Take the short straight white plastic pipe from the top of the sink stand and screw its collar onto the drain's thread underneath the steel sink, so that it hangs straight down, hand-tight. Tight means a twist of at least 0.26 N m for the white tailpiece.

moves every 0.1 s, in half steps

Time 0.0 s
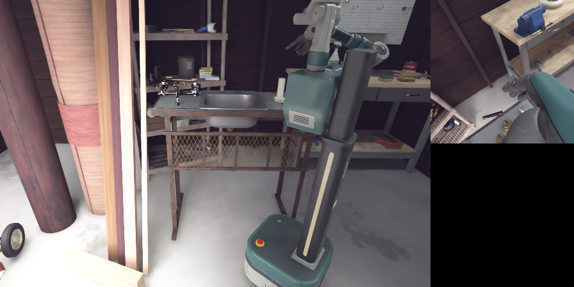C526 R613531623439564547570515570096t515488623i521606624m504606625r487607622l472604602e697531569

R498498498
R496500498500498498500t500506501i500494501m500494500r500494500l500496502
R496504496500494496500t500511501i500489501m500488500r500488500l500491504
R492508495501488490500t500508501i500488501m500488500r500488500
R490512493501482486500t500506500i500495500m500495500r500495500
R487516491499474480500r500496500l500497502
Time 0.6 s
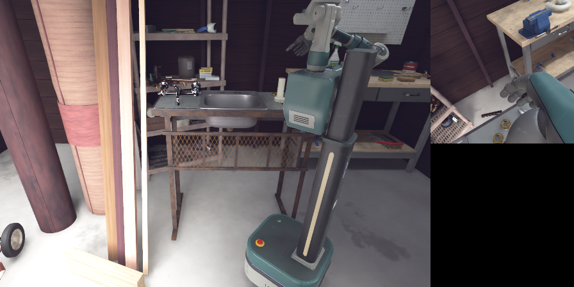C526 R612533622440568542565511575081t515498624i521594626m504595625r488595622l472596606e697532569

R485522489500466474500t500508501i500497500m500499500
R483526489500460470500t500503500i500498500m500497500
R483526487502458470500t500508501i500497501m500498500
R481526487500458470500t501517500i500492501m500495500
R481528487500458468500t500498500i500500499m500499500
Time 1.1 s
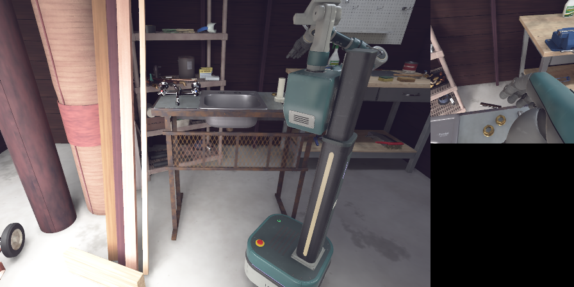C526 R609539619447582524539498592069t515508625i521590626m504593625r488592622l472594608e698536571

R479530487500458468500i500502499
R479528487502458468500
R479528487500458468500
R479528487500460468500
R479528487500460470500
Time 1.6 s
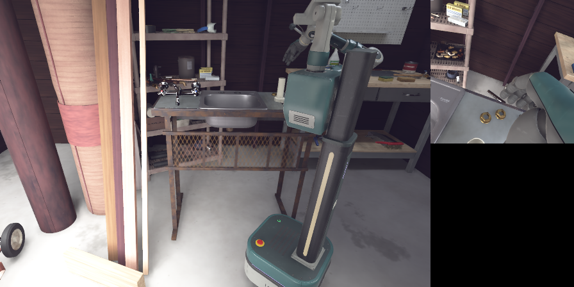C526 R605548616467594508502493600075t515502625i521592625m504592625r488592622l472594608e695538576

R479528485502458470500
R479528485500458470500
R479528485500460470500
R481526487500464472500
R483522489501470478500
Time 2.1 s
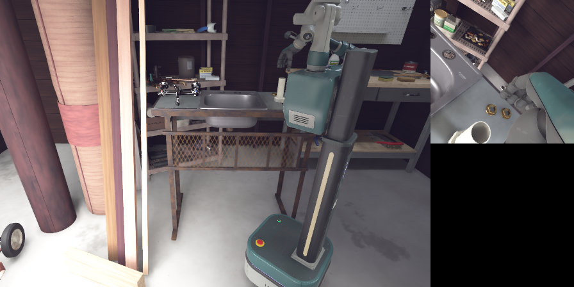C526 R601555612491600500466497594075t515502625i521592625m504592625r488592622l472594608e690540584

R487514489501478484500
R491510491501486488500
R494504494500492494500
hold
hold
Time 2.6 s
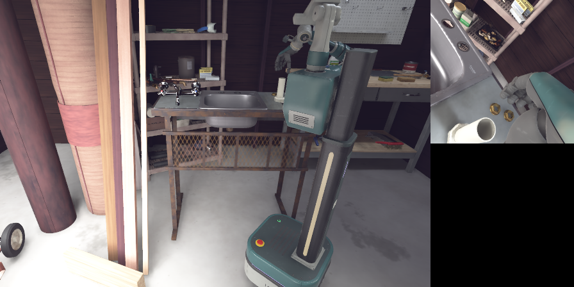C526 R600558611500600500454500589075t515502625i521592625m504592625r488592622l472594608e687541587

hold
hold
R496498496
R496496496
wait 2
Rt500499500i500499500m500499500
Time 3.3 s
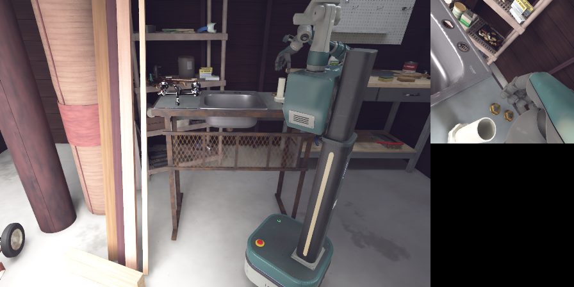C526 R600558611500600500455500589075t515502625i521592625m504592625r488592622l472594608e687541588

R498504498t500503500i500495500m500495500r500495500l501496502
R498512500
R500524500i500495500m500495500r500495500
R500534502t500503500i500495500m500495500r500495500l500494501
R500544500t500503500i500495500m500495500r500495500
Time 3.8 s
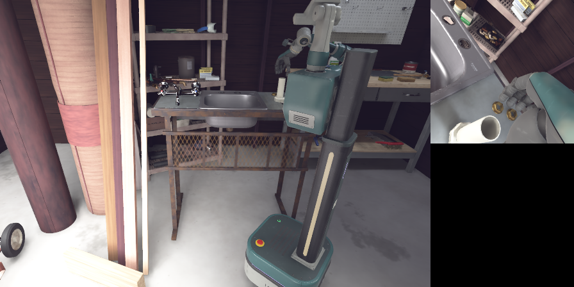C526 R600563612500600500455500589065t515505625i521585625m504585625r488586622l473587609e689541585

R500550500i500495500m500495500r500495500l500495500
R500552498t500503500i500495500m500495500r500495500l500497500
R500552498t500503500i500495500m500495500r500495500l500497500
R498546498500500498500t500503500i500495500m500495500r500495500l500496500
R498540498t500503500i500495500m500495500r500495500
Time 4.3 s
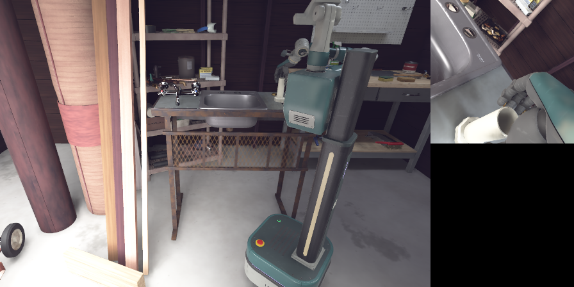C526 R600576612500600500455500589053t515509625i521577625m504577625r488578622l473581609e693539580

R498530498t500504500i500495500m500495500r500495500l500497500
R498518498t500504500i500495500m500495500r500495500l499497500
Rt500505500i500495500m500495500r500495500l499496500
R498502498t500505500i500495500m500495500r500495500
Rt500506500i500495500m500495500r500495500l500496500
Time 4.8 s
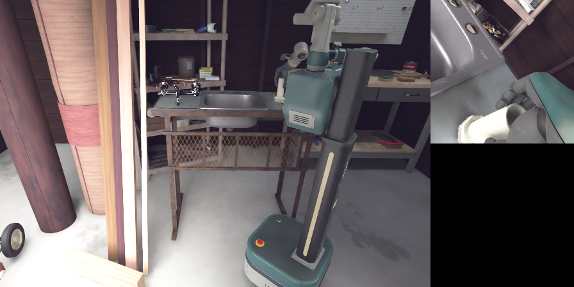C526 R600579612500600500455500589041t515515625i521570625m504570625r488571622l472576609e693538579

Rt500506500i500495500m500495500r500495500l500495500
Rt500506500i500495500m500495500r500495500
Rt500502500i500495500m500495500r500495500l500495500
Rt500507499i500498499m500499499r500495500l500492500
Rt501517496i500494498m500497498l500492500
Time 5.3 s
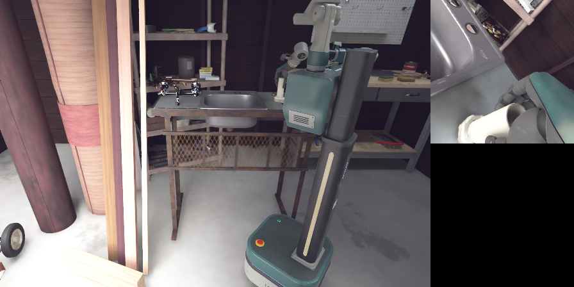C526 R600580612500600500455500589032t515519625i521566625m504566626r488563622l472567610e693538579

Rt502527493i500490496m500495497
Rt502527492i499487496m500493497
Ri499485496m500490497r500498500l501498500
R498492498t501524493i499484495
R498484498e504488496
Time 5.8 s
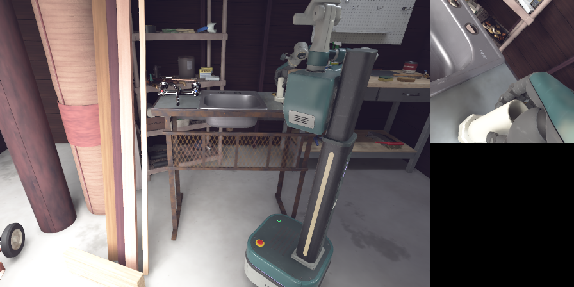C526 R600579612500600500455500589029t516523624i521567626m503567626r488560622l473562609e693538579

R498472498e506474496
R500462496e504460494
R498452496e504456496
R498446498e502456496
R498452498e502462496
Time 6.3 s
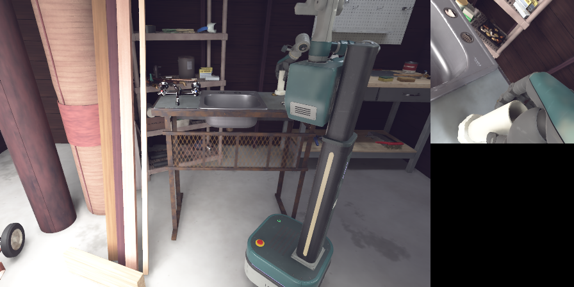C526 R600568612500600500455500589029t515523624i521567625m503567626r488560622l473562609e693530580

R498462498e504466496
R500466498e504466496
R498462498e504460496
R498458498e504458494
R498462498e504462494
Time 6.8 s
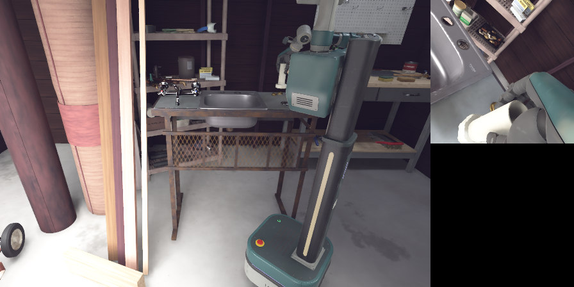C526 R600559612500600500455500589029t515523624i521567625m503567626r488560622l473562609e693521580

R498468498e506464494
R498466498e504464496
R498464498e504462496
R498460498e504460494
R498464496m501489496e504462494
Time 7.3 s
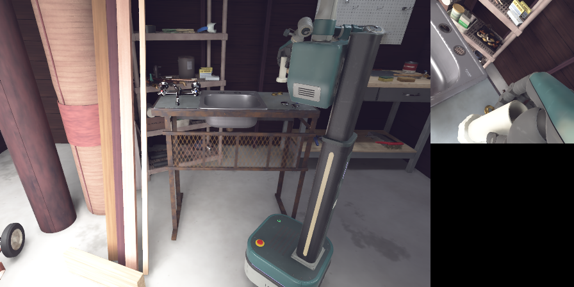C526 R600550612500600500455500589029t515523624i521567625m503567626r488560622l473562609e693512580

R498466496e504464494
R498468498e506466496
R500462498e504460494
R498458498e504458496
R498456496e504456494
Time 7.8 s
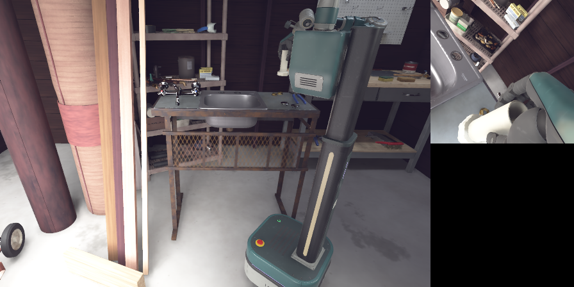C526 R600541612500600500455500589029t515523624i521567625m503567626r488560622l473562609e693503580

R498458498e504460494
R498464498e504464494
R498468498e504466496
R498464498e504460496
R498460498e504456494
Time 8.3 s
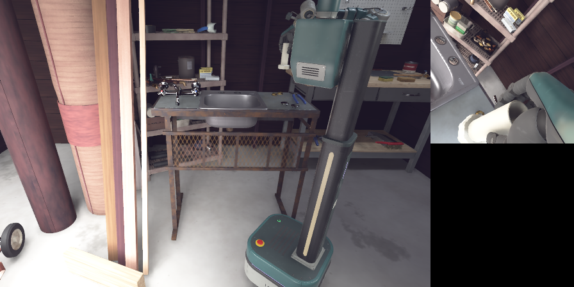C526 R600533612500600500455500589029t515523624i521566625m503567626r488560622l473562609e693493580

R498462496e504458494
R498472496e505460492
R498484496e505472492
Re504488494
hold
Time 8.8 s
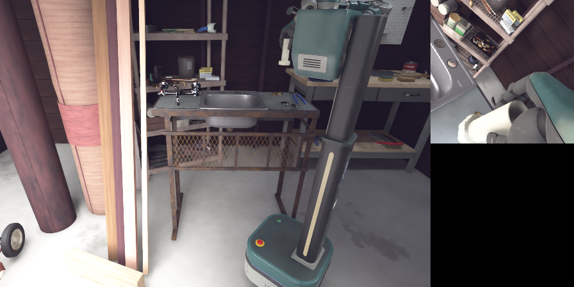C526 R600527612500600500455500589029t515523624i521566625m503567626r488560622l473562609e693486579

hold
hold
R496500494496502502500
R493506492490504501500
R489512485482510503500
R483518479476514504500t500524493
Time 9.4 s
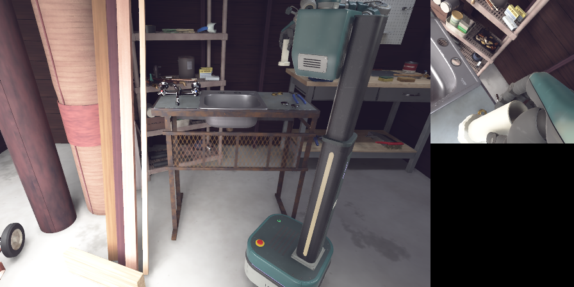C526 R599528611499600493458506590029t515523624i521566625m503567626r488560622l473562609e692487581

R478524471466518504500
R474530462458522503500
R471532456452526503500
R471532452452526501500
R471530448450526499500
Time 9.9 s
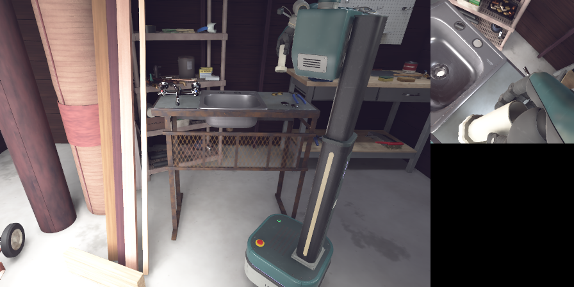C526 R593536600491591459475537589029t514523624i521566625m503567626r488560622l473562609e685494591

R472530444450526497500
R470526440450526493500
R470524438450524491500t502524494m501488495
R470520436451524489500
R472518434451524487500
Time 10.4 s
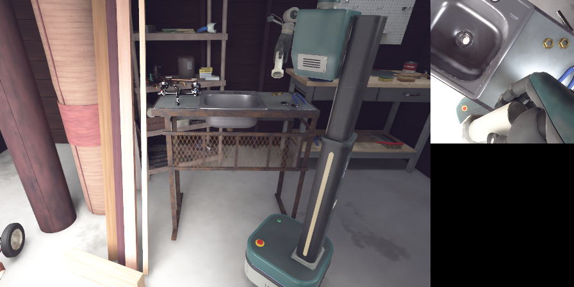C526 R585542585483567427496573568029t515522624i521566625m504567625r488560622l473562609e676505600

R472514432453522483500
R470512432453520479500
R468510430453518477500
R468506430454518475500e453542519
R470502430454516473500e453542515
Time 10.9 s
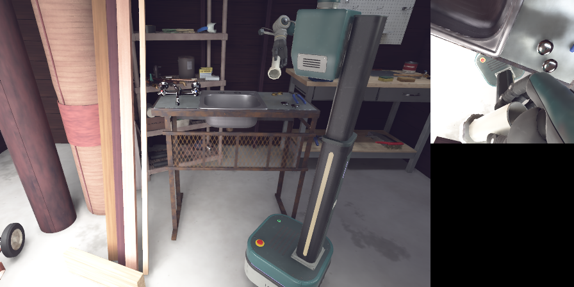C526 R577543568477536409521593532029t515522624i521566625m504566625r488560622l473562609e664518606

R468498432456514469500
R468498432456512467500
R466494434458510465500
R466492434460506463500
R466488434462502462500
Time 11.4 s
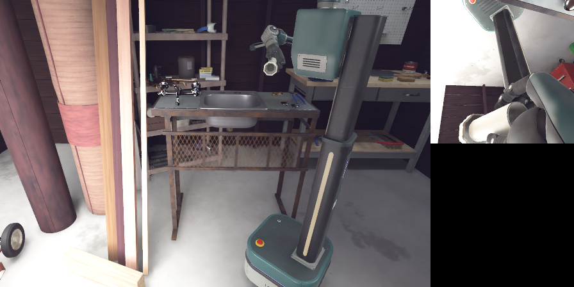C526 R569542551474508404549587494029t515522624i521566625m504566625r488560622l473562609e648531609

R466486434463500458500
R466486436465498456500
R466486438467496456500
R466484440469494456500
R464484440471492454500
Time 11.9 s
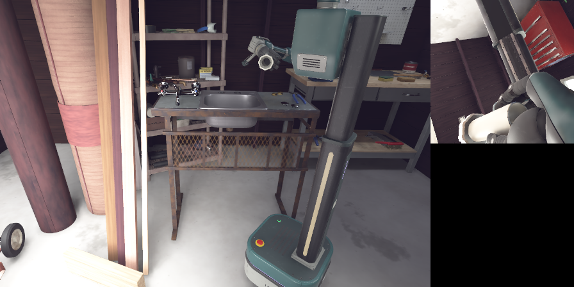C526 R560537536475488404577557473029t515522624i521566625m504566625r488560622l473562609e629543607

R464484442473488454500t503525493m501489496
R466484442475486452500
R468484442475484452500
R468484442477482452500e434526472
R468484444477482452500e434524470
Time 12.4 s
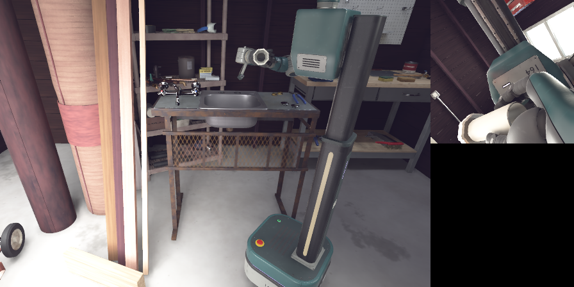C526 R551533522480476405596514476029t516521625i521566625m504566625r488560622l473562609e611552601

R468484444479480453500
R470486444479478455500
R471486446481476455500
R471488446481476455500
R473488446481474455500
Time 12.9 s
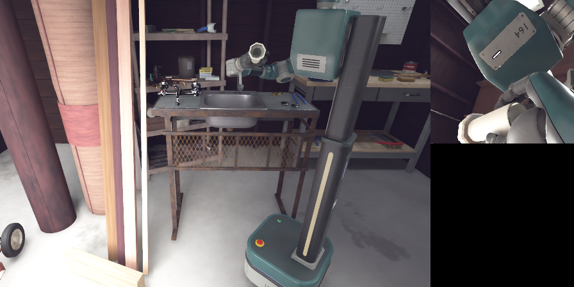C526 R543529509486466407596471496029t516521625i521566625m504566625r488560622l473562609e595558591

R473490446481472455500
R475490448481472457500
R475490450481472457500
R479490453479470459500
R479492455479468459500
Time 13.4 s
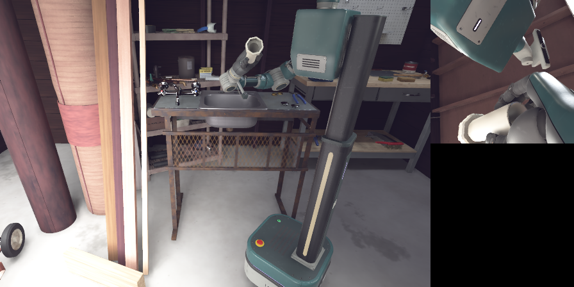C526 R537527499493456411578442523029t516521625i521566625m504566625r488560622l473562609e586566577

R481494457476470460500
R481494459476470460500
R482496461474468460500
R484496465474468462500e492522439
R486498467472468464500e487512451
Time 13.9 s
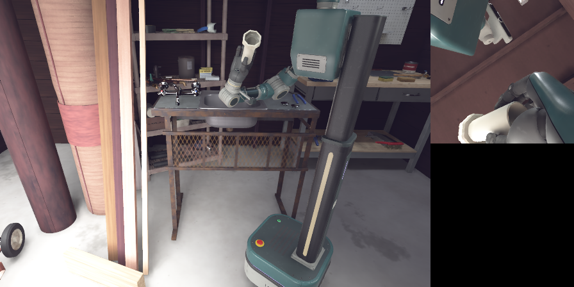C526 R532525488499437422540428557029t516521625i521566625m504566625r488560622l473562609e582573560

R488498471470468466500e487510453
R488502473468468466500e497518446
R490504475468470468500
R491506479468472470500
R493506484468472472500
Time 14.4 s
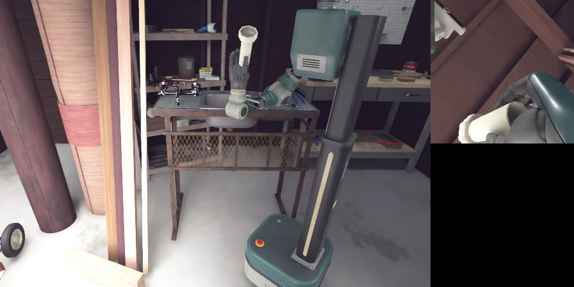C526 R529525483497419442502442581029t516521625i521566625m504566625r488560622l473562609e582577547

R495506488469476476500
R497506492475482480500
R498504494483488487500e508506476
R500502496489492491500e497498492
hold
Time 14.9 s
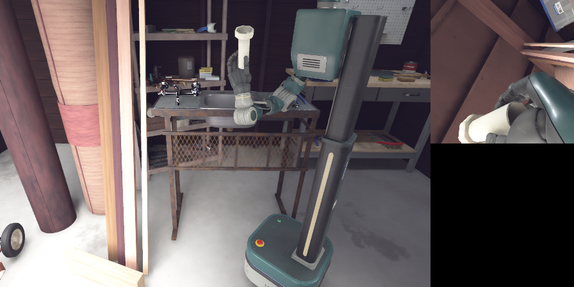C526 R527526482491410458481460590029t516521625i521566625m504566625r488560622l473562609e585580538

hold
hold
Rt501525493i498485495m501490496
hold
hold
R506502498
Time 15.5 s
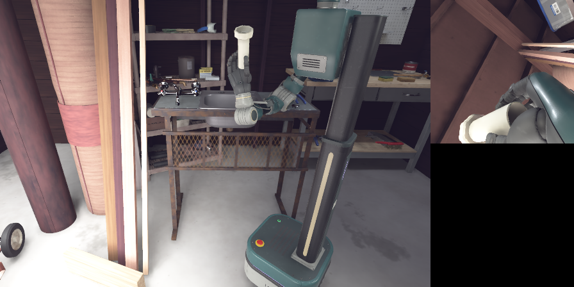C526 R527526482490409459481461590030t516521625i520566625m505566625r488560622l473562609e585580538

hold
hold
hold
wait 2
R502506500e500508500
R502514500t500526493i500486496e500516500
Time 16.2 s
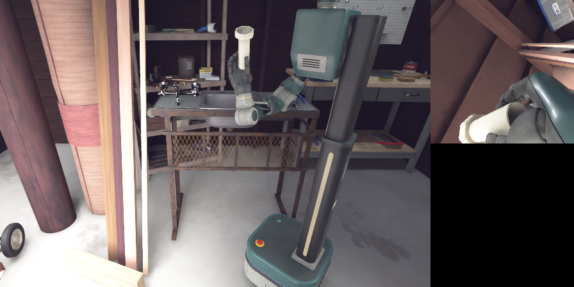C526 R528526482491409459481461590030t516521625i520566625m505566625r488560622l473562609e585580539

R502522498e500524500
R502528498e498528500
R502534498e498536500
R500540498e500542500
R500546498e500546498
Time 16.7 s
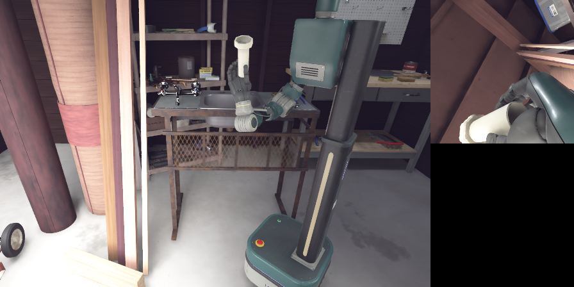C526 R528534482490410459481461590030t515522624i520566625m505566625r488560622l473562609e585588539

R502552498e500546498
R504556498e502546498
R502550498e502544498
R502544498e500544498
R500540500e498544500
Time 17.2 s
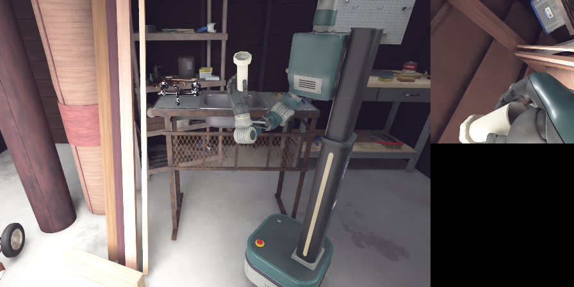C526 R528547482490409459480461590030t515522624i520566625m505566625r488560622l473562609e586599538

R502546500e498544500
R502544500e498544500
R502544498e500544500
R502540498e498544500
R502544498e500544498
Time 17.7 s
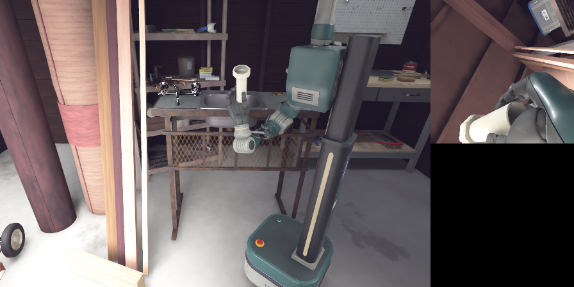C526 R528558482490409459481461590030t515522624i520566625m505566625r488560622l473562609e586611538

R502542498e500544498
R500542498e500544498
R500540498e498544500
R502546498e498544500
R502546500e500544500
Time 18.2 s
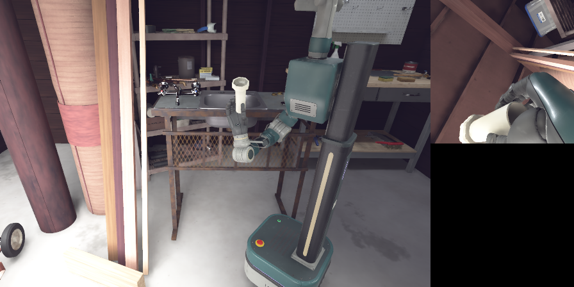C526 R528569482490409459481461590030t515522624i520566625m505566625r488560622l473562609e585622538

R502544500e500544500
R502542500e500544500
R502542498e498544500
R502546498e498544498
R500544498e498544498
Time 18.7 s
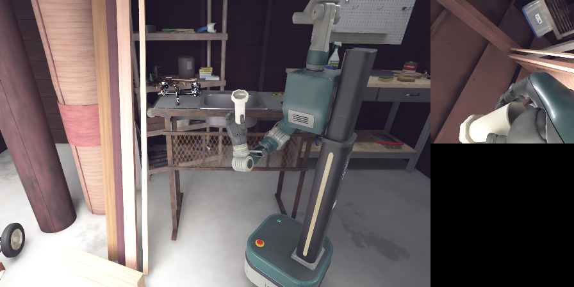C526 R528580482490409459481461590030t515522624i520566625m505566625r488560622l473562609e586633538

R502544498e500544498
R502540498e500544500
R502540498e500544500
R500544500e498544500
R500544500e498544500
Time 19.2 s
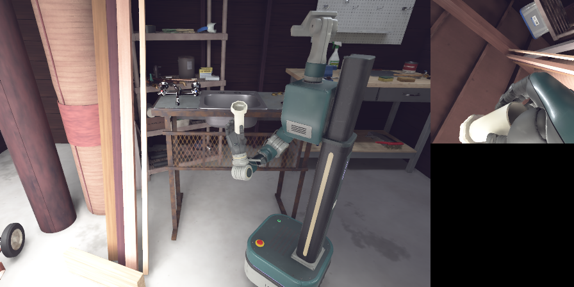C526 R528590482490410459481461590030t515522624i520566625m505566625r488560622l473562609e586644538

R502544498e500544500
R502544498e500544498
R502542498e500544500
R500544500e500544500
R502544500e500544500
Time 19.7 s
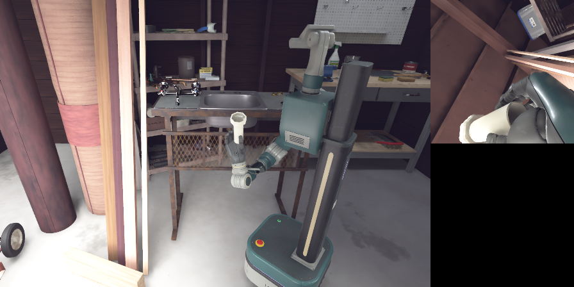C526 R528602482490409459480461590030t515522624i520566625m505566625r488560622l473562609e586655538

R502544500e500544500
R502542498e498544500
R500544498e498544500
R500544498e498544500
R502544498e500544500
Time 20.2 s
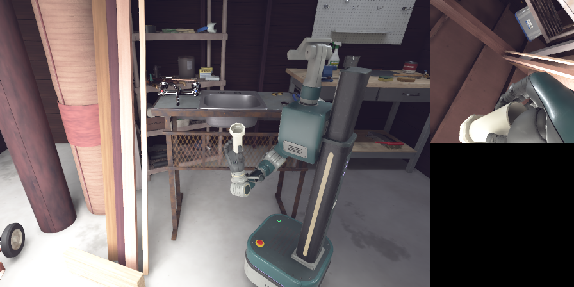C526 R528613482490410459481461590030t515522624i520566625m505566625r488560622l473562609e585666538

R502542498e500544500
R502540500e500544500
R500536500e498544500
R502532500e498542502
R502524498e498532500
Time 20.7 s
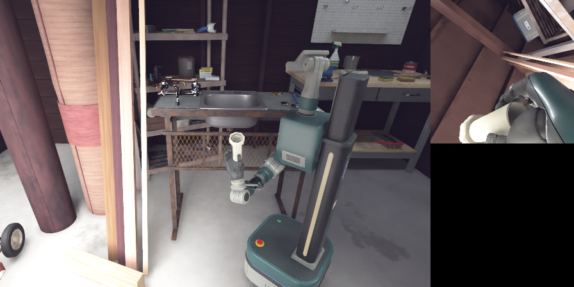C526 R528623482490409459481461590030t515522624i520566625m505566625r488560622l473562609e585677539

R502516498e500520500
R500510498e500508498
Re500504500
hold
hold
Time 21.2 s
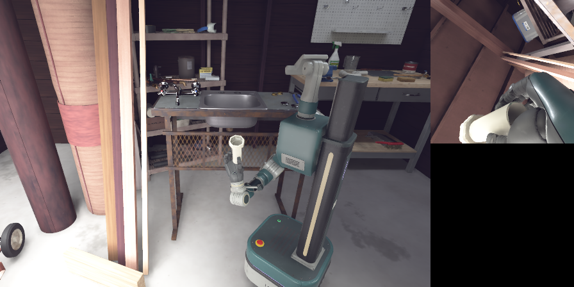C526 R528626482490410459481461590030t515522624i520566625m505566625r488560622l473562609e585680539

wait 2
R502506500e500506500
R502516500e500516500
R502528498e500528500
R502536498e500536498
R502542498e500542498
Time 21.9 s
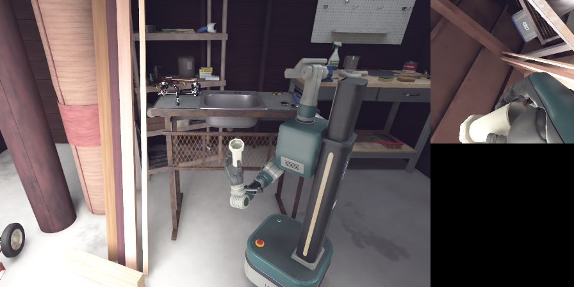C526 R528630482490410459481461590030t515522624i520566625m505566625r488560622l473562609e585685539

R500550500e500544498
R500556500e500546498
R502550498e500546498
R502548498e500546498
R502544498e500544498
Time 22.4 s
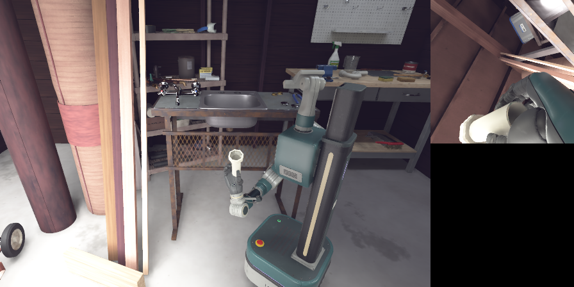C526 R528643482491409459480461590030t515522624i520566625m505566625r488560622l473562609e586696538

R500542500e500542500
R500538500e498542500
R500542500e498544500
R502546498e500546500
R502546498e500546500
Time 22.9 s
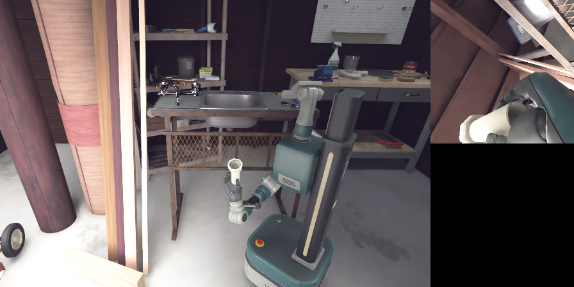C526 R528654482490409459481461590030t515522624i520566625m505566625r488560622l473562609e585707538

R502546500e500546500
R500544500e500544500
R500542500e500544500
R500542498e498544498
R502542498e498544500
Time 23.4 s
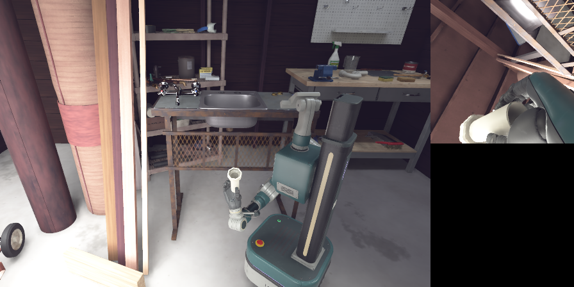C526 R528666482490409459481461590030t515522624i520566625m505566625r488560622l473562609e586718538

R502544498e500544500
R502546500e500544500
R500546500e500544498
R500542500e500544500
R500542500e500544500
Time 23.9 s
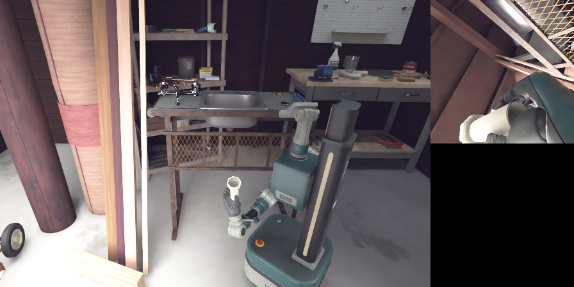C526 R528677482490409459481461590030t515522624i520566625m505566625r488560622l473562609e586729538

R502544500e500544500
R500544498e500544500
R500542498e498544500
R500542498e498544500
R502542500e500544500
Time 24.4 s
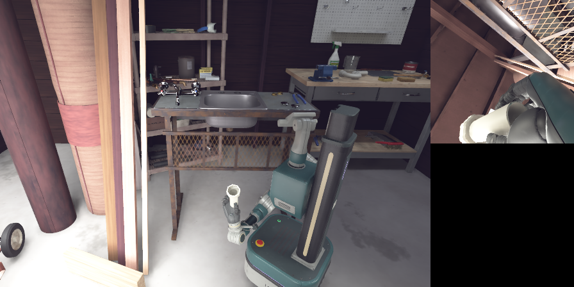C526 R528688482490410459481461590030t515522624i520566625m505566625r488560622l473562609e585740538

R502536500e500544500
R502528500e498540502
R500518500e498528502
R500510498e498512500
hold
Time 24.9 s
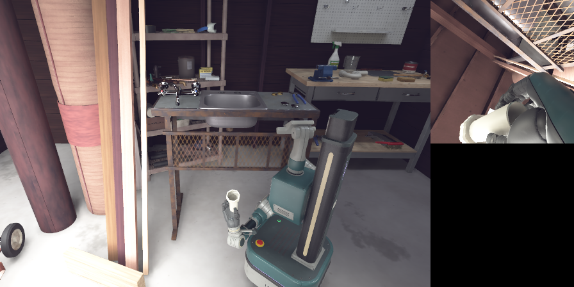C526 R528694482490410459481461590030t515522624i520566625m505566625r488560622l473562609e585749539

hold
hold
R498500496502496500500
R495500490508492501500
R489502479514488501500
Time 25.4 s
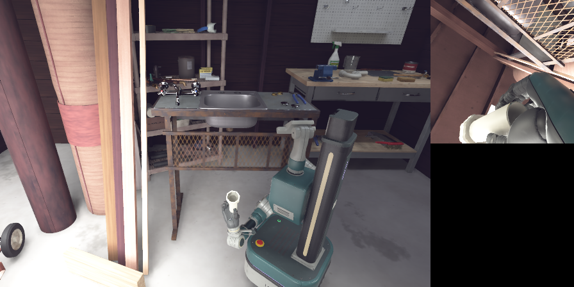C526 R527694480492411455477458588030t515522624i520566625m505566625r488560622l473562609e584748539

R484502469522484501500
R477504458530476502500t501525493i500485496m500490497e477486511
R469506452536472500500e473482510
R461510449538470498500
R457512449540468497500e459470517
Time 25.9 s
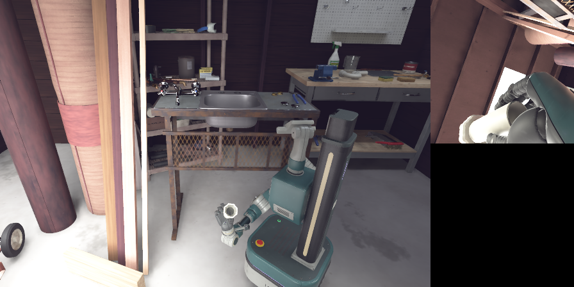C526 R520697468505426432460437566029t515522624i521566626m504567626r488560622l473562609e578743542

R453516453542468495500e459468515
R451516457542470495500e455462515
R448512465540472495500e455458511
R448512469540472497500e453454509
R455508477534476498500
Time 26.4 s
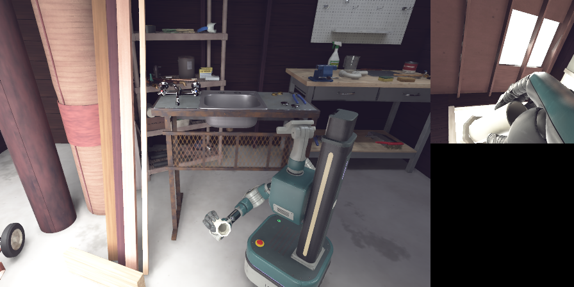C526 R508701458523453415445422528029t515522624i521566626m504567626r488560622l473562609e566734545

R463506484528482500500
R475502490520488499500e476474500
R484500495514492499500e490488499
R494500498e498498498
Re498498500
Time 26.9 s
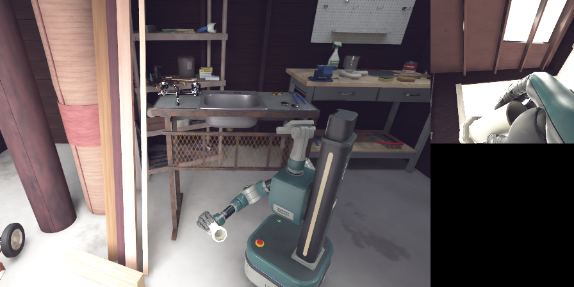C526 R503702457530464411442419513029t515522624i521566626m504567626r488560622l473562609e561727545

R500500500t503525493i499485495m500490496
hold
hold
hold
hold
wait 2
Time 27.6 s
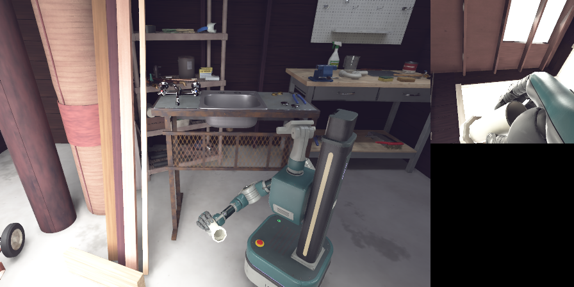C526 R503702457529464411442419514029t516522624i521566626m504566625r488560622l473562609e560727545

R500504500
R500514500e500516498
R500530500e500532500
R502546500e500546498
R502556500e502548496
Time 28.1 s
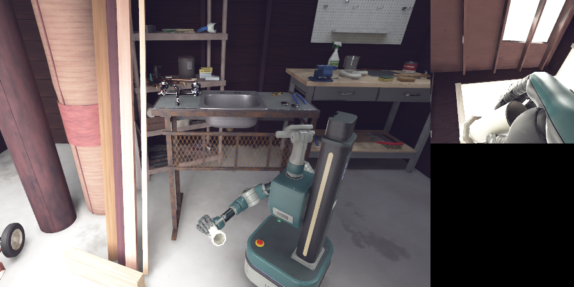C526 R503709457529464411442419513029t516522624i521566626m504566625r488560622l473562609e560732545

R502552500t501525493e500546496
R500544500e500544498
R500540500e500542500
R500542500e500542500
R502540500e500542500
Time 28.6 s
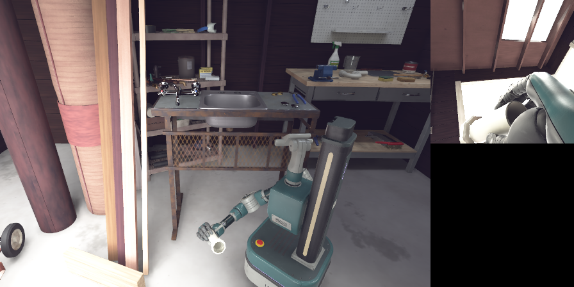C526 R503721457529464411442419514029t515522624i521566626m504566625r488560622l473562609e561744545

R502538500e500542500
R502530500e498540504
R500516500e498528504
hold
hold
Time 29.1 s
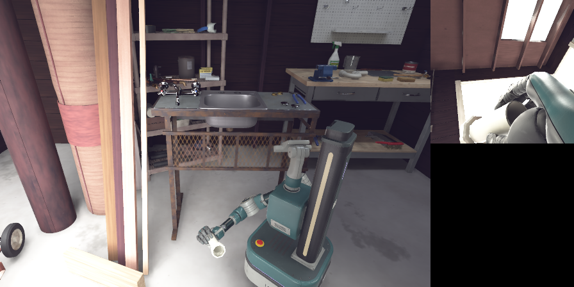C526 R503726457529464411442419514029t515522624i521566626m504566625r488560622l473562609e560751545

hold
hold
hold
R501502508504502498500
R501502520506506496500
R499500544510514493500
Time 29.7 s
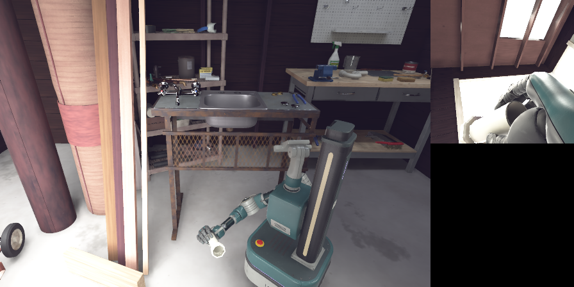C526 R503726458528465411442420513029t515522624i521566626m504566625r488560622l473562609e561751548

R496498562513520491500
R492492588515528489500
R489486604515534489500t500525493
R485480615513538489500
R478476619508540493500
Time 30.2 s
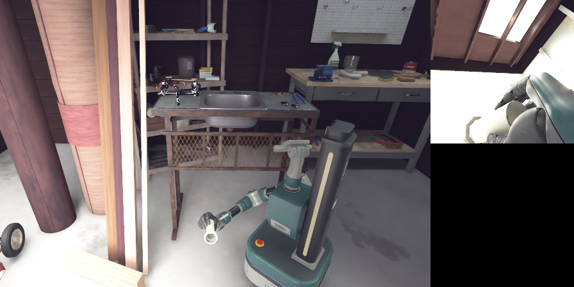C526 R500724480501475403438424519029t515522624i521565626m504566625r488560622l473562609e574753571

R474476621504542496500
R470480620502542500500
R470486620500542500500
R470490620498540500500
R474496621496540500500
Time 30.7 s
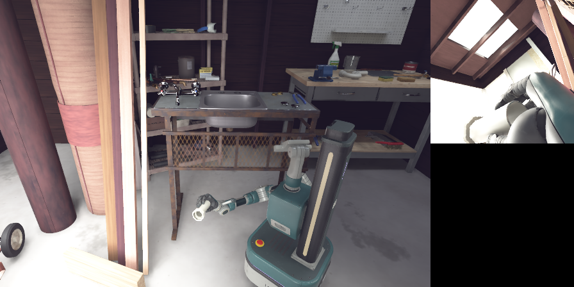C526 R491719511466478408447424538029t514522624i521565626m503566625r488560622l473562609e590756582

R476502621496538502500
R480510621496536502500
R482514621494536500500
R488516621494534500500
R494518620494534502500
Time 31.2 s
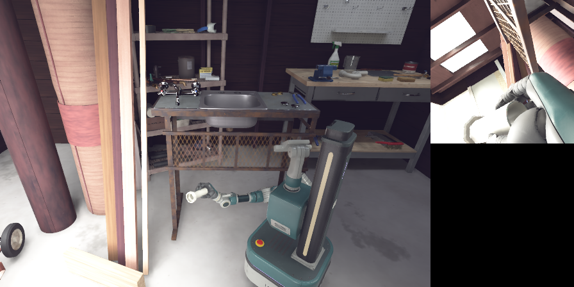C526 R486721542440474424462426555029t514522624i521565626m503566625r488560622l473562609e600760584

R500518622492534503500
R504516621490532505500e524510500
R510508621489530509500
R514500619487530515500
R519486611485528521500
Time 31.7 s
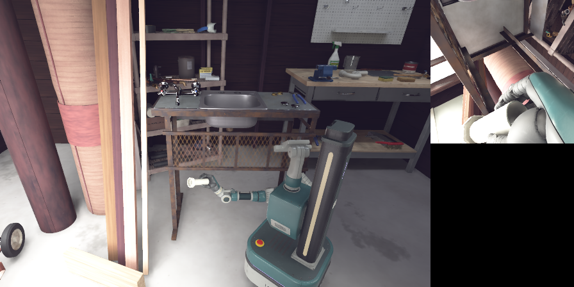C526 R487724574424464446484429569029t514522624i521565626m503566625r488560622l473562609e606762584

R523470604484528529500
R528454592484524535500
R533442578483522541500t503525493
R536430562485520545500
R539426549485518547500
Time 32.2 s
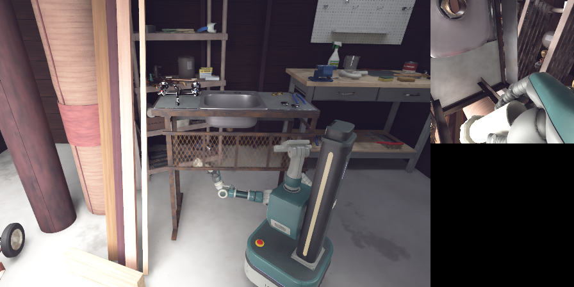C526 R494713596429438466516439577029t515522624i521565626m503566625r488560622l473562609e599763580

R544422537487516547500
R550426529487514549500
R555432522487514549500
R559440516487514549500
R563448512487514547500e463488484
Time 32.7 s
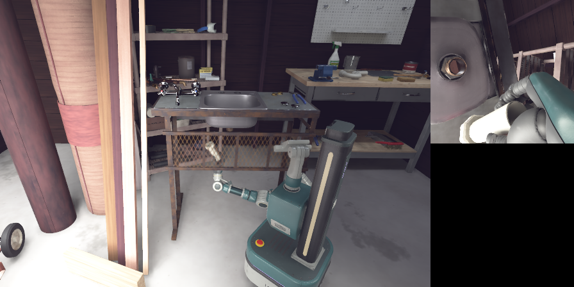C526 R509692606461409484551464579029t515522624i521565626m503566625r488560622l473562609e588761575

R563456510487514545500e467488486
R562468506489514543500
R558478504491512540500
R548486501494510532500
R538490500494508524500
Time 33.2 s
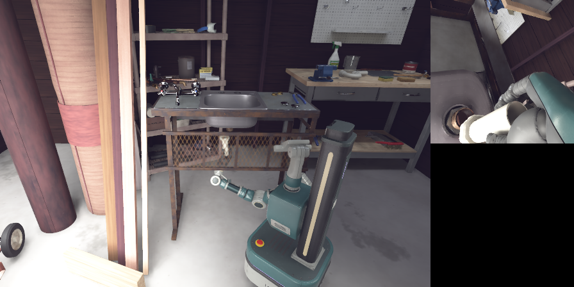C526 R525685608494400495567492574029t515522624i521566626m503566625r488560622l473562609e582759571

R526494500495506516500
R516496499497504510500
hold
hold
hold
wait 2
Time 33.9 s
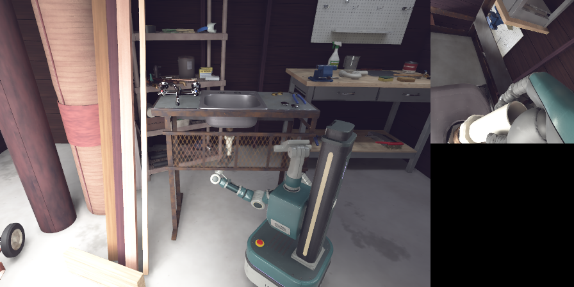C526 R529684608501400497569499572029t515522624i521566626m503566625r488560622l473562609e580759570

hold
R498498496
hold
R500498498t501525493i499484494
hold
hold
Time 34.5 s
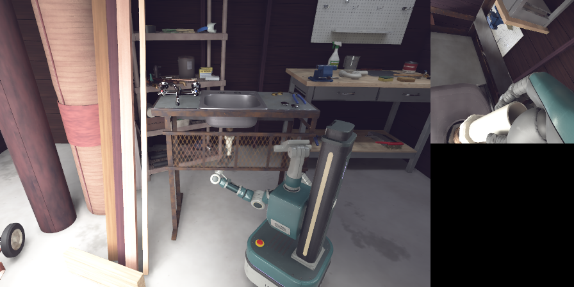C526 R529684608501400497569499572029t515521624i521565625m503566625r488560622l473562609e580759570

R504494498502500498500
R508490501502500494500e519500519
R514484501503500490500e534502534
R518478503503500486500e545500543
R522474503503500484500e551500545
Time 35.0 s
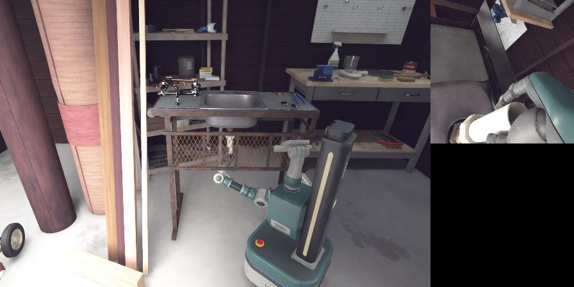C526 R531681609494400495569492572029t515521624i521565625m503566625r488560622l473562609e586759576

R522474503503500484500e548500535
R518480503501500488500e535504522
R512486501501500492500
hold
hold
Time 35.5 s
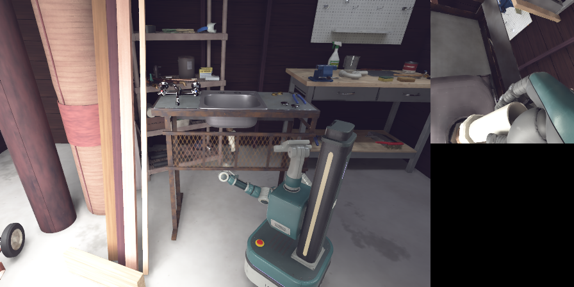C526 R534677609486401495568486572029t515521624i521565625m503566625r488560622l473562609e594759581

hold
R498490500500500498500
R498482500500500496500
R500482500
R500488498
R498492498
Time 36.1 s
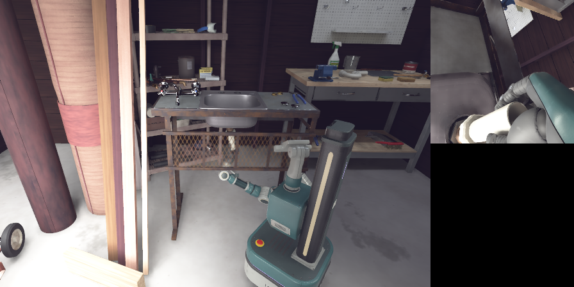C526 R534675609484401495568485572029t515521624i521565625m503566625r488560622l473562609e594759582

R496494496
R492494495500500504500
R488494493497500508500
R484494493495500514500
R483496491495500516500
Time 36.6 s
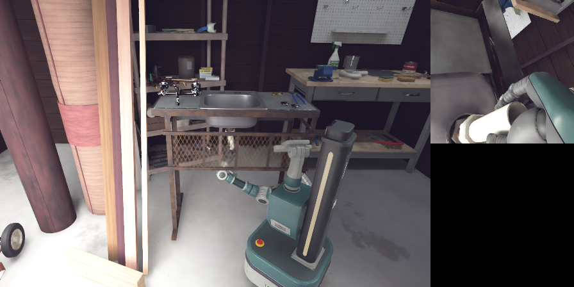C526 R532673609489401496568490572029t515521624i521565625m503566625r488560622l473562609e589757580

R482496493495500516500
R486494493495500514500
R492490495
R498486496498500504500
R500490498
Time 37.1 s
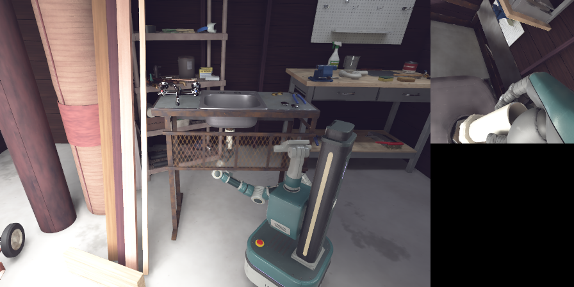C526 R530672608499400500569499572029t515521624i521565625m503566625r488560622l473562609e581754577

R500494498
hold
hold
R500496498t501529491i499482494m501489496
R500494498502498500500t501530491
R500492498502494500500
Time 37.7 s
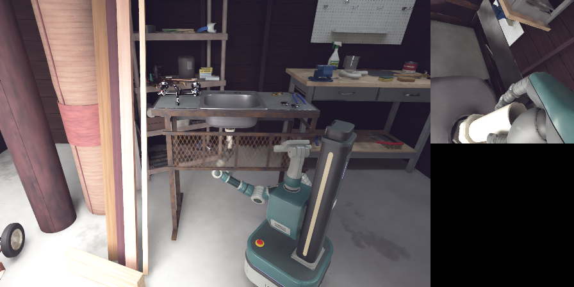C526 R530671608499400500569499573029t514522624i520565625m504566625r488560622l473562609e581754577

R500492498500486500500
R500492498500474500500
R500490500502462500500e525504516
R500490500502454500500e534498530
R500490500500448500500e536502526
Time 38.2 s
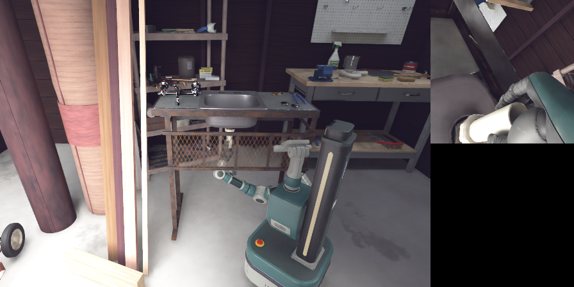C526 R529671608499400499549499587029t514522624i520565625m504566625r488560622l473562609e586755580

R500490498500446500500e535508516
R500490498502446500500e532516504
R500490500502446502500
R500490500500446502500
R500492500500446500500
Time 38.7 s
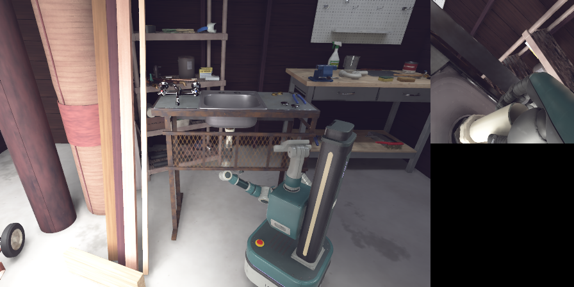C526 R529671608499400499508499600029t513522624i520565625m504566625r488560622l473562609e595759582

R500492498502446500500t504531491
R500494500502446500500
R500498500500446500500
R500500500500446500500
R498502500500448500500e552486531
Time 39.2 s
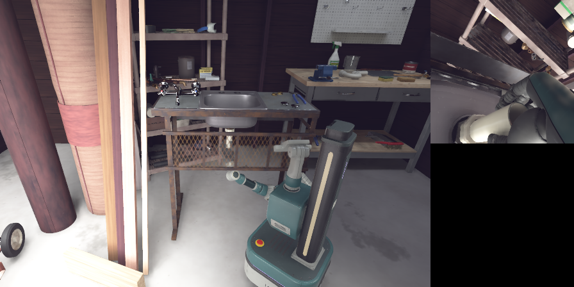C526 R529671608500400499458499591029t513522624i520565625m504567625r488560622l473562609e606759587

R498504500502452500500
R498506500502458500500
R500506500500470500500
R500506500500480500500
hold
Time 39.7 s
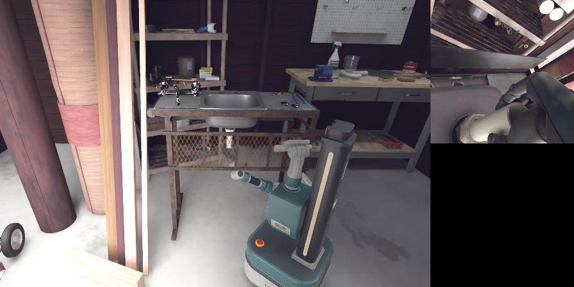C526 R529671608500400498431498572029t514522625i520566625m504567626r488560622l473562609e615756593

hold
hold
R500504498t502515497i500490497m501494498
R500502496t499500500i500499500m500499500
R500498494t500499500i500501500m500501500r500501500l500501500
R500496494t500499500i500501500m500501500r500502500l500502500
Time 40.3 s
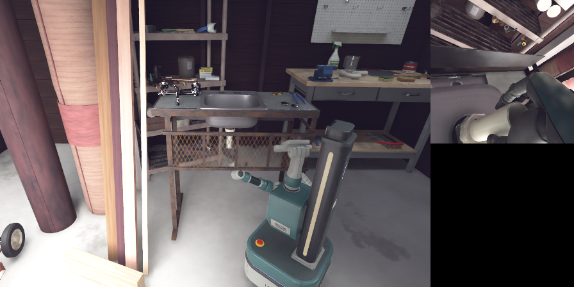C526 R529671608500400498430499571033t514520625i520568626m504569626r488560622l473562609e616756593

R500496496500510500500t500498500i500502500m500502500r500503500l500503500
R500498496500520500500t500497500i499502500m500503500r500504500l500504500
R500498498500536500500t500494499i500508499m500508499r500511500l500513500
R500500498500552500500t501494499i500511499m500510499r500516500l499516500
R500500498498566500500t501497500i501510500m500507500l500513500e440514468
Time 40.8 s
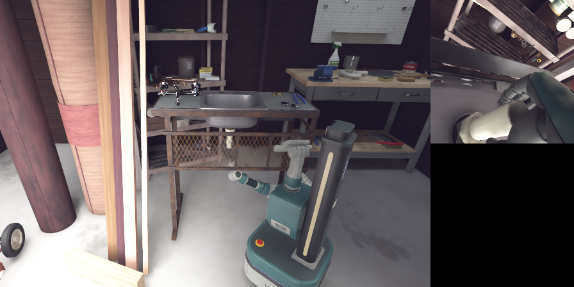C526 R529671608500400498453498588048t514515624i520578625m504578625r488574622l472577610e609758589

R500500498498574500500i501504500
R502500498498580500500i501499500
R502500496500580500500m500499500
R500500496500580500500
R498498496500580500500e439482480
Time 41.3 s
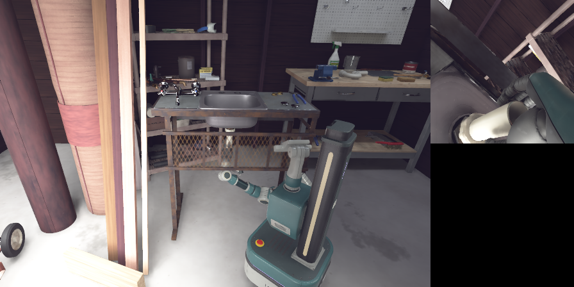C526 R529671607499400499513499599049t515515625i521578625m504579626r488579622l473580610e592759581

R498500496498580500500
R500498496500578502500
R500498496500578502500t500501500
R500498496500578500500
R498500496500580500500e465464508
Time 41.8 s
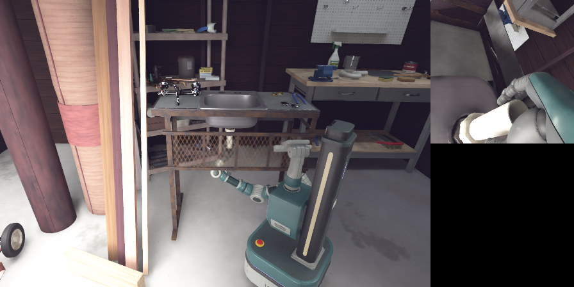C526 R529671607500400500578500563048t515515625i521578625m504578626r488579622l473580610e579752578

R498500498500578500500
R498498498500570502500
R498498496500560500500
R500498498502544500500
R500498498502528500500
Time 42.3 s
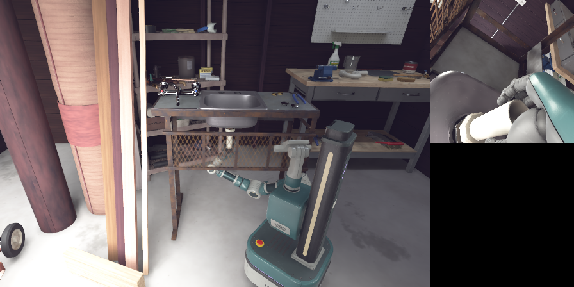C526 R529671607500400500599500515048t515515625i521578625m504578626r488579622l473580610e574745581

R500498498502514500500
hold
hold
hold
Rt500505500i500495501m500495500r500495500l500497500
hold
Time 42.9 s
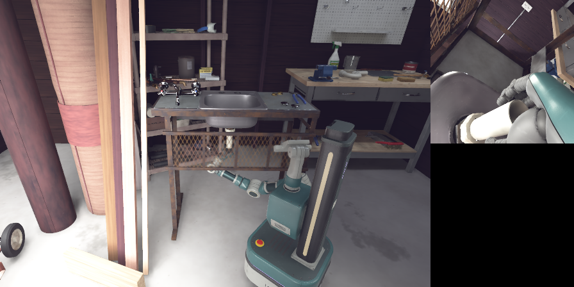C526 R529671607500400499599500511044t515517625i521576626m504576626r488577622l473579610e574744581

Rt500505500i500495500m500495500r500495500
Rt500505500i500493500m500494500r500495500l500497500
Rt500505500i500493500m500494500r500495500
Rt500505500m500494500r500495500l500497500
Rt500501499i500498499m500499499r500494500l500496500
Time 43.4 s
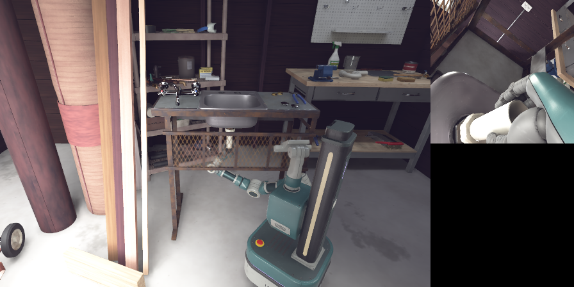C526 R529671607500400499599500511033t515522625i521570626m503570626r488569622l473575610e574744581

R500498498t501513497i500493498m501497498r500494500l500491500
Rt502524493i499487496m501494497
Rt503532489i499482495m501491497
R500500498500496500500t503530490
R502500500500488500500t501522493i500486496m500492498l500498500
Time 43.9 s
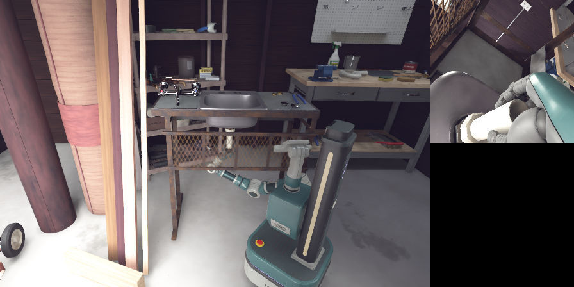C526 R529671607500400499599500513029t515525624i521569625m504570625r488564622l473566610e574744581

R502500500500474500500t501520494
R502498500500458500500t502521494
R502498500500442500500t502525492i499485496m500491497
R502500500500430500500t502523493i498486497m500492498e523528491
R502498500500424500500t502521494i498488497m500493498
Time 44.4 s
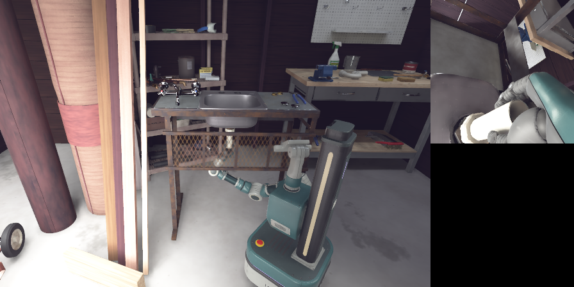C526 R529671607500400499583500555030t515525624i521569626m504570625r488564622l473565610e577749579

R502498502500422500500
R502498502500422500500t503524493i499486496m501492498
R502498502500422500500t502522493e544530505
R500498500500422500500t502521495i500487497m501493498e553520521
R500498500500422500500t503524493i500486496m500492497
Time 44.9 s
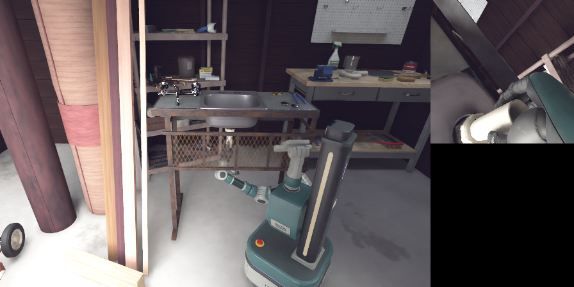C526 R529671607501400500536500593030t515525624i521569626m504570625r488564622l473565610e587756580

R500498500500422500500t503527491i499484495m500491497
R500496500502422500500t502521494i499488497m500493498e562510528
R498496500502422500500
R498496500502422500500t503522493i499487496
R498496498500426500500t503525492i499485495m500492497e570488539
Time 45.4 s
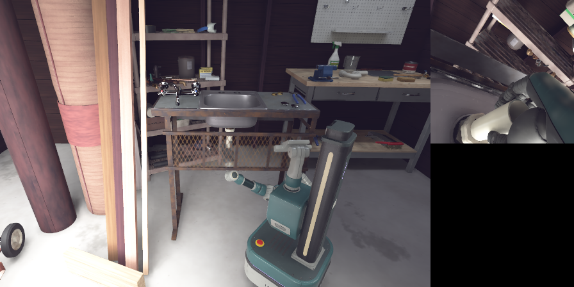C526 R529671608501400500462500593029t515525624i522569626m504570625r488564622l473565610e603759587

R500496498502434500500t504528491i499483495m500491497
R498496498502448500500t504529490m500490497
R500496498502464500500
R500496498502480500500t503526491i498484495m501491497
Rt503528490i498482495m501490497
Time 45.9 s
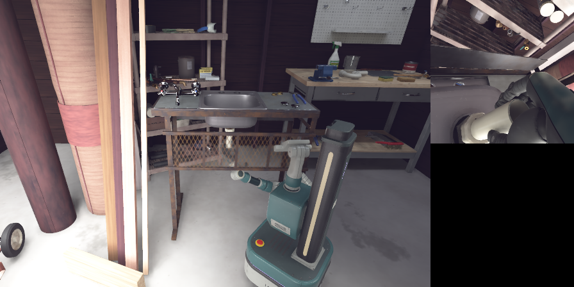C526 R529671608500400500433500574029t515525624i521569625m504570625r488564622l473565610e614755593

R500496498500498500500
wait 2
Rt502522493i499486496m500492497
Rt501507498i500495499m500497499
Rt500499500i500501500m500501500r500501500l500501500
Rt500499500i500501500m500501500r500502500l500502500
Rt500499500i500502500m500502500r500503500l500503500
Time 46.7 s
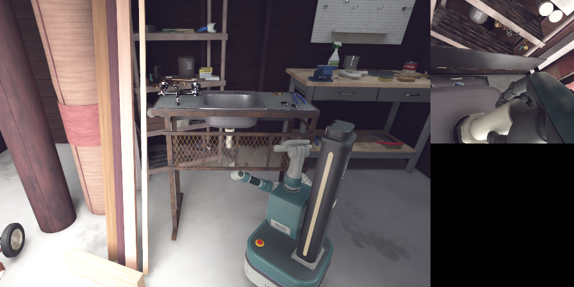C526 R529671608500400500433500574033t515523624i521571626m504572625r488565622l473566610e615755593

Rt500498500i500502500m500502500r500503500l500503500
R500498498t500494500i500505500m500506500r500507500l500507500
Rt500491500i499508500m500508500r500512500l500513500
Rt500493500i500506500m500505500r500511500
Rt500497500
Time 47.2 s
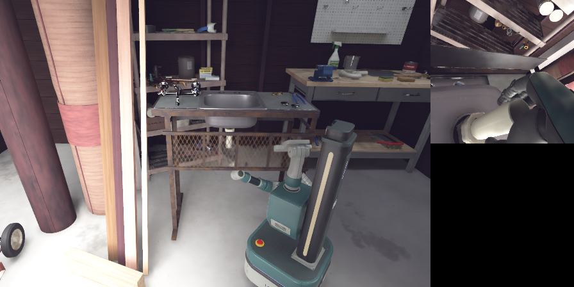C526 R529670608500400500433500574049t515515624i521579626m504579625r488577622l473579610e614755593

hold
Ri500499500m500499500
hold
R500500498500508500500
R500500498500518500500
R500498498500534500500
R502498498500550500500
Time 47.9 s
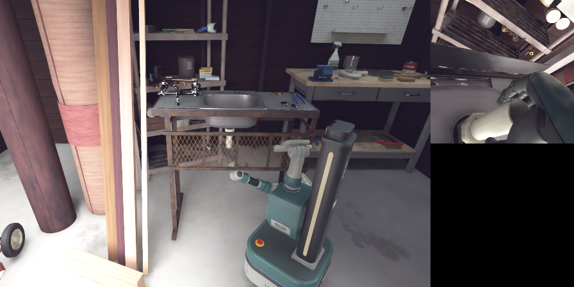C526 R529671608500400500442500582048t515515624i521578626m504578625r488579622l473580610e611757591

R500498498500564500500
R500500498500574500500e434506468
R500500496500578500500
R500500496500578500500
R500498496500576500500
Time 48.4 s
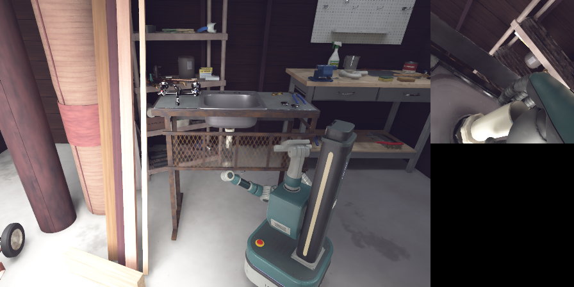C526 R529671608500400499501499600048t515515624i521578626m504578625r488579622l473580610e595758583

R500498496500576500500e443484482
R502498496498578500500
R500500496498578500500
R500500496500578500500
R500498496500576500500e462466504
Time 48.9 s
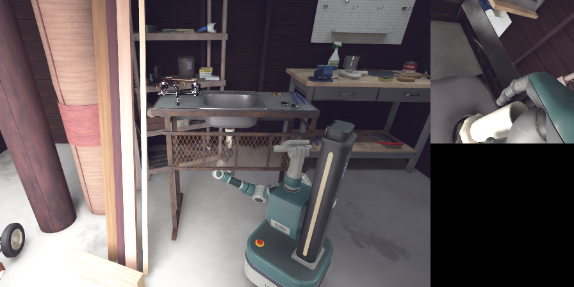C526 R529671607500400500558500581048t515515624i521578626m504578625r488579622l473580610e582753579

R500498496500576500500
R500498496500576500500
R498500498500570500500
R498498498502560500500
R500498498502542500500
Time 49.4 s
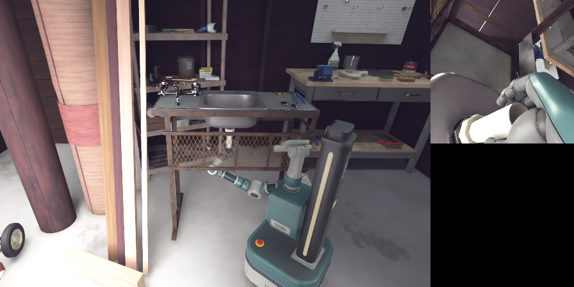C526 R529671607500400500597500525048t515515624i521578626m504578625r488579622l473580610e575745581

R502498498500528500500
hold
R500498498500504500500
hold
hold
Rt500505501i500494500m500495500r500495500l500497500
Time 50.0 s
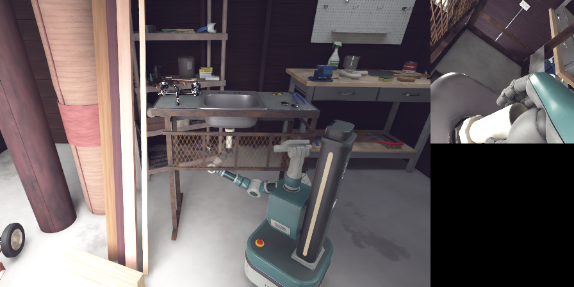C526 R529670607501400500599501513048t515515624i521578626m504578625r488579622l473580610e575744582

hold
Rt500505500i500494500m500495500r500495500
Rt500505500i500493500m500495500r500495500l500497500
Rt500500499i500493500m500495500r500495500
Ri500493500m500495500r500495500l500497500
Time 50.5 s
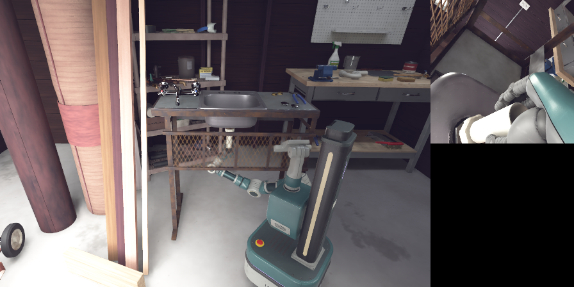C526 R529670607500400500599500513034t515519625i521567626m504570625r488570622l473576610e575744582

Ri500493500m500495500r500494500l500497500
Ri500493500m500495500r500495500
Ri500498499m500498500r500494500l500497500
Rt501512499i499493498m500498499r500493500l500492500
Rt502525495i499488496m500495498r500495500l500488500
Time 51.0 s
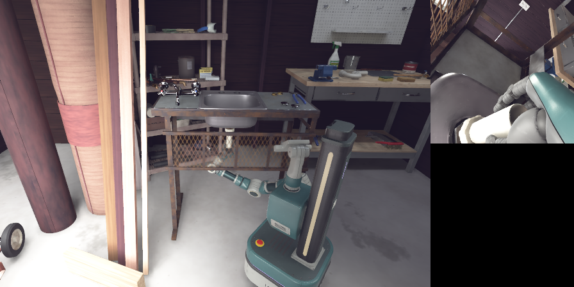C526 R529670607501400500599501513031t515519624i521563626m504567626r488561622l473569610e575744582

Rt503533491i499483494m500492497
R500500498500496500500i499482493
R500500500500488500500t502532490i499479493m501489496r500497500l500496499
R500500500500474500500t502531490
R500498500500458500500
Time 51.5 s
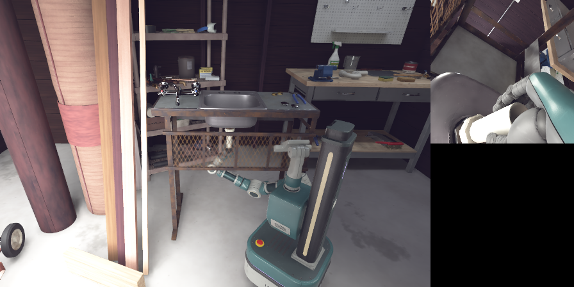C526 R529670607501400500597501525028t515522624i523563626m504567626r488557622l473559609e575745581

R500498500500444500500e514520495
R500498500502432500500t502528491i497482493
R500498500502424500500t502522494i497485494m500491497
R498498500500422500500
R498498500500422500500t502523494i499483494m500490497
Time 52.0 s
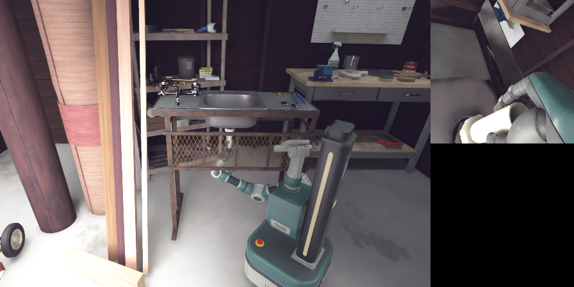C526 R529670607501400500570500572029t515522624i521564626m504567626r488557622l473559609e580752580

R498498500500422500500t502526492i499481493m501489496
R498498500502422500500t502529491i499479493m501488496e551524513
R498498500502422500500t502530490i498478492
R498498498502422498500
R498496498502422498500
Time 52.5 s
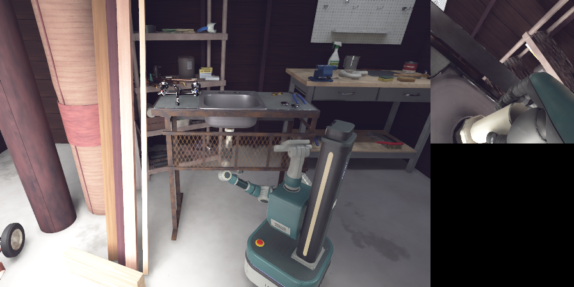C526 R529671608501400500502500600028t516523624i520564626m504567626r488557622l473559609e593758582

R498496498502422500500e568504532
R498496498502422500500
R498496496502426500500
R498496496502434500500
R500496496502448500500
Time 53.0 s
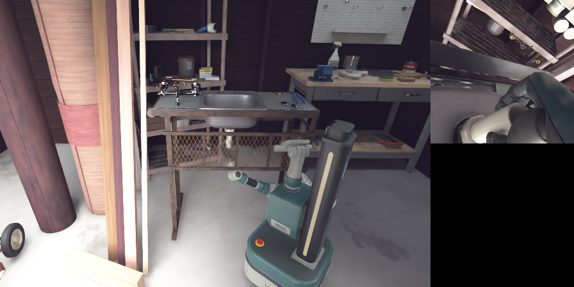C526 R528671608501400501447500585028t516523624i520564626m504567626r488557622l473559609e609757590

R500496498504464500500
R500496496504480500500
R500496496502492500500
R502496496502498500500
hold
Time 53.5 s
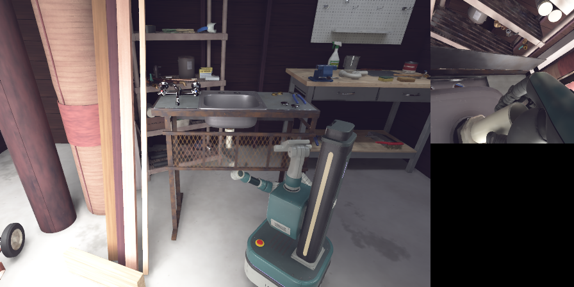C526 R528671608500400501432500573028t516523624i520564626m504567626r488557622l473559609e614756592

Rt501530490
Rt500523494i500483495m500491497
R500496494t500508499i500494499m500497499
Rt500499500i500501500m500501500l500501500
R500496494t500499500r500502500l500502500
R500496494t500498500i499501500m500501500r500503500l500503500
R500496494502510500500t500498500i499501500m500502500r500503500l500503500e492498501
R500496496502520500500t500495500i499505499m500505500r500507500l500507500
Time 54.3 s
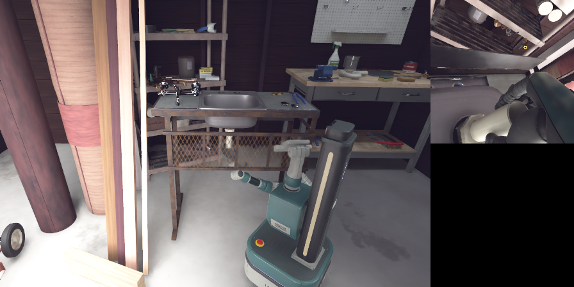C526 R528671607500400500433500575034t516520624i520569627m504570626r488559622l473562609e614756592

R500496498502536500500t499492500i500513498m501511499r500515500l500514501
R502496498500552500500t499495500i500514497m500509499l500515501
R502498498500566500500i501509498m500504499r500511500l500513500
R502498498500574500500i501501500r500508500
R500500498500578500500t500501500i501497501e432498470
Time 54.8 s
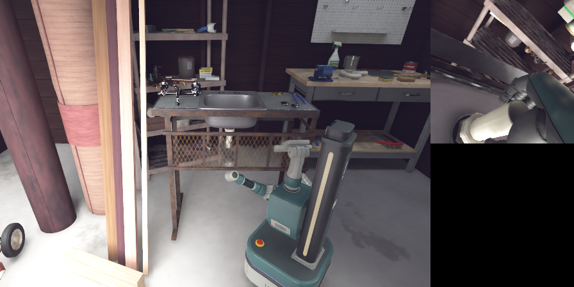C526 R528670607500400499473499596051t515514624i521582624m504579625r488576622l473579609e601759586

R500500498500580500500
R500498496500578500500
R500498496498578500500i500499500
R500498496500578500500
R500500496500578500500e450472493
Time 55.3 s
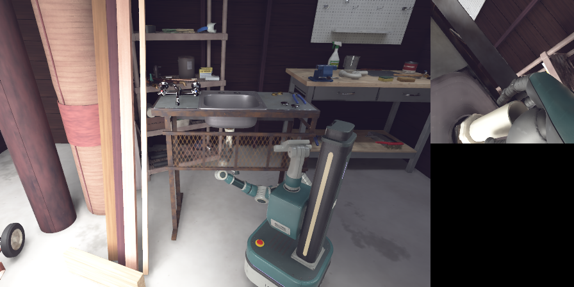C526 R528670607500400500541500591049t515515624i521579625m504579625r488579622l473580609e586756580

R500500498500576500500
R500498498500576500500
R500498498500576500500
R500498496500576500500
R500498496500570500500
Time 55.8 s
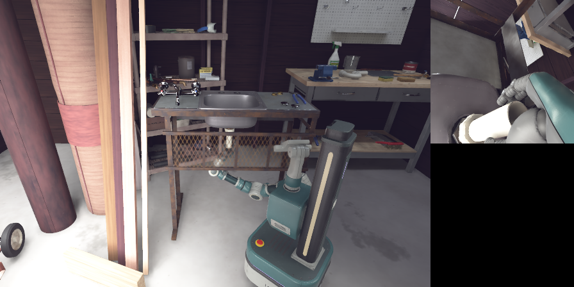C526 R529670607500400500589500546048t515515624i521578625m504579625r488579622l473580609e577748580

R500498498500560500500
R500498498502542500500
R500500498502528500500e497484512
hold
R500498498500504500500
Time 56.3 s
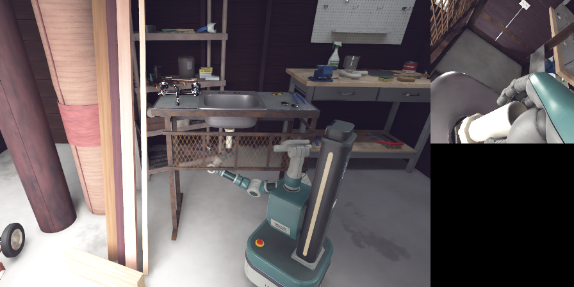C526 R529670607500400500599500513048t515515624i521578625m504579625r488579622l473580609e575743582

hold
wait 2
Rt500505500i500495500m500495500r500495500l500495500
hold
Rt500505500i500495500m500495500r500495500l500495500
Rt500504500i500495500m500495500r500494500l500495500
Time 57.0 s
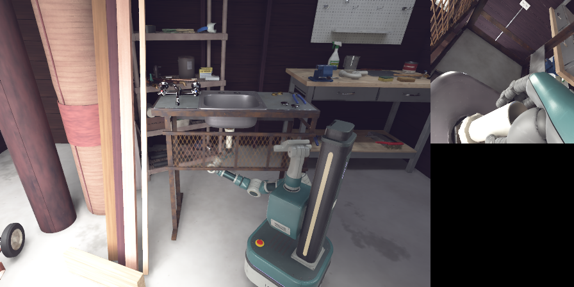C526 R529670607500400500599500513039t515519624i521573625m504574625r488574622l473575609e575743582

Rt500499500i500495500m500495500r500494500l500495500
Ri500495500m500495500r500494500l500495500
Ri500495500m500495500r500494500l500495500
Ri500495500m500495500r500494500l500495500
Ri500499500m500495500r500494500l500495500
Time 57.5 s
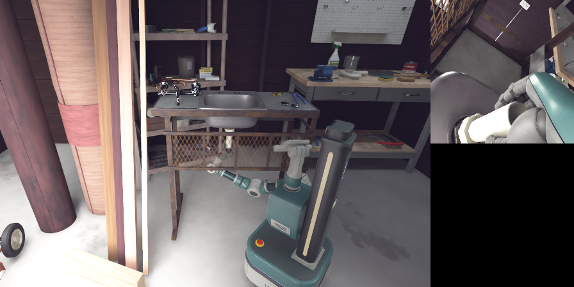C526 R529670607500400500599500513034t515518625i521567626m504567625r488564622l472567609e575743582

Rt500508499i500497499m500499499r500497500
Rt501520496i500491497m500497498
Rt502530491i499485495m501494497
R500500498500496500500t503531491i499484495m501492497
R500500498500488500500t503530491i499482495m501490497r500499500l500498500
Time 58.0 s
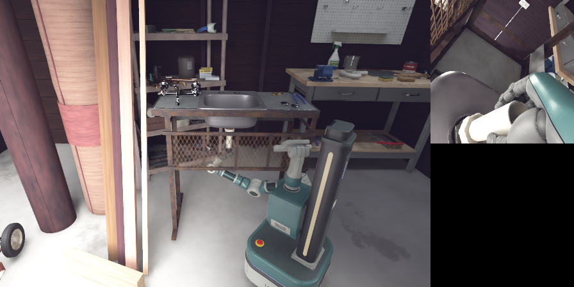C526 R528670607500400500599500515030t515522624i521567625m504567625r488562622l472565609e575743582

R502500498500474500500
R502500498500458500500i499482494
R500498498500444500500
R500498500500432502500
R500498500500424502500e526530496
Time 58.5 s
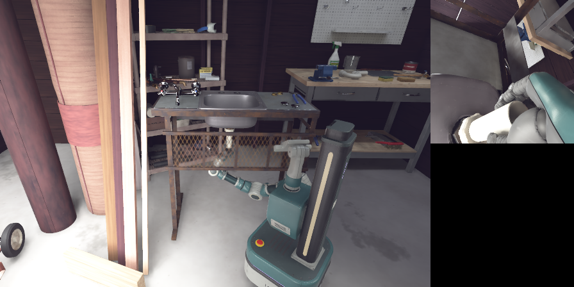C526 R529670607500400500587500550030t514522624i521566625m504567625r488561622l472563609e577748580

R500498500502422500500
R500498500502422500500
R500498498500422500500
R500498498500422500500
R500498500502422500500e555522516
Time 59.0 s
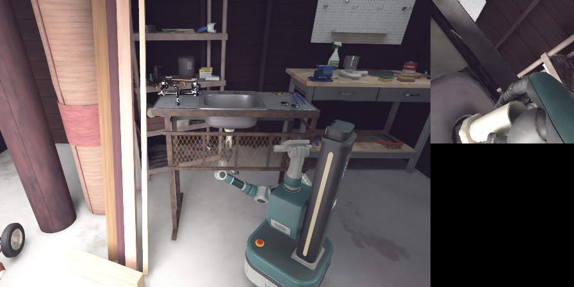C526 R528670607501400500535500594030t514522624i521567625m504567625r488561622l472563609e587756580

R500498500502422500500
R500496498500424500500t505530490m500489496
R500496498500424500500e566506530
R500496498502422500500
R500496498502426500500
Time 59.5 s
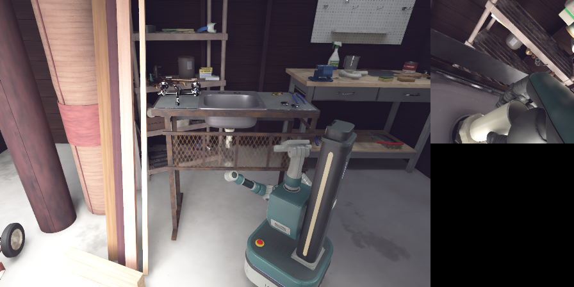C526 R528670607500400500462500592029t516523624i521568625m504567625r488561622l472563609e602758586

R500496498502434500500
R500496498502448500500
R502496498502466500500
R502496498502482500500
R502496498502492502500t502528491i499480494
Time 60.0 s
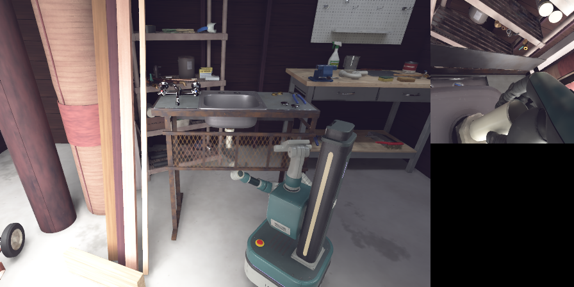C526 R528670607500400501433501574029t516523624i521568626m504567625r488561622l472563609e613756592

Re503492508
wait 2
Rt501522494i500485495m500492497
R502496498t500507499i500495499m500497499
Rt500499500i500501500m500501500r500501500l500501500
Rt500499500r500502500l500502500
Rt500498500i500502500m500502500r500503500l500503500
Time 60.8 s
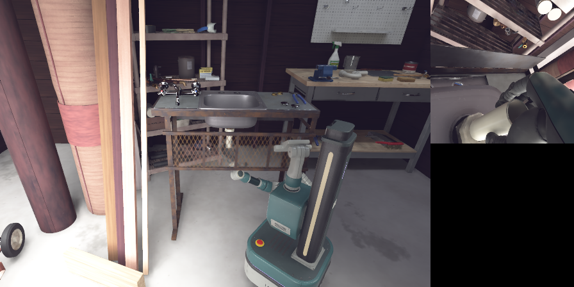C526 R528670607500400500432500573033t516521624i521570626m503569626r488563622l473564609e614755593

Rt500498500i500502500m500502500r500503500l500503500
Rt500495500i500505500m500506500r500507500l500507500
Rt499493500i500509499m501510499r500511500l500513500
Rt499495500i500507499m501508499r500511500l500513500
Ri500503500m500504500r500510500l500509500
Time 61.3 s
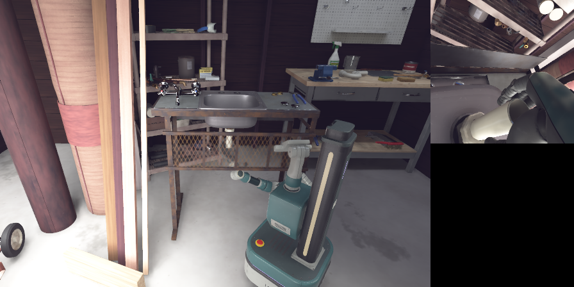C526 R528670607501400500433499574049t516515624i521579625m504579625r488575622l472578609e614755593

Rl500504500
hold
R498500498500502500500m500499500
R498500498500508500500t500501500
R500500496500518498500
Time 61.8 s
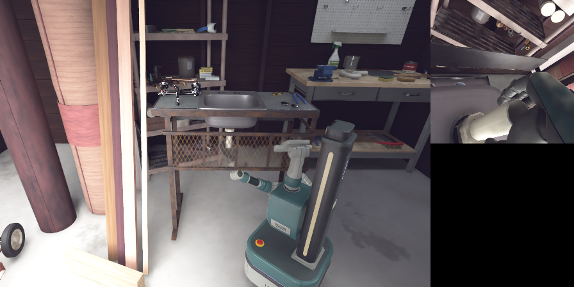C526 R528670607501400500435500576048t515515624i521578626m504578625r488579622l472581609e613755593

R502498498500534498500
R500498498500550500500
R500498498500564500500
R500500496500572500500
R500500496500578500500e434500468
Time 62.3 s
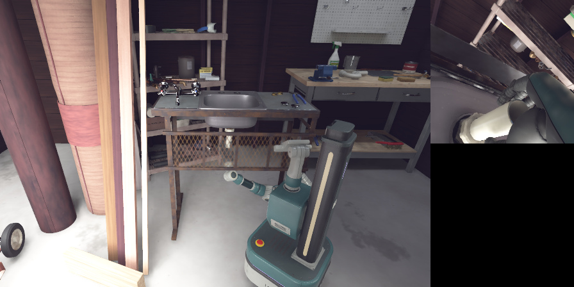C526 R528670607500400500480499598048t515515624i521578626m504578625r488579622l472581609e601759586

R500500496500578500500
R500498496500578500500
R500500496498578500500
R500498496500578500500e445476488
R500500496500576500500
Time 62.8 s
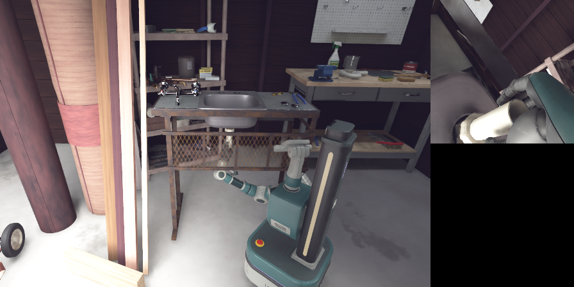C526 R528670607500400500541500591048t515515624i521578626m504578625r488579622l472581609e586755580

R500498498500576500500
R500498496500576500500
R500498498500578500500
R500500498500576500500
R498498498500568500500e479466515
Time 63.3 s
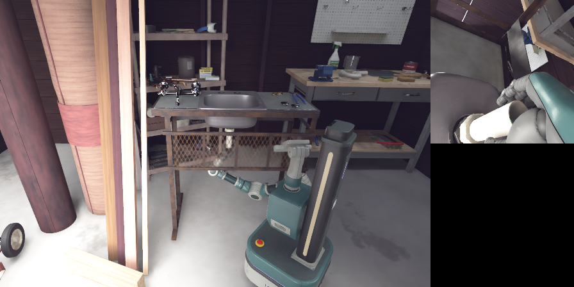C526 R528670606500400500589500546048t515515624i521578626m504578625r488579622l472581609e576748579

R500498496502560500500
R500498498502544500500
R500500498500528500500
R500498498500512500500
R500498498500504500500
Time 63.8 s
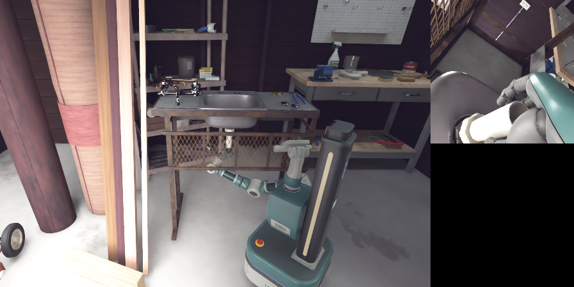C526 R528670606500400500599500513048t515515624i521578626m504578625r488579622l472581609e574744582

hold
hold
Rt500505500i500494500m500495500r500494500l500496500
hold
Ri500494500m500495500l500496500
Rt500504500i500494500m500495500r500494499l500496500
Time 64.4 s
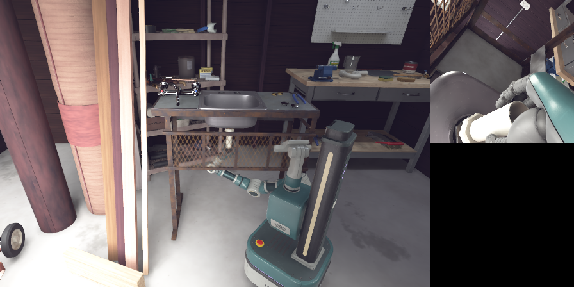C526 R528670606500400500599500513038t516520624i521572626m504573625r488573622l472577609e574743582

Ri500494500m500495500r500494500l500496500
Rt499503500i500494500m500495500r500494500l500496500
Rt499504500i500493500m500495500r500495500l500495500
Rt500504499i500496499m500499499r500494500l500493500
Rt501516496i499491497m500496498l500493500
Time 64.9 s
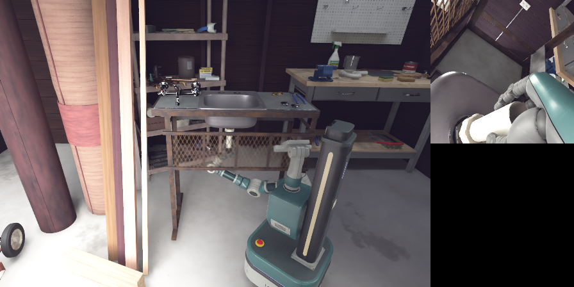C526 R528670606500400500599500513031t515522624i521567626m504569625r488564622l472568609e574744582

Rt503528491i499485494m501493497l500495500
R500500498500496500500t503530490i499483494m501492497
R500500500500488500500t503530490i499482494m501491497r500499500l500498500
R502500500500474500500m500490497l500498500
R502500500500458500500
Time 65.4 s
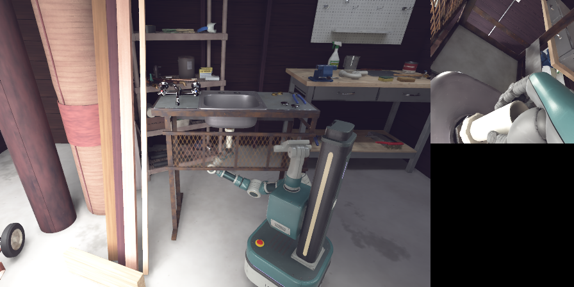C526 R528670606500400500597500525028t515524624i521566625m504569625r488562622l472564609e574744581

R502500500500442500500
R500500500500430500500
R500500500500422500500e528532494
R500500502500420500500
R500498502500420500500
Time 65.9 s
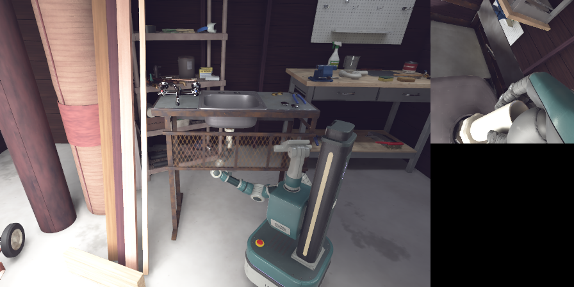C526 R529670607500400500564500577028t516525624i521567625m503569625r488562622l472563609e580752579

R498498500500422500500
R498498500500422500500e547524511
R498498502502424500500
R498498502502430500500
R496498500500438500500
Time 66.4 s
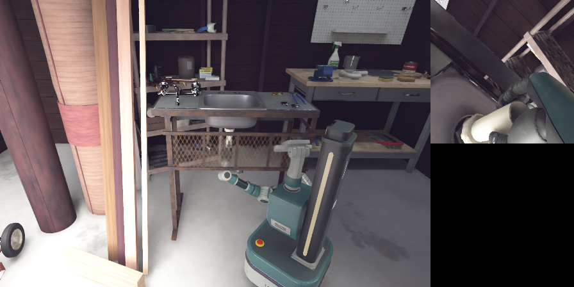C526 R529670607501400500510500599028t513524624i521566625m504569625r488562622l472563609e592758582

R496498500500446498500
R494498500502452498500t510529490m500488496
R492498499502456498500e539496525
R490498497502456498500t516530490i498486495e537492524
R490498495502456498500t518530490m500487496e537492524
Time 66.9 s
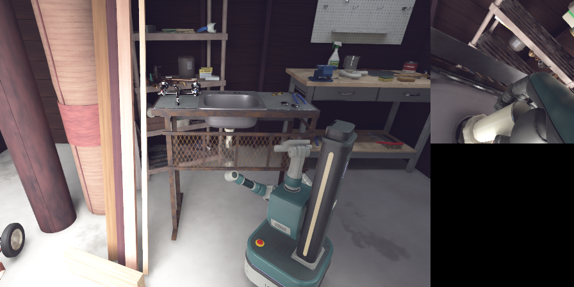C526 R529670607501400500467500595027t503525622i523563625m504571625r488562622l472563609e602759586

R488498495502456498500t521530491
R488498495502458498500t524530490r500495498
R488498493502460498500t515528492i497487496m500489497
R488500493502466498500
R487500491502474498500
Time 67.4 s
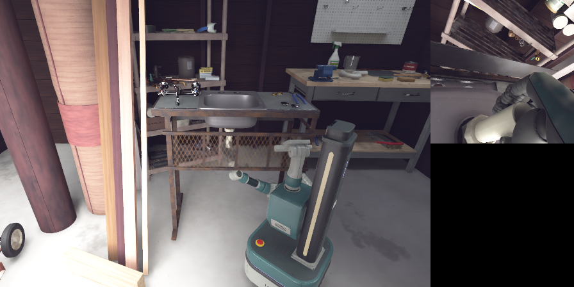C526 R530670608502400501443500582024t496526621i524559624m506571626r487564622l472563609e610757590

R487500489504482496500
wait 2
Rt516521496i498493497m499492498r501496499
Rt505507500i499498499m500497499r500499500
Rt500499500i500501500m500501500r500501500l500501500
R487500489t500498500i499502500m500501500r500501500l500502500
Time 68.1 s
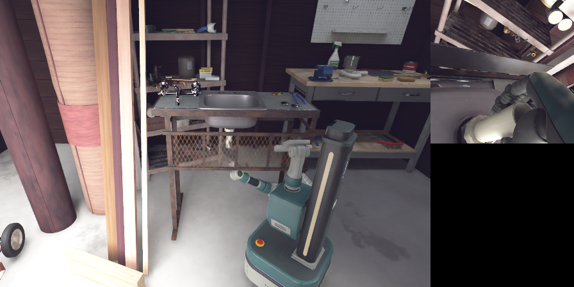C526 R530670608501400501440500580024t495526621i525559624m506571626r487564622l472563609e612757591

Rt501498500i499502500m500502500r500502500l500503500
R489500491502496498500t501497500i499503500m500502500r500503500l500503500
Rt504494501i500509501m500505500r500507499l500507500
Rt511490502i499519501m499511499r500511499l500513500
Rt514487503i496529501m498514500r501512500l499517500
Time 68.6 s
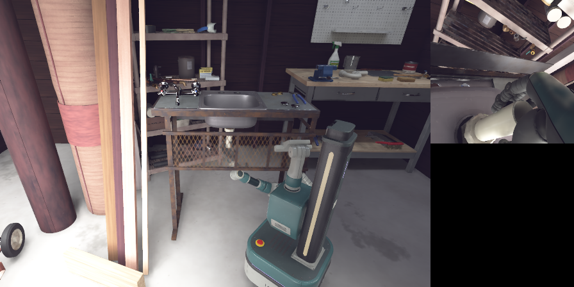C526 R529670607501400500438500578038t499519622i526566625m506578626r487572622l472572610e612757591

Rt513485502i494534498m498516499r501515500l500520499
Rt509483502i495523499m499517500r500518500l500518497
R508498503t505486501i498511500m500513500r500517499l501513496
R508498503t503491500i500501501m500506500
Rt502497500m500499500r500505500
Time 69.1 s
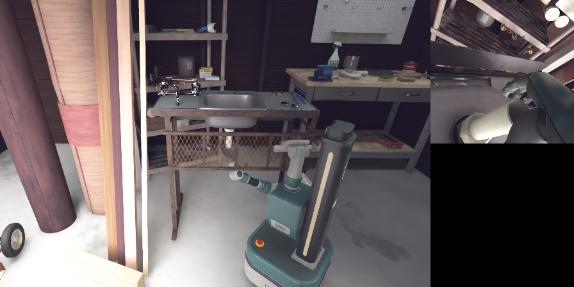C526 R528670607500400500438500578086t513498625i520599624m504599626r487594622l472595607e612757591

hold
hold
R494500496
hold
R496500496
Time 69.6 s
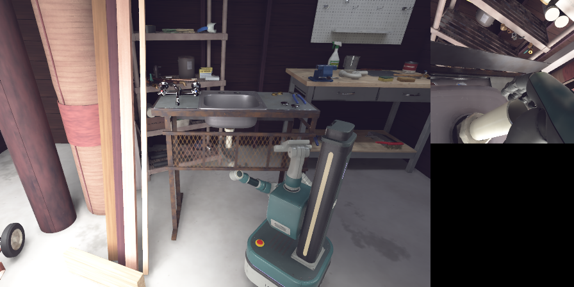C526 R528670607500400500438500578086t515497625i521597625m504597625r487597622l473594607e611757591

R500506498500502500500
R500514498500506500500
R500528498500510500500
R500540498500514500500
R498552500500518500500e501514484
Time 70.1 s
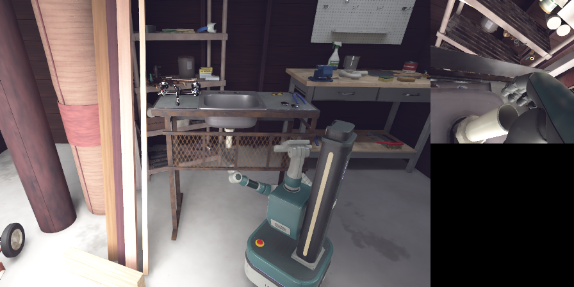C526 R528677607500400500444500583086t515497625i521597625m504597625r487597622l473594607e612759589

R496556502500524500500e495514484
R492556505502528500500
R488554507500530500500
R483548509500532500500
R481546511500534500500
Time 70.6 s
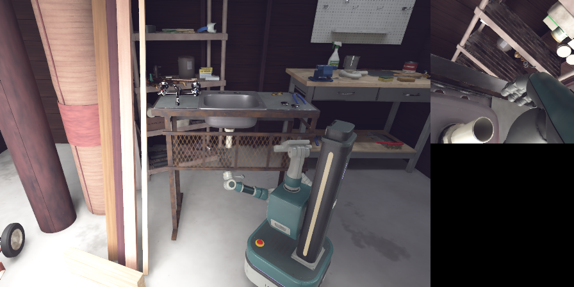C526 R525690609500400500467500594086t515497625i521597625m504597625r487597622l473594607e608763584

R481540511500532500500
R483534509500528500500
R490524505500520500500
R494516504500512500500
R498506502500506500500
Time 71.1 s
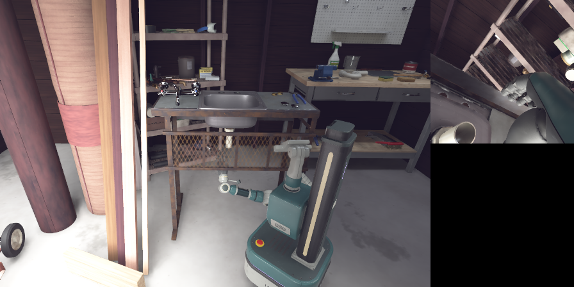C526 R522697611500400500485499599086t515497625i521597625m504597625r487597622l473594607e600764579

hold
hold
hold
hold
hold
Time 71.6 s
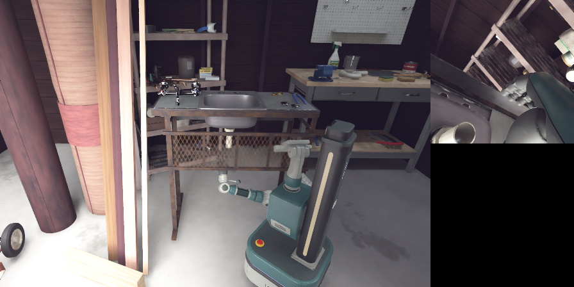C526 R522697611500400500486500599086t515497625i521597625m504597625r487597622l473594607e600763579

hold
hold
hold
hold
hold
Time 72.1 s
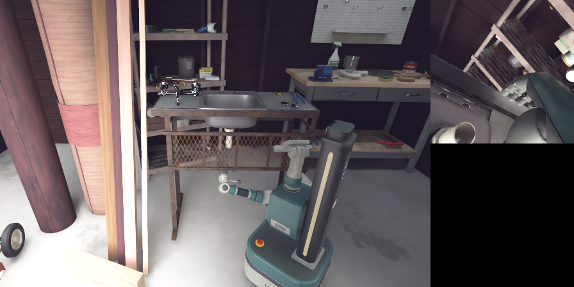C526 R522697612500400500486500599086t515497625i521597625m504597625r487597622l473594607e600763579

done
